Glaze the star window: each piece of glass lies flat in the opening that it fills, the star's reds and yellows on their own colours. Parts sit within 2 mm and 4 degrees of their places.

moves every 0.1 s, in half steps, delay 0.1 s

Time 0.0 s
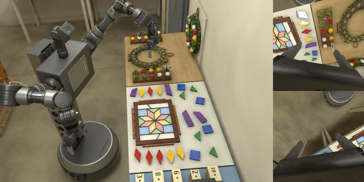C543 R403767437500600500536500593110e341685448 L507758615500600500536500593110e459685656

hold
R500496500 L500496500
R500488500e500488500 L500488500e500488500
R500476500e500476500 L500476500e500476500
R500464500e501464498 L500464500e501464503
R499454502e500456500 L499454502e500456500
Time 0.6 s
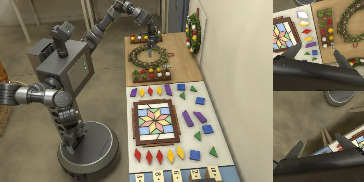C543 R403765437500600500536500593110e341683448 L507755615500600500536500593110e459683655

R499444502e499448504 L499444502e497448497
R500440500e498446506 L500440500e495446496
R498446499e499450502 L500446500e499450497
R500452500e500452500 L500452500e500452500
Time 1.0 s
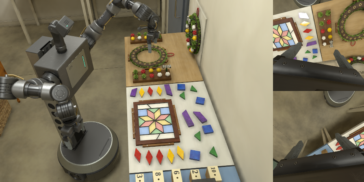C543 R403755437500600500536500593110e341674449 L507745615500600500536500593110e458674655

R500454500e500452500 L500454500e500454500
R500452500e499452502 L500452500e500452500
R500454500e500454500 L500454500e500454500
R500452500e500454500 L499454502e500454500
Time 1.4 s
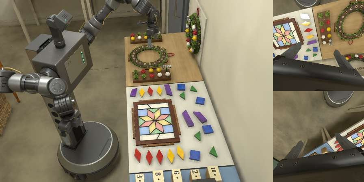C543 R403746437500600500536500593110e341665449 L507736615500600500536500593110e458665655

R500456500e501456498 L499456502e500454500
R500454500e500454500 L500454500e500454500
R500456500e501454498 L500456500e502454501
R500452500e500452500 L498452499e500452500
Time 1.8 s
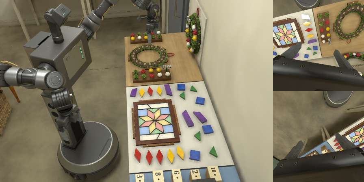C543 R403737437500600500536500593110e341656449 L507727615500600500536500593110e458656655

R500454500e500452500 L500452500e500452500
R499452502e500452500 L500452500e500452500
R499452502e500452500 L500452500e500454500
R500452500e500454500 L500454500e499454502
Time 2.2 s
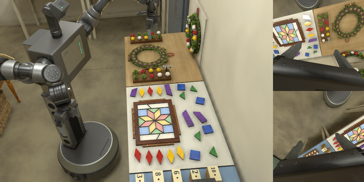C543 R403728437500600500536500593110e341647449 L507718615500600500536500593110e458647655

R500454500e500454500 L500454500e500454500
R500458500e499456497 L499460502e501456503
R500468500e500462494 L500468500e504462506
R498482499e500476494 L500482500e504476506
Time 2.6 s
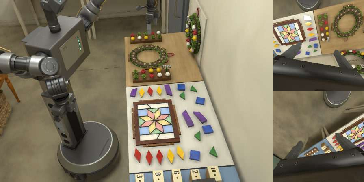C543 R403719437500600500536500593110e341638449 L507710615500600500536500593110e458638655

L500492500
R500500500
hold
hold
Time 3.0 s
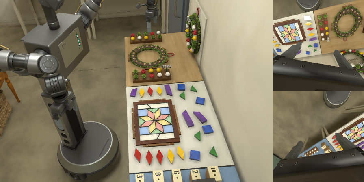C543 R403717437500600500536500593110e341635448 L507708615500600500536500593110e459635656

hold
hold
R498500499
R493502496501500498500
R485506489503502497500
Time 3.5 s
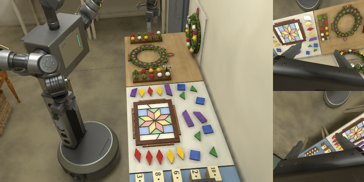C543 R403717437500600500536500593110e341635448 L507707615500600500536500593110e459635656

R475512481504502495500
R466518474504502493500
R459526472507502492500e446532480
R454536472509502490500e440542478
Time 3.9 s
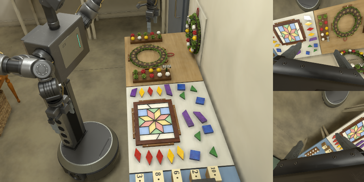C543 R398720433504600503537496593110e335639445 L507708615500600500536500593110e459635656

R451548476510502489500e433554474
R452560480510500489500
R456574488515496488500
R463586498517492487500
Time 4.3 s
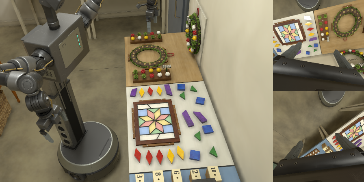C543 R389729428511599510537487592110e323649440 L507707615500600500536500593110e459635656

R475598513520488485500
R491608528520482483500e459624463
R508612547520476483500e476636463
R527614566519470481500e499642466
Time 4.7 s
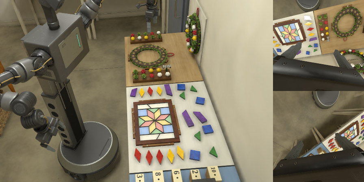C543 R385748431520595524526471592110e313669433 L507707615500600500536500593110e459635656

R546610583519464481500e521640467
R564604601517456480500e546638469
R578594616515450480500e570630473
R586580627511442478500e593620480
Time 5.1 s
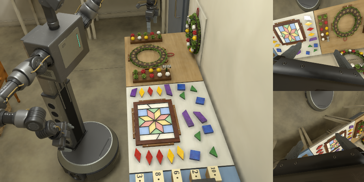C543 R394769448523588541499458591110e316696427 L507707615500600500536500593110e459635656

R592562636506436475500e619604484
R589548639502432475500e635584492
R583536639497430476500e647560500
R576524633491428476500e658536508
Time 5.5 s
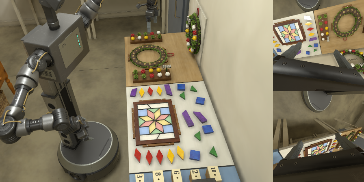C543 R410781473516583553456458579110e336716424 L507707615500600500536500593110e459635656

R565516622487426477500e657516516
R555508609480426477500e658492525
R543504592478428478500e650470530
R536500575473430479500e643454539
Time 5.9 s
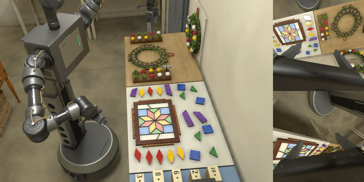C543 R422784496503587550418474551110e366721427 L507707615500600500536500593110e459635656

R530500556471432480500e632446546
R525498540470436482500e620436550
R520496523469442486500e601430550
R519494513469448486500e593430552
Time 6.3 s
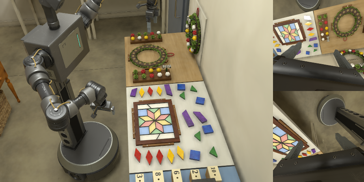C543 R428784506496595532401492513110e391711435 L507708615500600500536500593110e459635656

R516492501468454487500e577430553
R516492495472460489500e560440547
R515490488475466492500e548444545
R511492487478472495500e537454535
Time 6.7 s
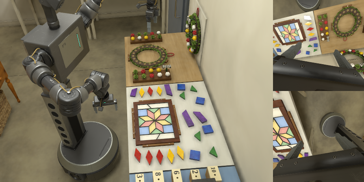C543 R431783506498599512401500484110e407698445 L507707615500600500536500593110e459635656

R511492487481478494500e530458531
R508494490487484496500e521470526
R504496495492490497500
R501498496
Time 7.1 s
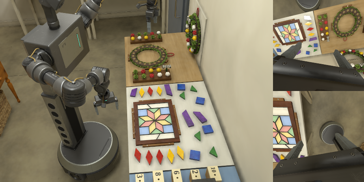C543 R433782504500600501405500470110e412690451 L507708615500600500536500593110e459635656

hold
hold
hold
hold
B500500497
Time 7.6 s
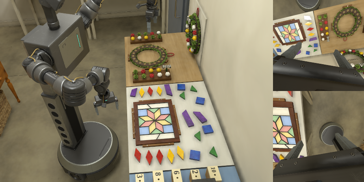C543 R433781504500600500405500469110e413689452 L507707615500600500536500593110e459635656

B500500487
B500500470
L500498494 B500500453
R497502495500500500500 B500500441
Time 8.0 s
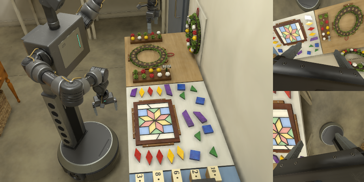C543 R430781501500600500404500473110e408689449 L509708610500600500540500592110e462635652

R496500494 L497498491 B500500432
B500500428
L498500499 B500500428
B500500432
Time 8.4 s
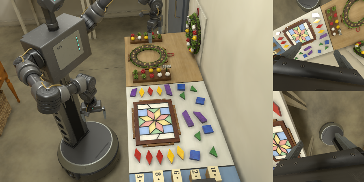C543 R413781487500600500400500491110e382689441 L510707579500600500556500583110e472635630

B500500438
B500500450
L501500503 B500500464
R501500503 L503500505 B500500481
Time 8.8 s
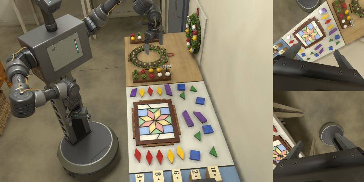C543 R395781478500600500400500509110e356689438 L507707551500600500570500571110e478635607

R503500503 L504500508 B503500495
R505500504 L503500509 B511500501
R506500502 B522500501
B533500501
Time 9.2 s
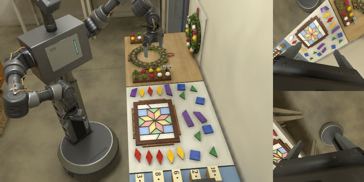C543 R392781476500600500401500513110e352689437 L506707546500600500572500569110e480635602

B543500500
B552500500
B558500500
B563500500
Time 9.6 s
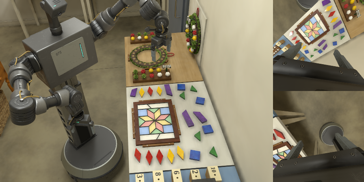C543 R404781464500600500401500512110e364689425 L518707533500600500572500569110e492635591

B567500500
B568500500
B568500500
B567500500
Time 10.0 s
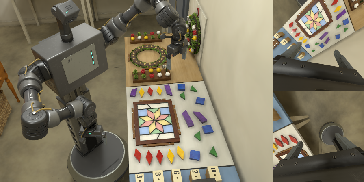C543 R423781445500600500401500512110e383689406 L537707514500600500572500569110e510635571

B561500500
B555500500
B548500500
B540500500
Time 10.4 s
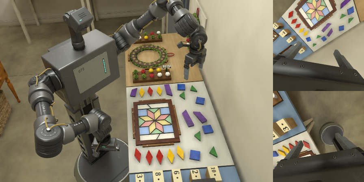C543 R442782425500600500401500512110e401689387 L556708494500600500572500569110e528635552

B529500500
B518500500
B507500501
B502500506
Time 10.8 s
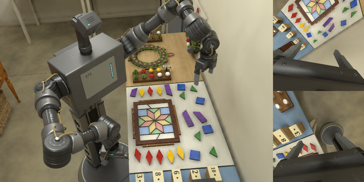C543 R451782416500600500401500512110e410689378 L565708485499600500572500569110e538635543

B502500516
B505500528
L506504500 B507500540
R509502499 B509500549
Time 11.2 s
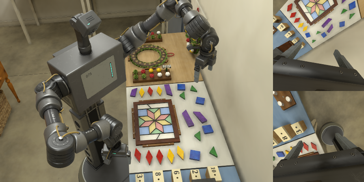C543 R454781417500600500400500508110e417689377 L565707491500600500569500572110e537635547

L506502502 B511501559
L500498506 B512501566
B513501572
B514501577
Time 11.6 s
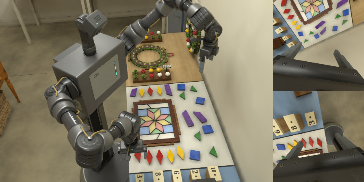C543 R475782423500600500400500492110e443689377 L573707514500600500557500582110e535635565

B515501581
R502500501 L502502501 B515501584
B515501585
B515501582
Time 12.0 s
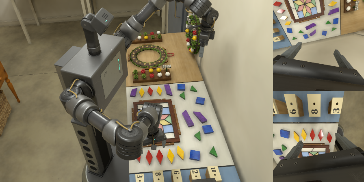C543 R501782436500600500405500470110e480689384 L575707547500600500537500593110e527635588

B515501579
B514501575
R499500497 B512501569
L499498496 B511501561
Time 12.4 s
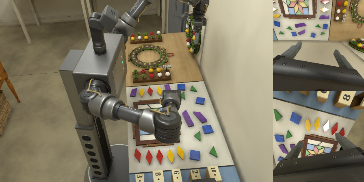C543 R523781456500600500414500449110e515689400 L570708581500600500514500599110e514635610

B510501552
L499498497 B508501543
R499500497 B506501532
B504501521
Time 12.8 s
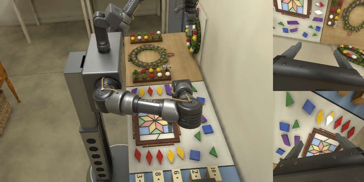C543 R536781472500600500423500436110e536689416 L562707602500600500499500600110e502635622

R497500495 L499498496 B502500510
L500498494
hold
hold
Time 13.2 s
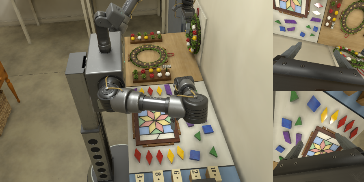C543 R538781475500600500426500433110e541689420 L560707607500600500495500600110e499635624

hold
hold
R509506511500502500460e504492514 L500520494500512500460
R518514521500504500460e509488530 L499542485500526500460
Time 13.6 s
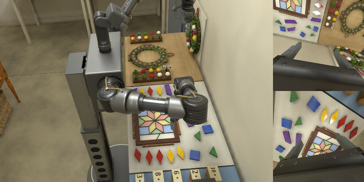C543 R538781475500600500426500433110e541689419 L560707607500600500495500600110e499635624

R531522533500506500460e513496542 L497568476500538500460
R541526543500508500460 L498584474500542500460
R543532548500508500468 L499594472500546500461
R545532549500508500500 L498598468500548500500
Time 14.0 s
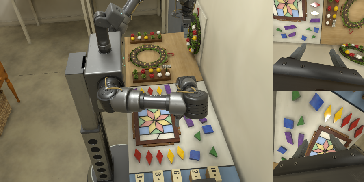C543 R543785481500600500424500435067e543689426 L559718603500600500515500599073e502639627

R544532546501508498500 L498596468498546499500e537556516
R544532546501510498500 L496598467498546499500e542568518
R543532548501510498500 L495600469498548499500e545574517
R543532548500508500500 L497600470500548500500
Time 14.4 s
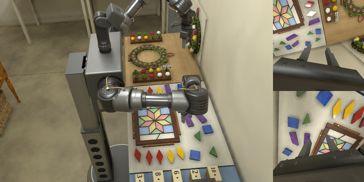C543 R551791490500600500420500440050e546694436 L559737597500600500545500589048e508650630

R543534548500508500500 L497602470500546500500e543566497
R543534548500508500500 L498602468500546500500e544574495
R544534546501508498500 L497604465500546500500e540570492
R543534548501508498500 L498604468501546498500
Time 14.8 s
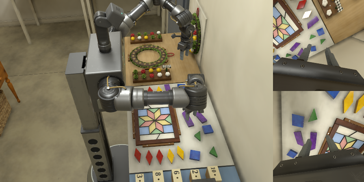C543 R560798499499600500417499445050e547700447 L558756591499600500570500571048e517663630

R543536548501508498500 L496606467500548500500
R543534548501508498500 L497608470498548499500
R544536546500508500500 L497612470498546499500e536590480
R543538548500508500500 L497616470499546497500e533592477
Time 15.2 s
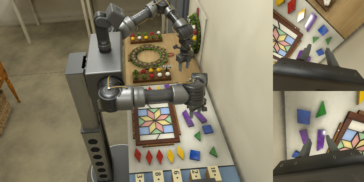C543 R568804508500600500414500449050e547706459 L558777585499600500589501546048e525676626

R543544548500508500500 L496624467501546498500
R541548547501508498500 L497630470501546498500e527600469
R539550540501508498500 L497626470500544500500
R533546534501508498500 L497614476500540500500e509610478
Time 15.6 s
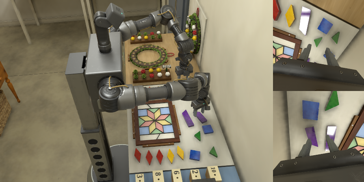C543 R576813517499600500411499454050e543714475 L558800579500600500599500517048e531694620

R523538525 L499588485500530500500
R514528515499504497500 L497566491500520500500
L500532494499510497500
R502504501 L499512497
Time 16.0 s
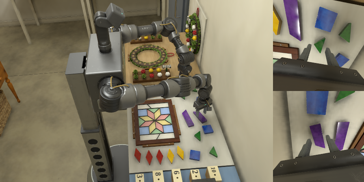C543 R581820523500600500410500457050e536723489 L557819576499600500600501495048e533710616

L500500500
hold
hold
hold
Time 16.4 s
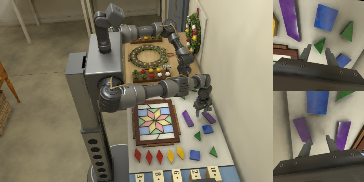C543 R581821523500600500410500457050e535724490 L557820575500600500600500494048e533712616

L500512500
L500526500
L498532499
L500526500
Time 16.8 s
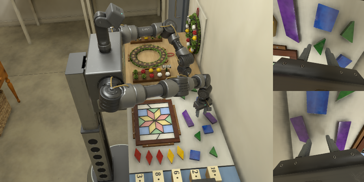C543 R581821523500600500410500457050e536724490 L557822576500600500600500494048e533713615

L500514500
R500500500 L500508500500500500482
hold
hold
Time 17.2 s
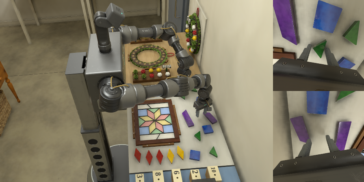C543 R581821523500600500410500457050e536724490 L557826576500600500600500494048e532716615

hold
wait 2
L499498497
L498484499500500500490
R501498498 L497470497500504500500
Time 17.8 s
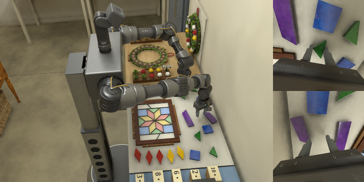C543 R581821523500600500410500457050e535724490 L557826576500600500600500494036e532716615

R501492484500504500500 L483460488500524500500
R501484466500506500500 L463460473500548500500e504476501
R504482444502508501500 L441468455502572501500e504484495
R505486432502510501500 L426478442502586501500e509488478
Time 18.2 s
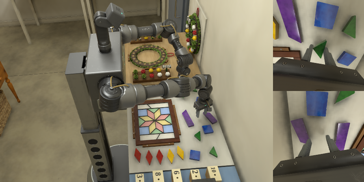C543 R581820520500600499409500459050e538722486 L554820573500600500598500480036e533712616

R504492423502510501500 L418488435500592500500e514486463
R504496423500510500500 L416494436500592500500
R504498423500510500500 L416498436499592502500
R504498425499510502500 L418498437499592502500
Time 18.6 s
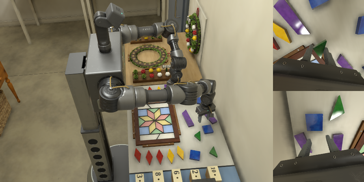C543 R582818507500600500406501465050e544718469 L540817562500600500571500429036e535709610

R504500423499510502500 L418500437500592500500
R504500423500510500500 L416500436500592500500
R504500423500510500500 L416500436500592500500e513504410
R504498423500510500500 L416498436500594500500
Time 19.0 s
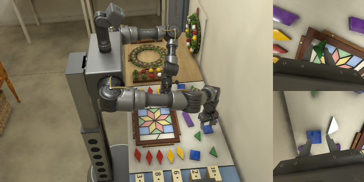C543 R583818492500600500404500471050e545717455 L524817550500600500517500401036e538711597

R505498426500510500500 L418498437500592500500
R505500426500510500500 L415500438499592502500
R505500426500510500500 L417500439499592502500e488532403
R504500423500510500500 L417500439500592500500e482554414
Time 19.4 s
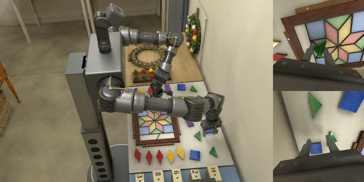C543 R584818478500600500403500478050e545717443 L508817538500600500457500410036e539712578

R504504423500512500500 L415502438500592500500e476558412
R504508425500512500500 L418502437500592500500e471546402
R503510434500510500500 L426504444500588500500e469526401
R504512444500508500500 L440504453500578500500
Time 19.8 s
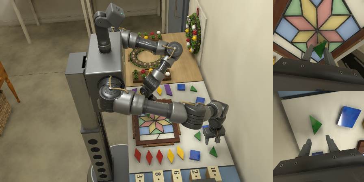C543 R586818464500600500401500485050e544716432 L493817526500600500413500451036e535722560

R502512461500506500500 L458506467500560500500
R501512477 L473504480500540500500
R501506492500502500500 L487504494500520500500
hold
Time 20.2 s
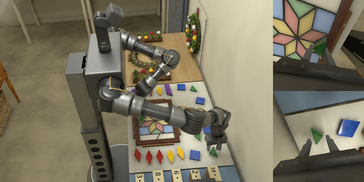C543 R586821455500600500401500489050e542718427 L484818519500600500400500492036e531724548

L500500500
L500498500500500500500
hold
hold
R499514502 L501508498
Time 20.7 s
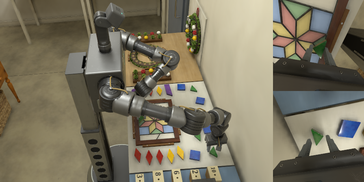C543 R586821455500600500401500490050e542718427 L483818519500600500400500495036e530724547

R501526503 L501516496e496528511
R499532502 L501526496e495546522
R502524501 L501528498e492548523
R500516500 L500524500e496528513
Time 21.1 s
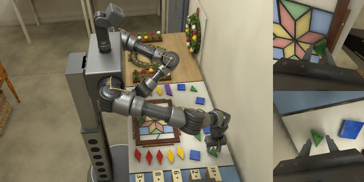C543 R586825455500600500401500490050e542721429 L483821518500600500400500495036e530728549

R500508500500500500481 L500514500498500499510
L498504499498500499506
hold
hold
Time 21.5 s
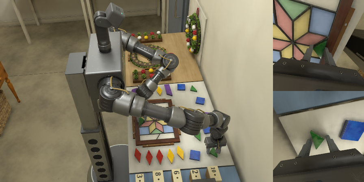C543 R586827455500600500401500490044e542722430 L483824518500600500400500495041e529732550

hold
hold
R500498500
R500484500500500500490 L500488500
R496470505 L503478505500500500508
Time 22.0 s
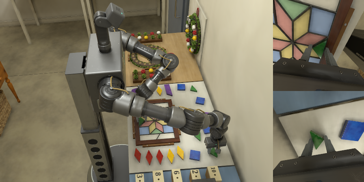C543 R586827455500600500401500490036e542722430 L483824518500600500400500495042e529732550

R480458523 L517470527500498500500
R457460547 L535472554
R433470577500502500500 L560478585
R415480598 L574486609500498500500
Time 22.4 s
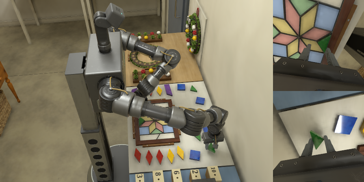C543 R581820460500600500401500490036e542718427 L487819524500600500400500494050e532728555

R406490608499502502500e508500528 L582492622500496500500
R406494608499502502500 L582496622
R404496605499504502500 L583498620500496500500
R402498607 L583498620
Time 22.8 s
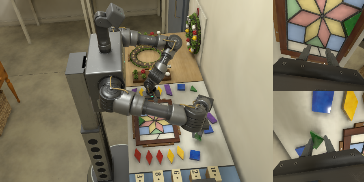C543 R564818480500600500400500491036e543718430 L503817546500600499400500492050e537722585

R404498607500502500500 L583498620e468460662
R406500608500502500500 L583500620500498500500
R404502607 L582504622500496500500
R406502606502502501500e500504608 L581508619
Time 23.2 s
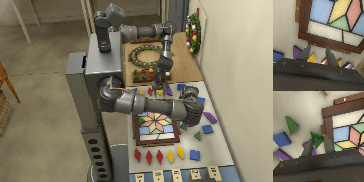C543 R545818500500600500400500493036e544722444 L518817569500600499400500491050e532715616

R414504596502502501500e497498604 L572510606
R430504578500504500500e493500590 L562512588500498500500e454502569
R449506553 L541512560e465512548
R468504532 L526510536
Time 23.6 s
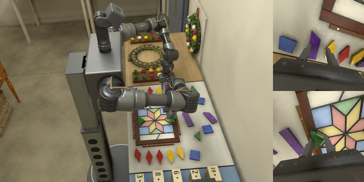C543 R530819518500600500400500495036e544723463 L531819589500600499401499489050e522712635

L512506515
R494502504 L505502504
R501500498
R500500500
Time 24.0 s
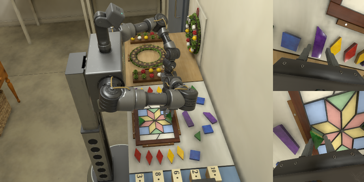C543 R527819520500600500400500496036e542724468 L534820592500600499401500488050e519714639

hold
R500502500 L498508499
R500508500 L498520499
R499518497 L499528497
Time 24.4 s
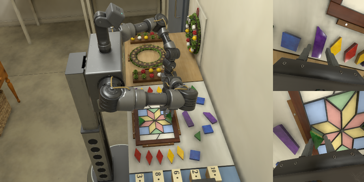C543 R527819521500600500400500495036e542725468 L534821592500600499401500488050e519714639

R500528500 L501526498
R500528500 L500518500501500498500
R500520500 L500512500
R500510500500500500510 L500506500501500498482
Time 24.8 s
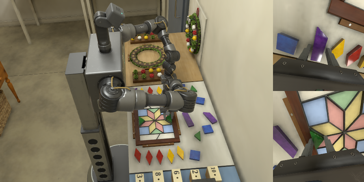C543 R527824520500600500400500495036e541728468 L534826592500600500401500488050e519717637

R498504499500500500506
hold
hold
hold
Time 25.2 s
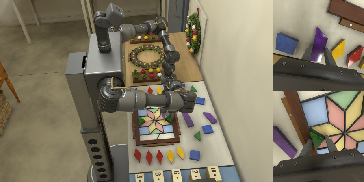C543 R527825520500600500400500495042e541729468 L534826592500600500401500488039e519718637

hold
R500492500 L500490500500500500490
R500482500 L500476500
R509472492500500500527 L495464484500492500500
R523466476500502500500 L487460456500476500500
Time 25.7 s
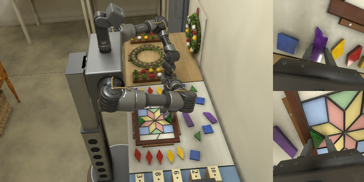C543 R527824520500600500400500495042e541728468 L534825592500600500401500488038e519717638

R540470454500506500500 L478464419500460500500
R557478437500508500500 L472474388502446501500
R568488428500508500500 L465486369501440503500
R571494424500506500500 L462492359500436500500e556526375
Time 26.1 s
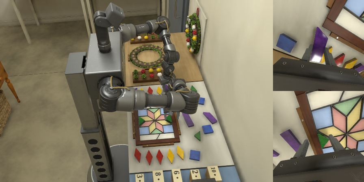C543 R533818514500600500400500498069e544723460 L530818579501600500406500467038e525716630

R571496424500506500500 L462496361500436500500e549524369
R571498426500508500500e503478434 L463496364500438500500e539524363
R569498426500508500500 L462498365500438500500e528528364
R569500424500508500500 L461498363498438499500e520516355
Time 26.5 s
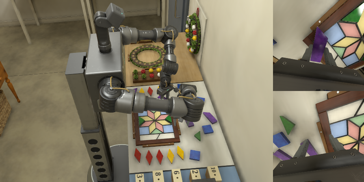C543 R547817500500600500400500503069e545720446 L524817553500600500427500432038e534721606

R571500426500506500500 L461498363498436499500e513502351
R571500426500508500500 L462498361500436500500e502500347
R571500426501508498500 L463498364500436500500e491492348
R569500426501508498500 L462500365500438500500e480498357
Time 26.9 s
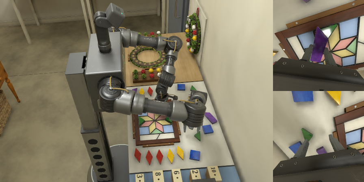C543 R561818486499600500400499508069e544717436 L517817527500600500461500408038e537723577

R565502431500506500500 L465500375498440499500e472506375
R557502441500506500500 L467500388498442499500
R545502454498506499500 L475500416498452499500
R528502471 L485500444500466500500
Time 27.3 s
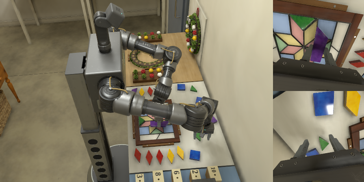C543 R573818472499600500401499512069e544716430 L510818502500600500500500400038e533724553

R515502486 L492500472500480500500
R506502496
L501498498
L500498500
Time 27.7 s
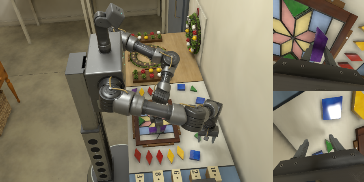C543 R577818468500600500401500514069e543716430 L508818495500600500516500401038e530726546

hold
B499500499
B493500489
B482500473
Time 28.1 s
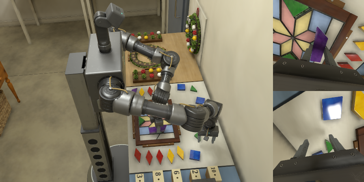C543 R577819468500600500401500514069e543716430 L508818495500600500516500401038e529726546

R495498496 L496498499 B473501458
R490494492501502498500 B473501456
B480501467
hold
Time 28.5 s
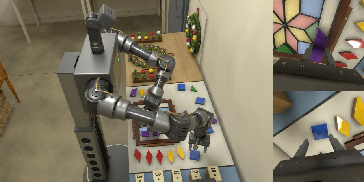C543 R560818451500600500403500525069e525716419 L494817486500600500505500400038e523726536

R511506510 L513502506499498502500
R513506511
hold
L492498497
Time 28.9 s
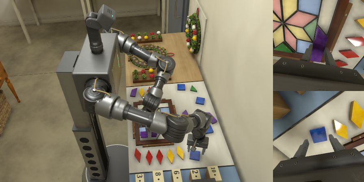C543 R561819452499600499404500526069e521716417 L495818486499600500505500400038e521726534

hold
hold
hold
hold
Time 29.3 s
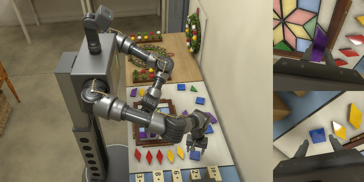C543 R559818451500600500404500527069e521716417 L493818485500600500505500400038e521726534

hold
hold
R496520499 L496508499
R498540499500498500500 L498518499
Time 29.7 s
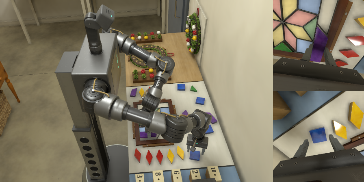C543 R559818451500600500404500526069e521716417 L494818486500600500505500400038e521726534

R498546499 L500528500
R500532500 L502530501
R500518500 L499524502
R497510501501500498482 L497514501500500500510
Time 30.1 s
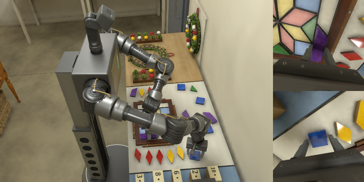C543 R559826451500600500403500526069e521721419 L494823486500600500505500400038e520729534

L497504501500500500506
hold
hold
hold
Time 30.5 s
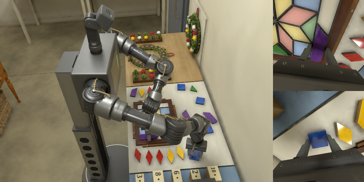C543 R559827451500600500403500526058e521722419 L494824486500600500505500400044e520730534

hold
R500496500 L500498500
R500484500500500500490 L500488500
R497468501 L503478503500502500504
R486458510500498500500 L518470523500510500500
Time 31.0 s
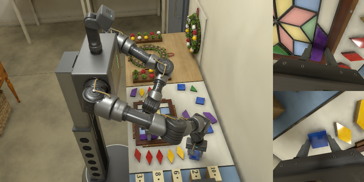C543 R559825451501600500403501526058e520721418 L494823486500600500505500400044e520730534

R468460521500496500500 L536470545500518500500
R448468536500494500500 L562476575500526500500
R434480546499492502500 L576484595500530500500
R429490550499490502500e502492501 L586492604500532500500
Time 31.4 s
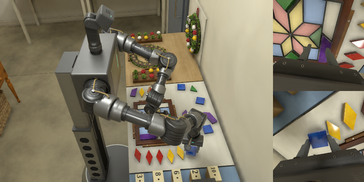C543 R552818455501600500403501523057e520717415 L502818495500600500492500400048e526725542

R429494550499490502500 L586496604500534500500
R427496550502492501500 L586498604500534500500
R425498549502492501500 L585498606500534500500e524466611
R425500549500492500500 L587498607500534500500
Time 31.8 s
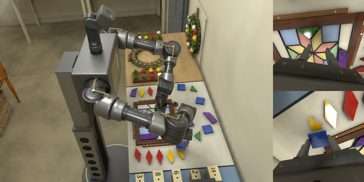C543 R539817464500600500401500517057e520716415 L518817515500600500471500404048e533719563

R425500549500492500500 L588498605500534500500
R427500550499492502500 L588500605500534500500
R427498550499490502500 L585500606500534500500
R427498550500490500500 L586500604500534500500
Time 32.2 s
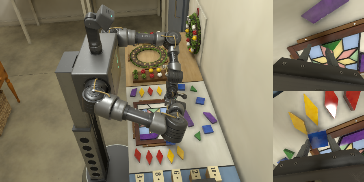C543 R525817474500600500401500512057e521719419 L534817535500600500450500413048e536713583

R425500549500492500500e512512548 L586500604500534500500
R427500548500492500500 L586498604501534498500
R427500550499492502500 L586498604501534498500e487492565
R427498550500492500500e510512566 L584500603500534500500
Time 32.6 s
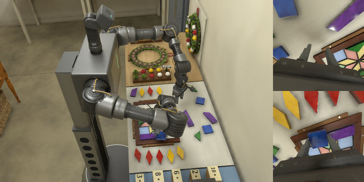C543 R511817483501600500400501506057e523722428 L551817555500600500432500426048e534709598

R427500550502492501500e512496580 L585500606500534500500
R427500548500490500500e510498585 L588502605501536498500e491504533
R428504546499490502500e503510585 L586506602501536498500e491514522
R435504544499492502500e496520575 L575510592500532500500e494522511
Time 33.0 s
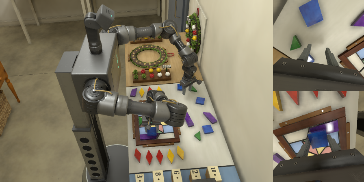C543 R497818492501600500400501500057e525723443 L567817575500600500417500444048e532708607

R446504535500494500500e494518563 L562510575500528500500e498524499
R461504523500494500500 L542512552501522498500e501526496
R477504513 L527510532501516498500
R489502507 L512506515
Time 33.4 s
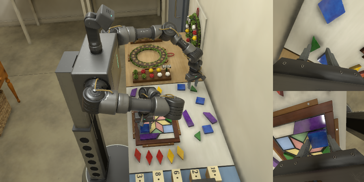C543 R487819498500600500400500496057e524726455 L578819589500600500409500459048e531713608

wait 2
R500500500
hold
R500504500 L500508500
R501510498500498500500 L498522499e500522494
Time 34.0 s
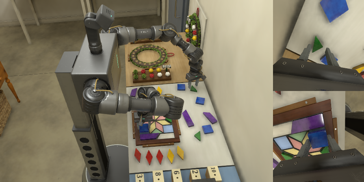C543 R486819499500600500400500496057e524727457 L579820590500600500408500461048e531714608

R501520498 L497532501502502501500e497534491
R500526500 L498528499
R500526500 L500520500
R500518500 L500512500
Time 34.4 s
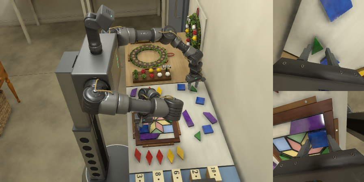C543 R487822499500600500400500495057e523730456 L579825590500600500408500461048e531719606

R498510499500500500510 L500506500500498500482
R500502500500500500506
hold
hold
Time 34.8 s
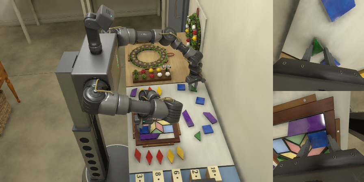C543 R487825499500600500400500495058e522732456 L579826590500600500408500461036e531720605

R498494499 L500492500
R498482499 L500476500
R504472493500488500487 L489462494500496500490
R514468482500464500500 L470458482500484500500
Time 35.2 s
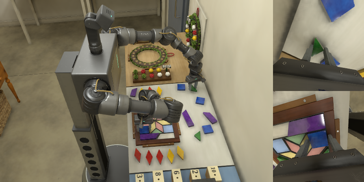C543 R486824499500600500400500495063e523731456 L579825590500600501408500461036e531719606

R526472464500438500500 L444466465500474500500
R537480451500418500500 L424476450500464500500
R542490442500410500500e507466427 L410486441500460500500
R545496439500408500500e504466423 L406492440499458502500
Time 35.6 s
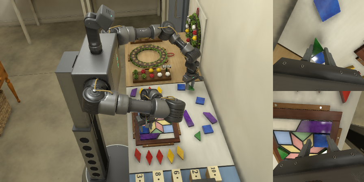C543 R491818493500600500408500461050e525725449 L570818584500600501415501448036e529714614

R545496439500406500500e500468424 L406496440499458502500
R545498439500404500500e497470421 L406500440499458502500
R547498442500404500500 L406498440500458500500
R547500440500406500500 L406500440500460500500
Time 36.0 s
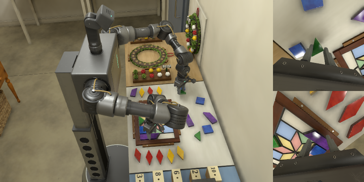C543 R500818482500600500447500415050e525719435 L552817573500600501432501426036e527716617

R547500440500404500500 L406500440500458500500
R545500439500404500500 L406500440499458502500
R545500441501406498500e485472443 L406500440499458502500
R545498441501406498500e479484436 L406500440500458500500e514520450
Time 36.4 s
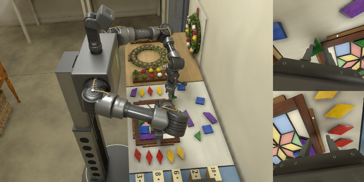C543 R509818470500600500507500400050e523714421 L534817561500600501455501411036e527721614

R545500439501404498500e476492437 L406502440500458500500e521506431
R545506439500404500500e475496441 L406502440500458500500e522506421
R544510443500408500500e475504448 L412502442500460500500e519508416
R537512451500412500500e478506459 L422504449500462500500e517506417
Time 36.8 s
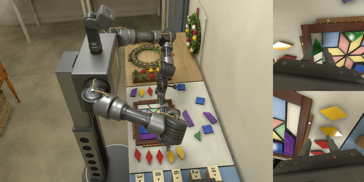C543 R517818459500600500563500422050e519711410 L517817550500600500480500402036e531723603

R528512465500426500500e485504474 L442506464500468500500e510504432
R518510477500446500500 L461506477499476502500e504504455
R510508489498470499500 L479504487499486502500e501508479
R504504495 L491502495
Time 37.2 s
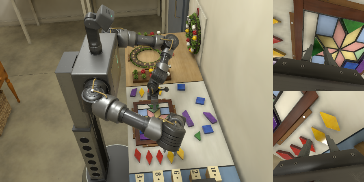C543 R523820451500600501592501461050e516712404 L505818542500600500501500400036e533725589

R502500501501496498500 L498500499500498500500
hold
hold
R498514499 L500506500
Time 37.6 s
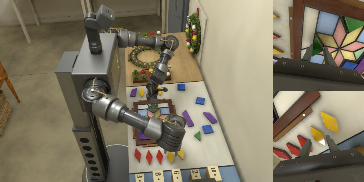C543 R524821451500600500594500467050e516712404 L504819541500600500504500400036e533725588

R500526500 L502514501
R500530500 L502524501
R502522501 L500528500
R500516500 L500522500
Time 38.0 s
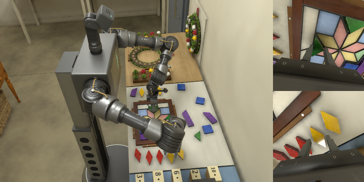C543 R524824451500600500594500467050e516715404 L504821541500600500504500400036e532727589

R498510499500500500482 L500512500500500500510
L500504500500500500506
hold
hold
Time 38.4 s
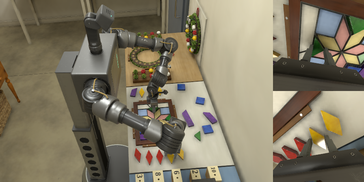C543 R524827451500600500594500467039e515717404 L504824541500600500504500400038e531730589

R500496500 L500498500
R500484500 L500488500
R498470506500500500490 L504476499500504500508
R489460528500506500500 L527470490500522500500
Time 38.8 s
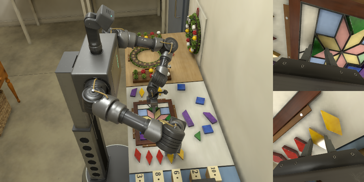C543 R524826451500600500594500467039e515716404 L504824541500600500504500400042e532729589

R475462557499512502500 L556470478500544500500
R461470592499520502500 L590478464500564500500
R452482615499524502500 L616486456500578500500e513454475
R445490627500524500500 L628492451500584500500e512456464
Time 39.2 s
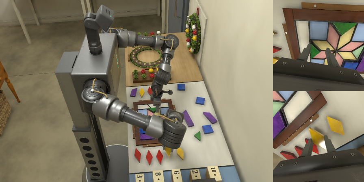C543 R520819460500600500592500460039e519713410 L513818538500600501480501402050e534723588

R445494629500524500500 L630494450498586499500e510460451
R442498630500524500500 L628500450498586499500
R443502629500526500500e516524642 L628504450498586499500
R450504612500524500500 L613510457500582500500
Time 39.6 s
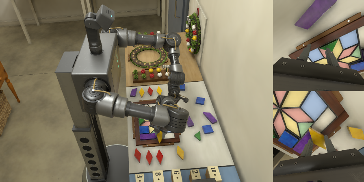C543 R509818484500600500584500446039e525718434 L538818528499600500432500427050e535715579

R459504594500522500500 L594510464501574498500
R470504566500518500500 L566512473499558497500
R481504540500512500500 L542510482499538497500
R492502518 L520508492501520498500
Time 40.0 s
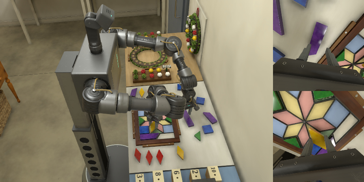C543 R501819503500600500576500435039e525722454 L556819521500600500406500467050e535713565

R497500508
L500500500500502500500
hold
hold
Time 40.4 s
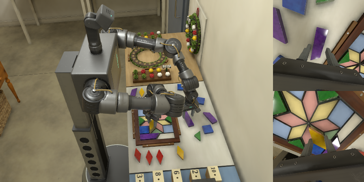C543 R500819505500600500574500433039e525723457 L559820520500600501403500476050e534714563

R500506500 L499512502
R500514500 L499524502
R500524500 L497530501
R500530500 L500524500
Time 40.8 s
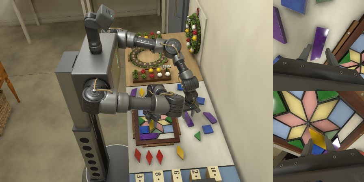C543 R500820505500600500574500433039e525724457 L559822521500600500403500476050e534715563

R500524500 L500514500
R500514500501500498510 L500508500498500499482
R500504500500500500506
hold
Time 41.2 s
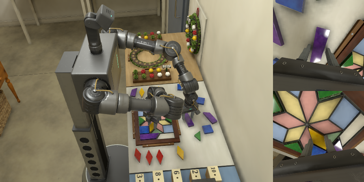C543 R500825505500600500574500433041e524727457 L559826520500600500403500476050e533718562

hold
hold
hold
R498498499 L500496500
R498488499 L500484500502498501490
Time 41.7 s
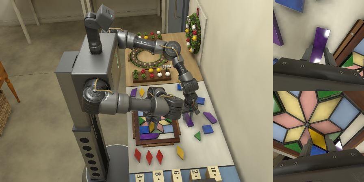C543 R500825505500600500574500433045e524727457 L559826521500600500403500476039e533718562

R499478496501498498506 L497470503502496501500
R496470473501494498500 L478460516500478500500
R492470442500488500500 L453460535500456500500
R486476409500484500500 L424470553500434500500
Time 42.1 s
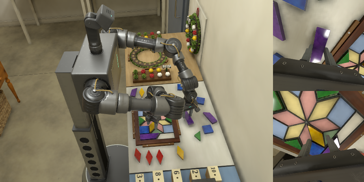C543 R500821502501600500576500435051e525725455 L557821522500600500406500467039e534715565

R483484385500480500500 L406480568500422500500
R481492372500478500500e491484379 L395490575500416500500e500508603
R480496369499478502500e484484370 L393494576499416502500
R481502367499478502500 L391500576499414502500
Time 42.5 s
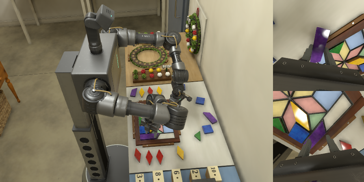C543 R497818481501600500584500445051e525721437 L539817535501600500433500425038e535715584

R481506372500478500500 L393504574499416502500
R483512385500480500500 L404504567502418501500
R483512404500482500500 L421504556501426503500
R490512434498486499500e452516417 L445504539501444503500
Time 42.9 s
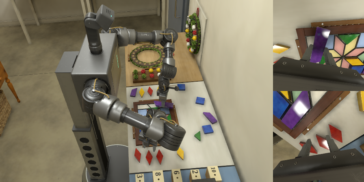C543 R494819458500600501590500457051e517720410 L520818548501600500482500402038e532719600

R493510458498490499500e460522443 L464506526499462502500
R497508482e478518472 L485504512500482500500
R500504494500498500500e493502489
Re500498500
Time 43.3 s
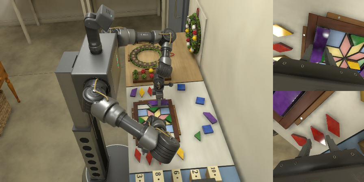C543 R492821450500600500593500463051e510723398 L514819553500600500504500400038e530722605

hold
L498498499
R498506499 L498502499
R500518500 L498508499
R500526500 L498514499
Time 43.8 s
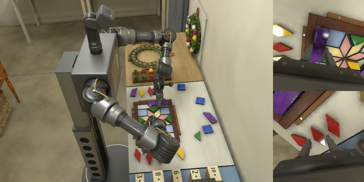C543 R492821450500600500593500463051e509723397 L514819553500600500504500400038e530723605

R500526500 L500516500
R500520500 L500514500
R500512500 L500510500
R500506500500500500482 L498506499500500500510
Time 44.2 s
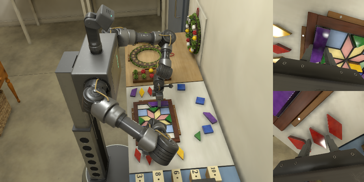C543 R492826450500600500593500463051e508727397 L514822553500600500504500400038e530725605

L500502500500500500506
L500500500
hold
hold
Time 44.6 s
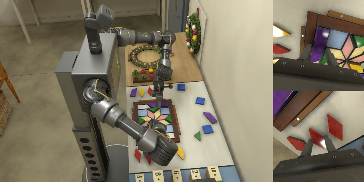C543 R493827450500600500593500463039e508728397 L514823553500600500504500400045e529726605

hold
R500492500 L500494500
R500476500500502500490 L500482500
R504464514500508500500 L512474502500494500525
R512460540500520500500 L537474504500480500500
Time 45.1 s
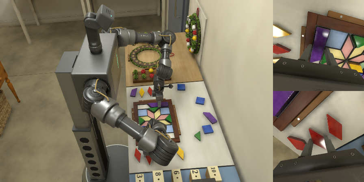C543 R493825450500600500593500463039e508727397 L514822553500600500504500400044e530725605

R524466573500532500500 L569482508500466500500e503472511
R536474602500542500500 L597490511500454500500e502474513
R542484617499548502500 L614494512500450500500e503476511
R543492624500550500500 L623496511500448500500e503482505
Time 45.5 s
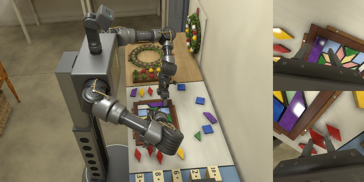C543 R496819461500600500584500446039e517723410 L524818554500600500523500403069e530720607

R542496623500550500500 L621496510500448500500
R542498623501550498500 L621496510501446498500
R543498624500552500500 L621498510501446498500
R543498624500552500500 L620500512501448498500
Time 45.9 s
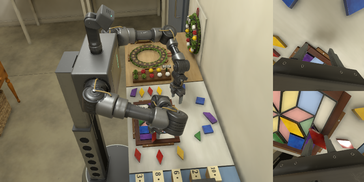C543 R504818485500600500563500422039e524723433 L548817556499600500555500416069e531718606

R543498624500550500500e505498611 L620502512501448498500
R542502621501550498500e502484616 L618504512501448498500
R540502614501548498500e495484610 L611508509501448498500
R534504602503546499500e489498591 L599512507501452498500
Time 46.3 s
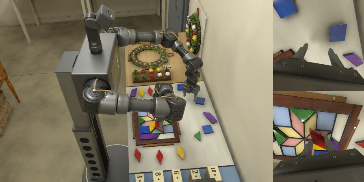C543 R513818508500600499533500406039e525723455 L570817558499600500580501440069e533719596

R526504576503538499500e487510565 L576514506501460498500
R517504550501528498500e489510547 L551512504501472498500
R511502525500516500500e493506527 L527508501501484498500
R503502509
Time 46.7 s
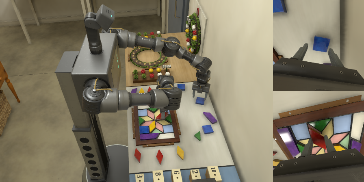C543 R518819524500600500508500400039e523723470 L586820560500600500593500464069e534724578

hold
hold
hold
R500504500 L502514501500498500500
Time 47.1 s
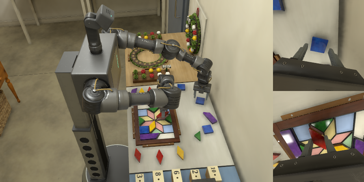C543 R518819526500600500505500400039e522724471 L587820560500600500594500467069e533725575

R502512501500502500500 L502526501
R502524501 L500532500
R501528498 L500524500
R498522499 L500516500
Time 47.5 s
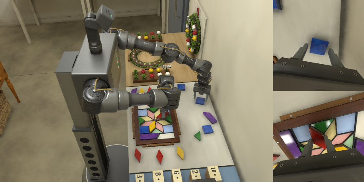C543 R519821526500600500504500400039e522725471 L587824560500600500595500467069e532729570

R499514502500500500510 L501510498500500500482
R500504500500500500506
R500502500 L500500500
hold
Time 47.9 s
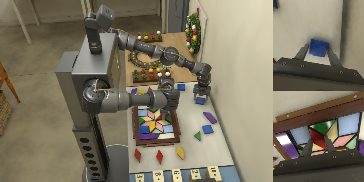C543 R519825526500600500504500400044e521727472 L588826560500600500595500467058e531731566

R500498500 L500496500
R500488500 L500484500
R497476495501502498506 L496472501500500500490
R487470477501510498500 L478462495500496500500
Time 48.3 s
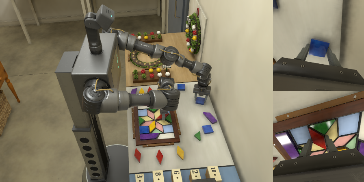C543 R519824526500600500504500400045e521727472 L587826560500600500595500467058e531731567

R473472455500520500500 L458462488499492502500
R454478428500530500500e516486434 L434464478500488500500
R439484404500538500500e516478425 L413476471500486500500
R430490386500542500500 L397486466500484500500
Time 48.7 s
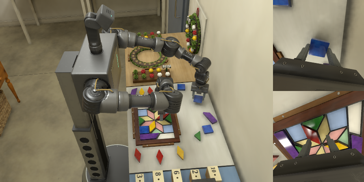C543 R514819518500600500493500400051e524725464 L581819558500600500596500472057e533725585

R427496383499544502500 L394492465499484502500e489502558
R428498386499544502500e501502414 L394496465499484502500e494492538
R429500384499546502500e498492422 L392500464499484502500e499486523
R429500384499544502500e495494420 L390502464499484502500e503484509
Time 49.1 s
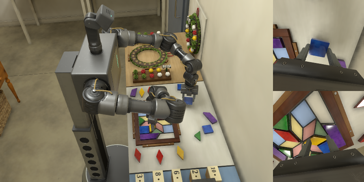C543 R501817497501600500465501406051e525724447 L562817552501600500598499482057e531725598

R429500384499544502500 L391502466499482502500e502490501
R428504386499544502500 L391502466499482502500e503498492
R428508386500544500500 L393504467499484502500e504498480
R433512396500542500500 L402506470499484502500e504504476
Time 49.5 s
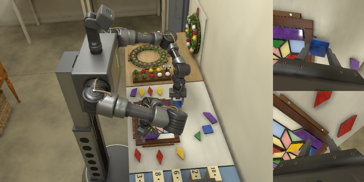C543 R488817475500600500439500420051e523724431 L542817545501600500600499494057e532723599

R443510410500540500500e457536406 L416504474499486502500e503500472
R461512434497530501500e459530426 L439506482499488502500e506502475
R474512458497520501500e469522448 L461504489499492502500e508496477
R487508481500510500500 L483502494e502496486
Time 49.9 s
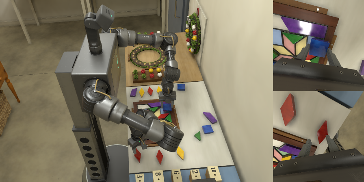C543 R477820457500600500421501439051e516731413 L526818540501600500600499503057e532723595

L494502500e501500492
R500500500 L497500501500500500500e501500498
Le501498498
hold
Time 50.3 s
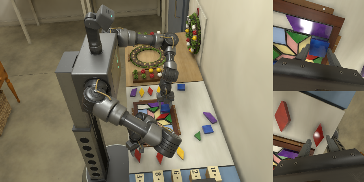C543 R476821455500600501418501442051e513732409 L523819539500600500600500505057e533723593

hold
R501512498 L500506500
R503524499 L500514500500498500500
R501530498 L500524500
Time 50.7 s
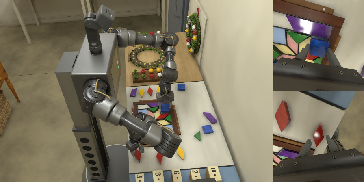C543 R476821455500600500418501442051e513732409 L523819539500600500600500505057e533723593

R501524498 L501528498
R501516498 L500524500
R502508501500500500482 L499514502500500500510
R499504502 L499504502500500500506
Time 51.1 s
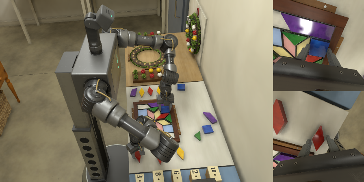C543 R476826454500600500418500442051e510736406 L523824539500600500600500506057e532727592

hold
hold
R500498500
R500486500 L500488500
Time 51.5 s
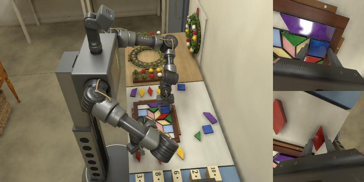C543 R476826454500600500418500442039e510736406 L523824540500600500600500506063e532727593

R503470503500500500490 L497476501500504500487
R513460517500506500500 L494468511500522500500
R531460533498512499500 L489470526501542498500
R550470552498518499500 L480480542500564500500
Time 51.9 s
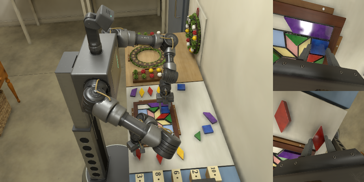C543 R477821456500600501417500444039e513733408 L523820540500600500600500497050e532724593

R563482565499518502500 L475488551500576500500
R561492564500520500500 L475496551500578500500e496482539
R553496555500518500500 L478498541500572500500
R537498535501514498500 L484500529502554501500
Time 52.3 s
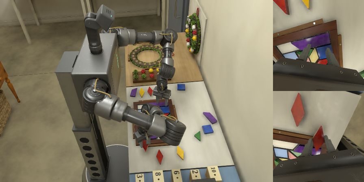C543 R488818467500600500411500455039e520726419 L518818550501600500588499452050e532721600

R524498523502510501500 L491502516502536501500
L496502507500518500500
R503500503500502500500
hold
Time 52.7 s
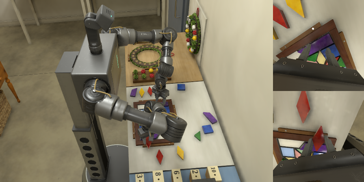C543 R492818472500600500408500460039e521725423 L516818552500600500575500433050e531720603

L500498500500500500500
hold
B501500504
B502500515
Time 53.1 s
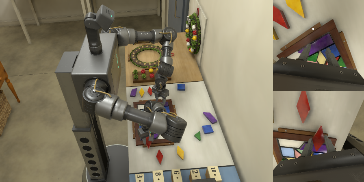C543 R492818472500600500408500460039e521725424 L516818552500600500575500433050e531720604

B504500532
L501502504 B506500547
R503498505 B508500560
B509501567
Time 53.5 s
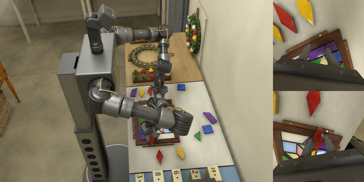C543 R498818479500600500413500451039e530725432 L514818562500600500581500442050e525720613

L499500502 B509501570
B508501567
R498500499 B507501563
B506501555
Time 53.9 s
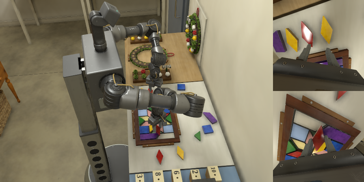C543 R508818496500600500425500434039e548725456 L506818581500600500591500459050e507720632

B505500540
B503500526
R499500496 L501500496
hold
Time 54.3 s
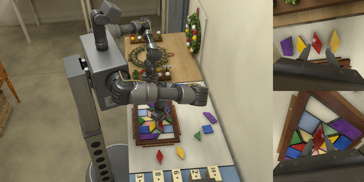C543 R512818506500600500432500427039e557725472 L501818589500600500595500468050e495720642

hold
hold
hold
hold
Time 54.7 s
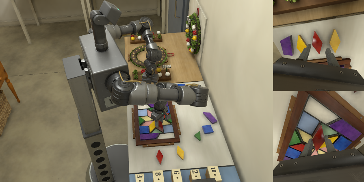C543 R511818505500600500432500427039e557725472 L501818589500600500595500468050e494720642

hold
L501498498
hold
hold
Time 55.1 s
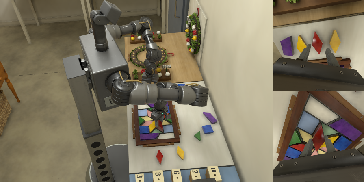C543 R511818505500600500432500427039e557725473 L501818589500600500595500469050e494720642

hold
R501510503500498500500 L496522505500498500500
R503520505500496500500 L491544508
R501530504 L491548508
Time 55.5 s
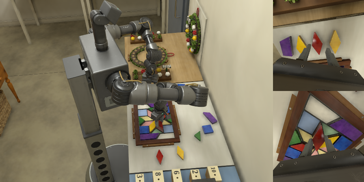C543 R511819505500600500432500426039e557725473 L501820589500600500595500469050e494720642

R501528503 L497532503
R500522500 L499516502
R500512500500500500510 L498508499500500500482
R498506499500500500506
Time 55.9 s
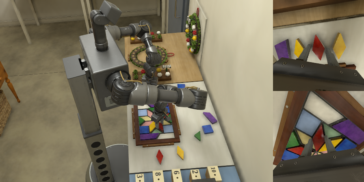C543 R512824506500600500433500426039e556729471 L500826590500600500595500469050e492726642

hold
L500500500
hold
hold
R500498500 L500498500
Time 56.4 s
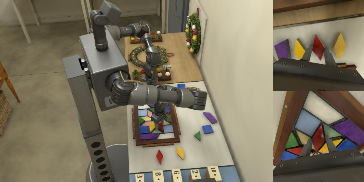C543 R511825506500600500433500426045e555730471 L500826590500600500595500469039e492726642

R500488500 L500484500500500500490
R504476499500502500525 L499470496500498500500
R526470498500508500500 L501460479500496500500
R555470493500516500500 L499460460500492500500
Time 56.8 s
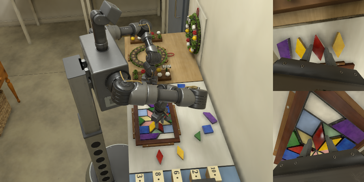C543 R512822506500600500433500426046e556729472 L500823590500600500595500470039e492724642

R588478489500524500500 L498468434500488500500
R611486484502528501500 L498480417500486500500e550498424
R619494482502530501500 L497490406500484500500
R624494482500530500500e504466436 L497494406500484500500
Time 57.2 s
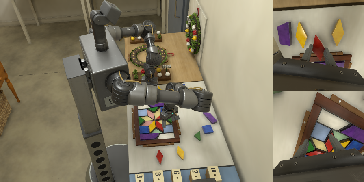C543 R529818504500600500422500438070e559721461 L500818577500600500597500478038e499722634

R623496484500530500500e502468454 L495496406499484502500
R625496486501530498500 L495498408500486500500e541500400
R625500486501532498500 L495498406500486500500e541488395
R623500484501532498500 L496498408500486500500e532490397
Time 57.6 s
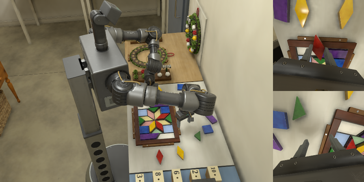C543 R552817501500600500411500454070e559715450 L499817559500600500599500488038e508724616

R623504484500532500500 L497500406500484500500e522504402
R621506485500530500500 L496502408498484499500e513512410
R607510487500528500500 L495504418498486499500
R590512490499526497500 L497504434500488500500
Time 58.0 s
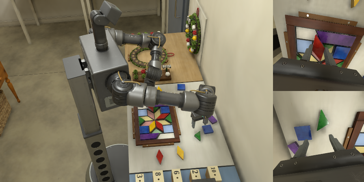C543 R576818498499600500404499474070e559714450 L499818542500600500600500498038e513724597

R564512492499520497500 L497504453500490500500
R539510496501514498500 L499504470500492500500
R518506497 L498504487
L499502496
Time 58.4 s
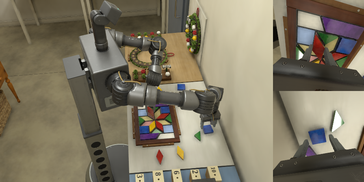C543 R587821497500600500401500486070e559717454 L498818533500600500600500504038e513726587

hold
hold
hold
R499512502 L502506501
R499526502498500499500 L502514501500502500500
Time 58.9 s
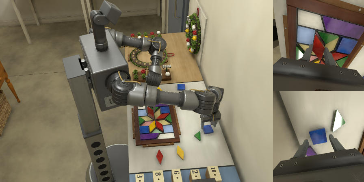C543 R587821497500600500401500486070e559717454 L498819533500600500600500504038e513726586

R499530502 L502524501
R499524502 L500528500
R500514500 L500524500
R500510500500500500482 L498514499500500500510
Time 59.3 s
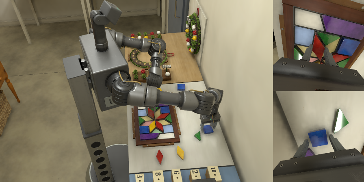C543 R587825497500600500401500486070e559720456 L499823533500600500600500503038e513729586

L500504500501500498506
hold
L500500500
hold
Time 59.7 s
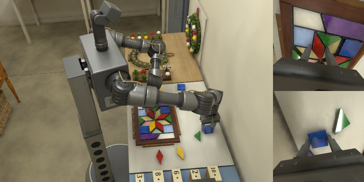C543 R587827497500600500401500486058e558721457 L499824533500600500600500503044e512730586

hold
R500496500 L500498500
R500484500500500500490 L500488500
R496468501500496500500 L497476503500500500506
R474458502500480500500 L488468523500504500500
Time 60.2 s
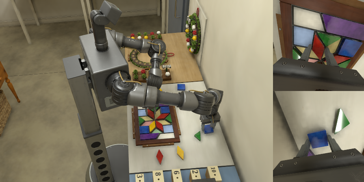C543 R588825497500600500401500486058e559721456 L499823533500600500600500503044e512730586

R444460503500460500500 L474470548500506500500
R414470505500442500500 L460478577500510500500e501480568
R393480507499430502500 L449484597500512500500e495486585
R381488509499426502500e502480486 L445492608500512500500e488492595
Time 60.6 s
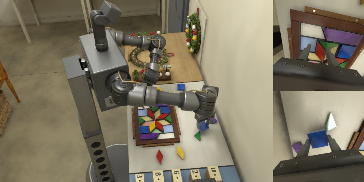C543 R576819497501600500409500459057e559715451 L494818543501600500600499499050e513726593

R379494511499424502500e503486499 L443496608499512502500e479500596
R379496511500424500500e501492509 L445498610499512502500e471500602
R379498509499424502500e502500520 L443500608500514500500
R380500507499424502500e501508528 L443504608502514501500
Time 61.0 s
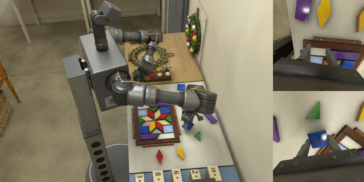C543 R554817499501600500440500420057e560712450 L483817563500600499600500491050e509725611

R382504507499424502500e503512537 L443508608502512501500
R392504509500428500500 L451510598502512501500
R411504507500436500500 L459512581500510500500
R437504505500452500500 L469514555500508500500
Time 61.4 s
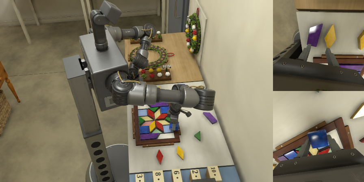C543 R532818501500600500484500401057e560714456 L473819582500600500598500482050e499727632

R461506502499468502500 L482512534500506500500
R484504499499484502500 L493506515
hold
hold
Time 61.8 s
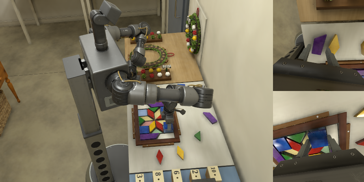C543 R525819501500600499504499400057e559717462 L469820589500600500598499479050e490729643

hold
R499498502
R499502502 L498508499
R499508502 L498520499500498500500
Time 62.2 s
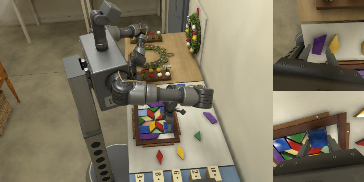C543 R525819501500600499504499400057e559717461 L469820589500600500598500479050e490729643

R500518500501500498500 L498528499
R500526500 L500526500
R500528500 L498520499
R500518500 L498512499
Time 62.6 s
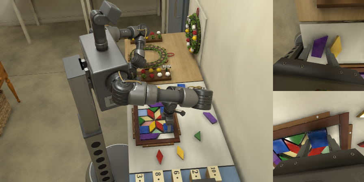C543 R525823501500600500504500400057e559719462 L469825589500600500598500480050e488733644

R500510500500500500510 L500506500500500500482
R500502500500500500506
hold
R500500500
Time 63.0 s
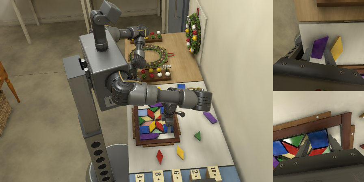C543 R525825501500600500504500400063e558722461 L469826589500600500598500480039e487734644

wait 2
R498494499 L498492499500500500490
R498482499 L498476499
R502472488500508500487 L506464489500510500500
R511468468500524500500 L514460471500532500500
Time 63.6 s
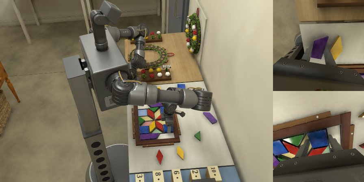C543 R525823501500600500504500400063e559721461 L469825589500600500598500480038e487733644

R518472439502540501500e502468425 L526466447502554501500
R527482412502554501500e489484385 L533474427502570501500
R530490396500560500500e477500360 L539484414502580501500
R530496390500562500500e466498354 L540490410500582500500
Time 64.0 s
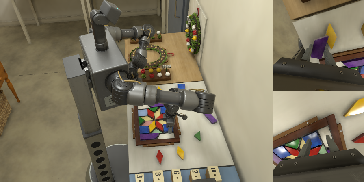C543 R528818492500600500482500402050e559716449 L473819581500600500588500452038e499729632

R529498392500562500500e458488364 L540496410498582499500
R530502396500562500500 L539500414498582499500
R527506404500562500500 L537504420498580499500e529494419
R526510414500558500500 L534504429500574500500
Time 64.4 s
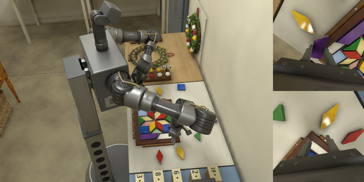C543 R534818471500600500444500417050e551715422 L481818564500600500550500413038e508728614

R520512433500548500500 L527504444500562500500
R513512454500534500500 L517504461500546500500
R505508478500518500500 L508504482498526499500
R503504492498508499500 L501502496498512499500
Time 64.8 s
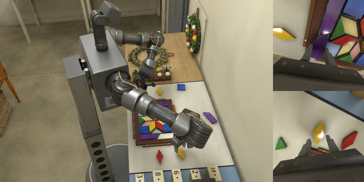C543 R538820457500600500420500440050e543714407 L486818552500600501510501400038e511727602

L500500500
hold
hold
hold
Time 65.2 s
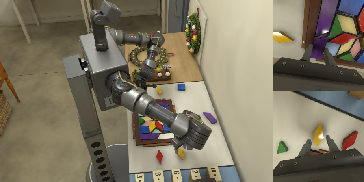C543 R539821456500600500418500443050e543714407 L487819552500600500504500400038e511727602

hold
R500510500 L499506502
R502522501 L501512503
R503528499 L502524501
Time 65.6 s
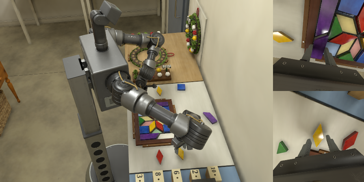C543 R539821456500600500418500443050e543714407 L487819551500600500504500400038e511727602

R500522500 L502528501
R500514500 L500524500
R499508502502500501482 L500512500500502500510
R500504500 L500504500500500500506
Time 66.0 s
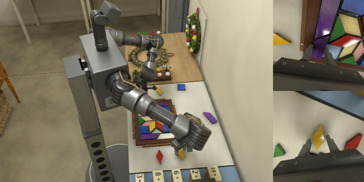C543 R539826456500600500418500443050e543717408 L487824551500600500504500400038e510731603

hold
hold
hold
hold
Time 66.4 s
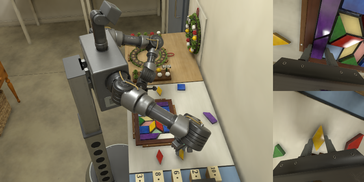C543 R539826456500600500418500443039e542718407 L487824551500600500504500400044e510732603

R499496502 L499498502
R499484502500500500490 L499488502
R498470506500498500500 L499476504501504498506
R491462528500484500500 L499470516500520500500
R478464560500468500500e538488559 L496470537500540500500
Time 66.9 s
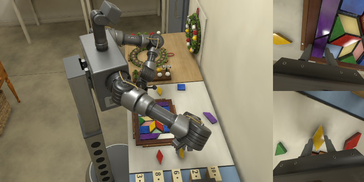C543 R539823456500600500419500442039e542716407 L487822552500600500503500400044e510730603

R467472599498452499500 L496478562500560500500
R459482625498442499500 L495486578500570500500
R454490641500438500500 L497492587500576500500
R452494640500438500500e549518676 L495496587500576500500
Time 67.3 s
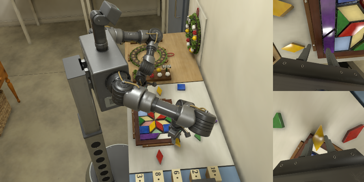C543 R533818475500600500441500419039e552716423 L486818563500600500464500407050e509725612

R453498636500438500500e534516679 L495502587500578500500
R454500634500438500500e516514680 L494506582502578501500
R457504623500440500500e504514653 L496510577502574501500
R464504604500446500500 L496512562500566500500
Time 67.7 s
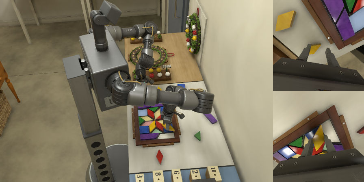C543 R524818501500600500478500402039e559719457 L485818579500600500424500436050e501722630

R476504572502460501500 L498512546500550500500
R484504543502474501500 L498510525500534500500
R494502517502488501500 L499506510500518500500
R497502503500494500500
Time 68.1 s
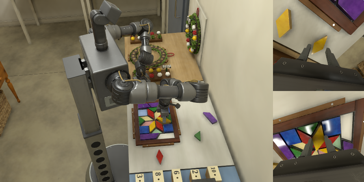C543 R519819514500600500503500400039e557721475 L485820588500600500408500461050e494722641

hold
R500500500
hold
R500502500 L500506500
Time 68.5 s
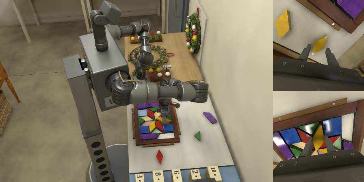C543 R519819514500600500505500400039e557721476 L485821588500600500407500463050e494723641

R501510498 L498518499e499510496
R501516498 L497526501500502500500
R500518500 L497526501
R500514500 L497520501
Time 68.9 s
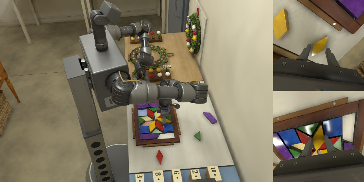C543 R519821514500600500505500400039e557723476 L484824588500600500407500464050e493724641

R500510500 L498514499
R500506500500500500510 L500506500500500500482
R500502500500500500506
hold
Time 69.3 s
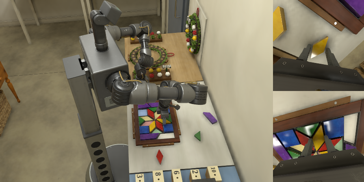C543 R519823514500600500505500400047e557725475 L484826588500600500407500464050e492727641

R500500500
hold
hold
hold
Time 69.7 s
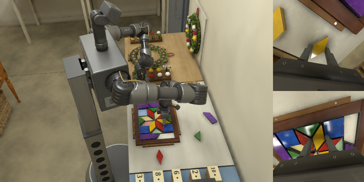C543 R519823514500600500505500400045e557725476 L484826588500600500407500464040e492727641

hold
R500494500 L500492500
R500482500 L500476500
R516474501500508500506 L501464485500490500490
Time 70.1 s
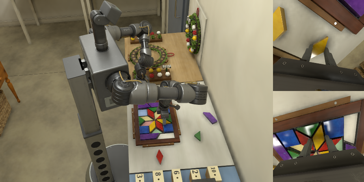C543 R519822514500600500505500400045e557724476 L484825588500600500407500464039e493726641

R544474506500524500500 L503460459500474500500
R583482510500540500500 L505466426502458501500
R616490513500552500500e510470463 L512476399502446501500
R637494513500558500500e509470467 L513486382500440500500
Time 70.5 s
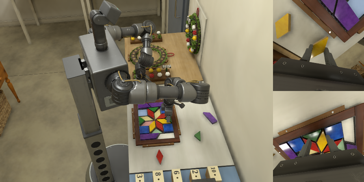C543 R529818516500600500487500401051e558720472 L485819579500600500415500447038e499723634

R644496516500560500500 L513492378500436500500
R643496520500560500500 L510496379500436500500
R642496522501560498500 L510498379500436500500e533508368
R643500520501562498500 L511500377498434499500
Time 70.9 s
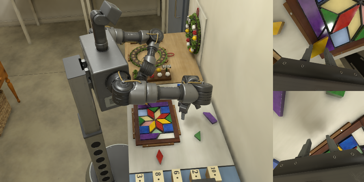C543 R556817519499600500450499413051e559716468 L488817556500600500443500418038e510724609

R644506518501562498500 L512500375499434497500
R634510517501558498500 L510502385500436500500
R619512516501556498500 L510504400500442500500
R588512514501546498500 L505504426500452500500
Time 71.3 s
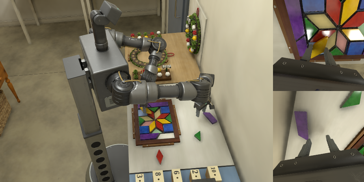C543 R583819523499600500420500440051e558718475 L490818533500600501483500402038e513727586

R558512511499534497500 L504504451499466497500
R532510506499518497500 L501502473498478499500
L501502490
R504502501500502500500 L501500498
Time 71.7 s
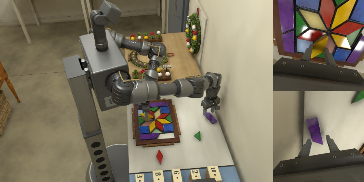C543 R593821524500600500410500457051e555722486 L491819524500600500504500400038e512729576

hold
hold
hold
R498498499
hold
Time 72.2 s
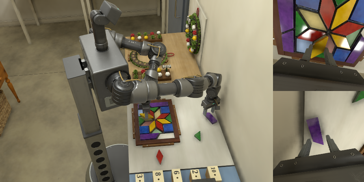C543 R594821525500600500409500458051e554723487 L491819524500600500504500400038e512729577

R501502498
R503510499
R505512497500502500500 L500504500
R509512499 L500510500
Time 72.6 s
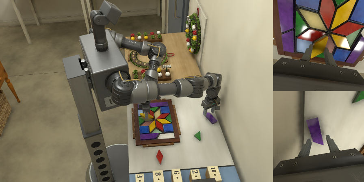C543 R594821524500600500409500458051e554723487 L491819524500600500504500400038e512729577

R511512499 L500518500
R506520500 L500526500
R502520501 L499526502
R500514500 L499518502
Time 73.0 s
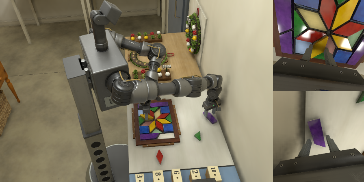C543 R595824524500600500409500458051e552726491 L491822524500600500504500400038e512732577

R500506500501500498482 L500508500501500498510
L500502500501500498506
R500502500500500500500
R500500500 L500500500
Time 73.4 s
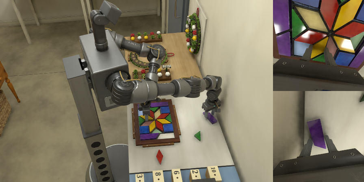C543 R595826524500600500409500458039e552727491 L491824524500600500504500400045e511733577

hold
hold
R500492500500500500490 L498494499
R500478500 L498482499
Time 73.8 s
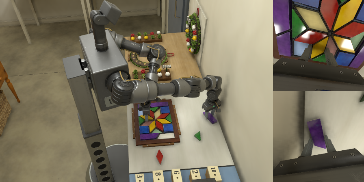C543 R595826524500600500409500458039e551727492 L491824525501600500504500400044e511733577

R487464494500494500500 L511472510500500500525
R465460484500482500500 L530468531500502500500
R436466471500470500500e535454400 L556474561502504501500
R411476458500462500500e528460389 L576482582
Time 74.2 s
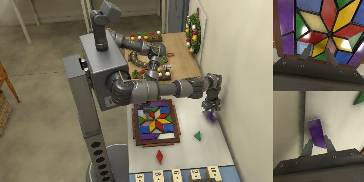C543 R593821523500600500411500454038e555723484 L493820527501600500504500400054e512730579

R392486450499456502500e519470397 L591490600500506500500
R386492450499454502500 L597494603
R386496450499454502500 L597496603500506500500
R388498449500454500500 L595498603500506500500e490466583
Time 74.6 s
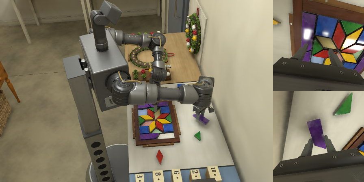C543 R575818514501600500426500432038e559716464 L509817544500600500500500400069e513723598

R387498446499454502500 L597498603500506500500
R387500448499454502500 L597498601500506500500
R387500448499454502500e496502461 L595498601500506500500
R387500448499454502500e495504469 L595500603
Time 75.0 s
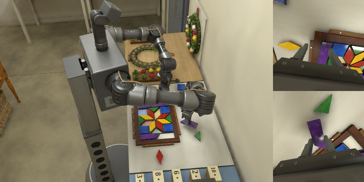C543 R554817504501600500450500414038e559716452 L527817563500600500497500400069e511717613

R388500449499454502500e495510477 L597502603501506498500
R387502448499454502500e494518485 L597504601501506498500
R396506451500456500500e494524494 L591508595501506498500
R407506455500458500500 L582510584500504500500
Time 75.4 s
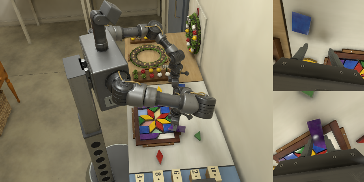C543 R533817494500600500478500402038e558718447 L545818583500600500493500400069e509715618

R430506469500466500500 L559512564500504500500
R452506478499474502500 L539512542501504498500
R474502489499484502500 L520508523
L510504509
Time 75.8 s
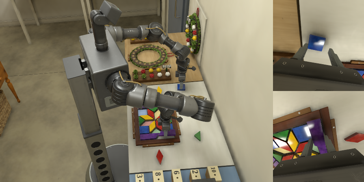C543 R519819487500600501501501400038e557723447 L558820596500600500490500400069e510716615

hold
R500500500
hold
L500502500
R502506501 L497512501
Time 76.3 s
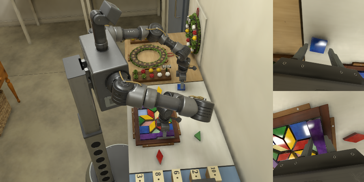C543 R517819487500600500505500400038e557723447 L559820597500600500490500401069e510717614

R502514501499500497500 L497524503
R502518501 L497528501
R500516500 L498524499
R500512500 L498516499
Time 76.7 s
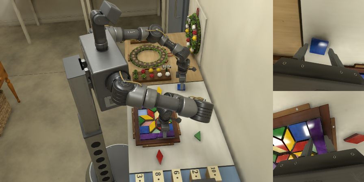C543 R517821487500600500505500400038e557725448 L559824598500600500490500401069e510719613

R500508500500500500510 L500508500500498500482
R500504500500500500506
hold
hold
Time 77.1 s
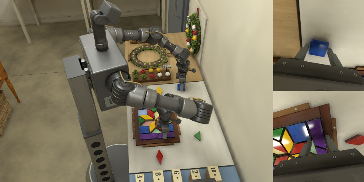C543 R518823487500600500505500400048e556727447 L559826597500600500490500400058e510721612

hold
hold
R500498500 L497498501500500500490
R500488500 L497484501
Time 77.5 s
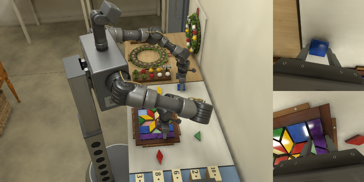C543 R518823487500600500505500400044e556727447 L559826597500600500490500400058e510721612

R503478499500498500504 L496470499
R515474501500486500500 L478460482
R530478499500472500500 L454462462499498502500
R551484500500460500500 L425472440499496502500
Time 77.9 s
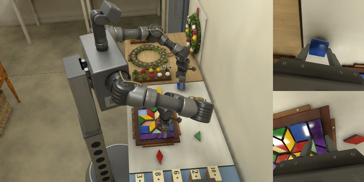C543 R519820487500600500508500400044e557724447 L558822597501600500491501400057e510718615

R564490498500452500500 L409482426499494502500
R572494498500448500500e501468466 L395492417500494500500e494496519
R572498498500448500500e501470473 L395494417
R572498498500448500500 L393498416499496502500
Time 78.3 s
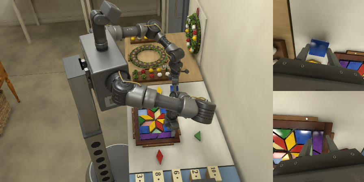C543 R530818487500600500536500407048e557718441 L542818584500600500494500400057e508715621

R572498498500446500500 L393498414499494502500
R572498498500446500500 L393500414499494502500
R572500498500446500500 L397498416500494500500
R572500498500446500500 L395500415
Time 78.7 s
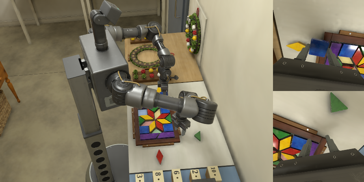C543 R543817487500600500566500425048e557714438 L522817568500600500497500400057e509718618

R572500498501448498500 L395500417500494500500e517526428
R574502499501448498500 L393502414499494502500e520518408
R570506498500448500500 L397504418499494502500e520508393
R564510498500448500500 L407504425499496502500e515510397
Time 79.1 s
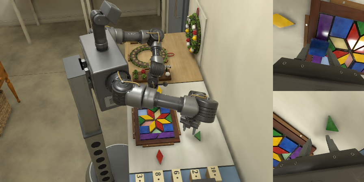C543 R557818486500600500587500451048e557711437 L502817552500600500501500400057e512723605

R553512499500454500500 L423504441500496500500e506516411
R538512500501464498500 L444504458500496500500
R525510502501476498500 L464504474
L485502489
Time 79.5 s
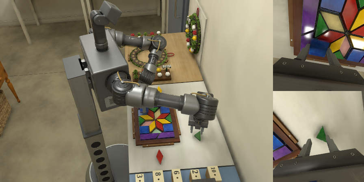C543 R568820486500600500598500480048e558711440 L487818539500600500504500400057e514725588

R504502501500496500500
hold
L500500500
hold
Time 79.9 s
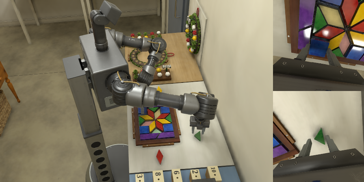C543 R569821486500600500599500485048e558711441 L485819538500600500504500400057e513726585

R499506497 L500504500
R498516493500498500500 L500510500500498500500
R497524491 L500516500
R497524495 L500516500
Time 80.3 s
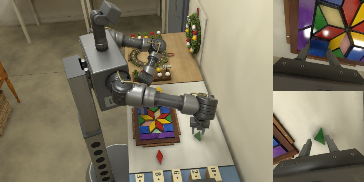C543 R569822486500600500599500486048e558712441 L485820538500600500505500400057e513727585

R498520499 L500514500
R499512502 L500510500
R500506500500500500482 L499506502500500500510
L499502502500500500506
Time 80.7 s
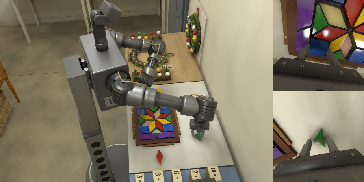C543 R569826485500600500599500486048e558714441 L485823538500600500505500400057e512729586

hold
L500500500
hold
hold
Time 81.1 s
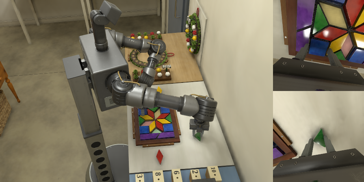C543 R569826485500600500599500486036e558715441 L485823538500600500505500400063e512730586

R500490500500500500490 L500494500
R500476500 L500482500
R486464504500510500500 L507474511500492500487
R461462508500528500500 L519474532500476500500
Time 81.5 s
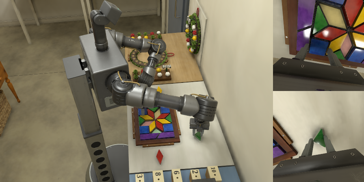C543 R569824485500600500599500486036e558714441 L485821538500600500505500400063e513729586

R428468514500548500500 L536482558500460500500
R403478521500562500500 L549488581500448500500
R385488523500568500500 L559494595500442500500
R377494527499570502500 L564496601500438500500
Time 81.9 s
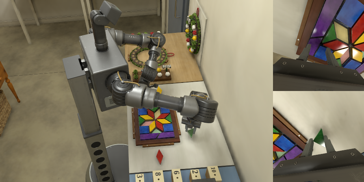C543 R555818488500600500589500455036e557712438 L492818549500600500532500405050e513725598

R378496525499572502500 L562498600500438500500e471476613
R376498524499572502500 L564498601500438500500e467474607
R379500523500572500500 L564502599501438498500
R378504525500574500500 L564506601501438498500
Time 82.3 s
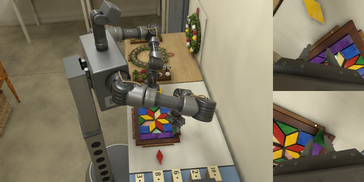C543 R532817492500600500560500420036e558718444 L504817568499600500567501426050e508720619

R387504524500572500500e500542597 L558508593500440500500
R398506521499568502500e494538601 L551510582500444500500
R423506517499556502500e493528586 L539512561500454500500
R449506508499540502500 L527512540501468498500
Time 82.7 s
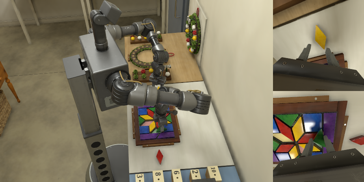C543 R511818497500600500519500402036e557726461 L515819585500600500590500456050e500719634

R473504504500524500500 L514508521501480498500
L506504508
R496500499500504500500 L502500501500498500500
L500500500
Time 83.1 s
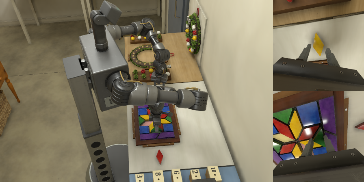C543 R506819497500600500505500400036e556729469 L517820589500600500595500468050e497720637

hold
L500502500
R500506500 L498512499
R500512500 L497522501
R500518500500498500500 L496526501
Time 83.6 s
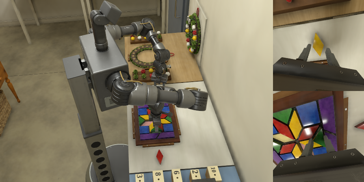C543 R506819497500600500504500400036e556729469 L517821590500600500595500467050e497720637

R500516500 L498522499
R500514500 L500516500
R500508500500500500510 L500510500500498500482
R500504500500500500506
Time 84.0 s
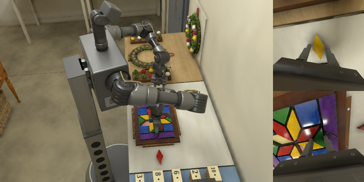C543 R506822497500600500505500400036e555732468 L517826590500600500595500467050e497723637

hold
hold
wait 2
R500498500 L500496500
R500488500 L500484500500500500490
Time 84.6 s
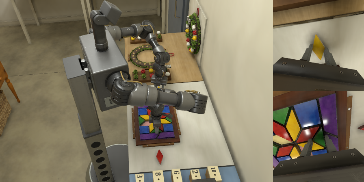C543 R506823497500600500505500400042e555732467 L517826590500600500595500468039e497724637

R499478496500498500508 L499468496500502500500
R499474477500482500500 L497462472500508500500
R501478452500464500500 L492462441500514500500e531476462
R501486420500446500500 L488472403500520500500e547488429
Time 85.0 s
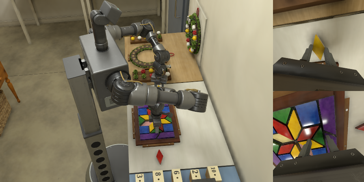C543 R506820496500600500509500400050e556730467 L517822588500600500594500467038e498721637

R503492400500436500500 L485482379500524500500e552498406
R503496389500430500500 L484490364500526500500
R503498389500428500500 L481494365500526500500
R503502389500428500500 L481498367500526500500
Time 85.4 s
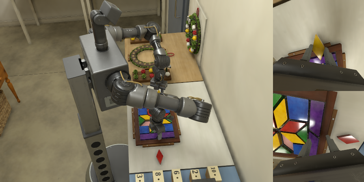C543 R507818479500600500546500411050e555729447 L515818568500600500588500453038e507720621

R502506391500428500500 L480502369500526500500
R502510404501432498500 L484504383500524500500
R502512417501438498500 L486504401500522500500
R502512444500452500500 L491504432500516500500
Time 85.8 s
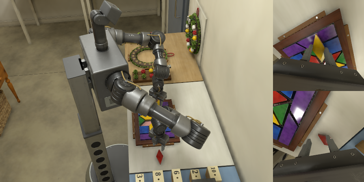C543 R507819459500600500581500441050e543728412 L511818543500600500579500439038e513723598

R502510467500468500500 L492504460498510499500
R502506488500484500500 L497504484498506499500
hold
R499500502500498500500 L502500501500500500500
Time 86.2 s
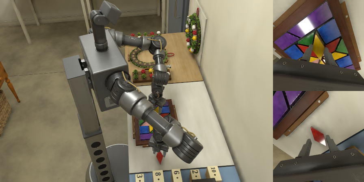C543 R508821451500600500592500462050e533726398 L510819533500600500574500433038e514725588

L500498500
R498500499
hold
R500504500 L499502502
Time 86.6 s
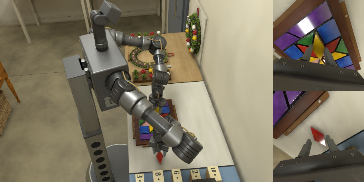C543 R508821451500600500593500463050e533726398 L510819533500600500574500433038e514725588

R500516500 L501510503500498500500
R501524498 L501516503
R501524496500498500500 L500518500
R501518498e499504504 L500514500
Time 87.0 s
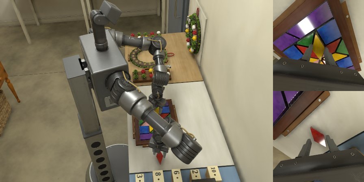C543 R508823451500600500593500462050e532727398 L510820533500600500574500433038e513726588

R500512500e503502505 L500510500
R499506502500500500482e503502505 L500506500500500500510e501498496
L500502500500500500506
L500500500
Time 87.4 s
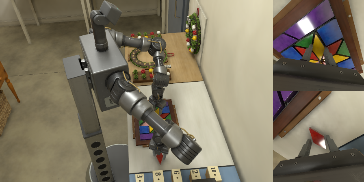C543 R508826450500600500593500463048e532728398 L510823533500600500574500433038e513727588

hold
hold
hold
R500500500500500500490
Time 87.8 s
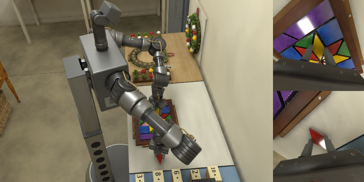C543 R508826450500600500593500463039e532728398 L510823533500600500574500433038e513727587

hold
R500492500 L500492500
R500476500 L500482500
R495464515500508500500 L501474511
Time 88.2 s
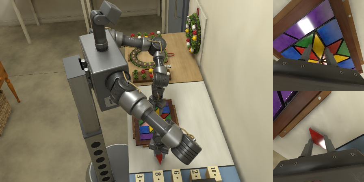C543 R508825450500600500593500463039e532728398 L510822533500600500574500433044e513727587

R489462541500524500500 L503472530
R481468570500538500500 L507476555
R478478594498546499500 L513480576
R475486608497552501500e601528731 L515484589
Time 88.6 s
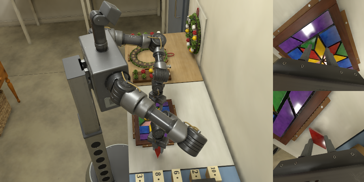C543 R505819458500600501585500448039e540728408 L511817540500600500574500433044e514723593

R472494617497556501500e581518758 L515486595
R469496620500560500500e551494767 L512486599
R467498620500560500500e521478751 L510488596
R466498622500562500500e493476721 L512486597
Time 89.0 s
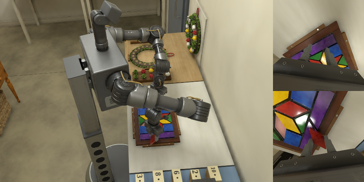C543 R500818481500600500561500421039e555732454 L514814558500600500574500433044e511719609

R466500622500560500500e475484679 L512488597
R470502616500560500500e466488642 L514488593
R473504601500556500500e469490606 L511490582
R479504582502550501500e474492573 L508492564
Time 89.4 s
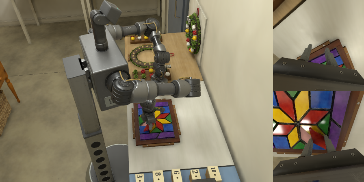C543 R494818503500600499526499404039e552728490 L516812576500600500574500433044e506714626

R486504554502536501500 L507494542
R492504531502522501500 L505498525
R496502513500510500500
hold
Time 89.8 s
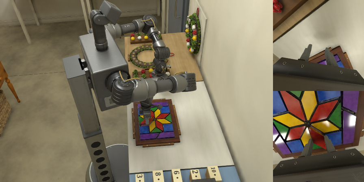C543 R492819513500600500505500400039e548727501 L517811584500600500574500433044e501712634

hold
hold
R501506498
R503514499500498500500
R503518499
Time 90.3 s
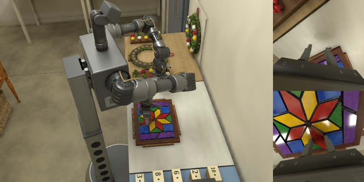C543 R492819513500600500504500400039e547727502 L517811584500600500574500433044e501712634

R502518501
R500512500
R500508500500500500510
R498504499500500500506
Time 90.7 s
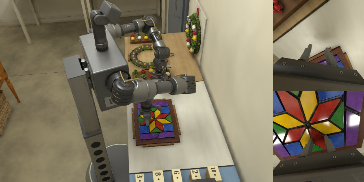C543 R492822513500600500505500400039e547730500 L517811584500600500574500433044e501712634

hold
hold
R500500500
hold
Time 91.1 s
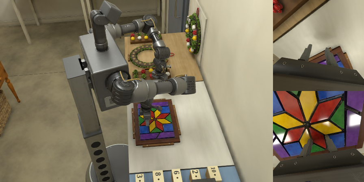C543 R492823513500600500505500400045e547731500 L517811584500600500574500433044e501712634

R500498500
R500488500
R500474500500500500526
R497446497
R492422493e501426542
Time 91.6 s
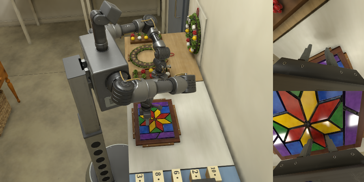C543 R492820513500600500505500400048e547729500 L517811584500600500574500433044e501712634

R489406490e494402557
R484408491500498500500e478366579
R479432493499496504500e443324608
R489456494499498502500e402300624
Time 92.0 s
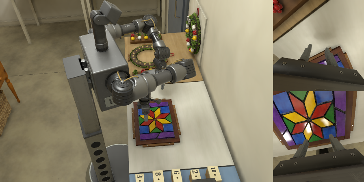C543 R490803511500600500506500400071e546712510 L517811584500600500574500433044e501712634

R503478499498502499500e404350595
R508490501e443424546
hold
hold
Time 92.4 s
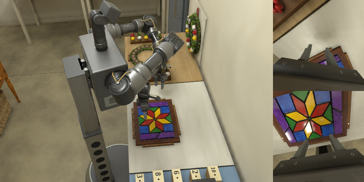C543 R489799511500600499505499400071e530684528 L517811584500600500574500433044e501712634

hold
hold
L497498501
hold
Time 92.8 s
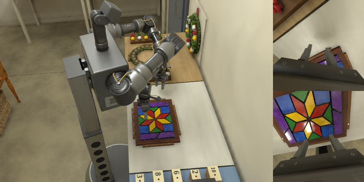C543 R490799511500600499505499400071e530683528 L517811584500600500574500433044e501712634

hold
hold
hold
hold
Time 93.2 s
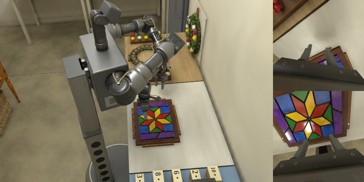C543 R490799511500600499505499400071e530683528 L517811584500600500574500433044e501712634

hold
hold
hold
hold
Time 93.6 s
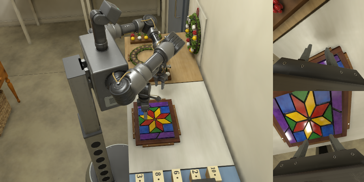C543 R490799511500600499505499400071e530683528 L517811584500600500574500433044e501712634

hold
hold
hold
hold
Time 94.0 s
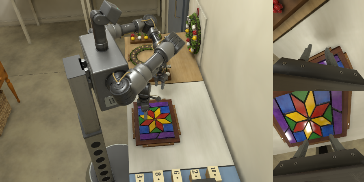C543 R490799511500600499505499400071e530683528 L517811584500600500574500433044e501712634

done
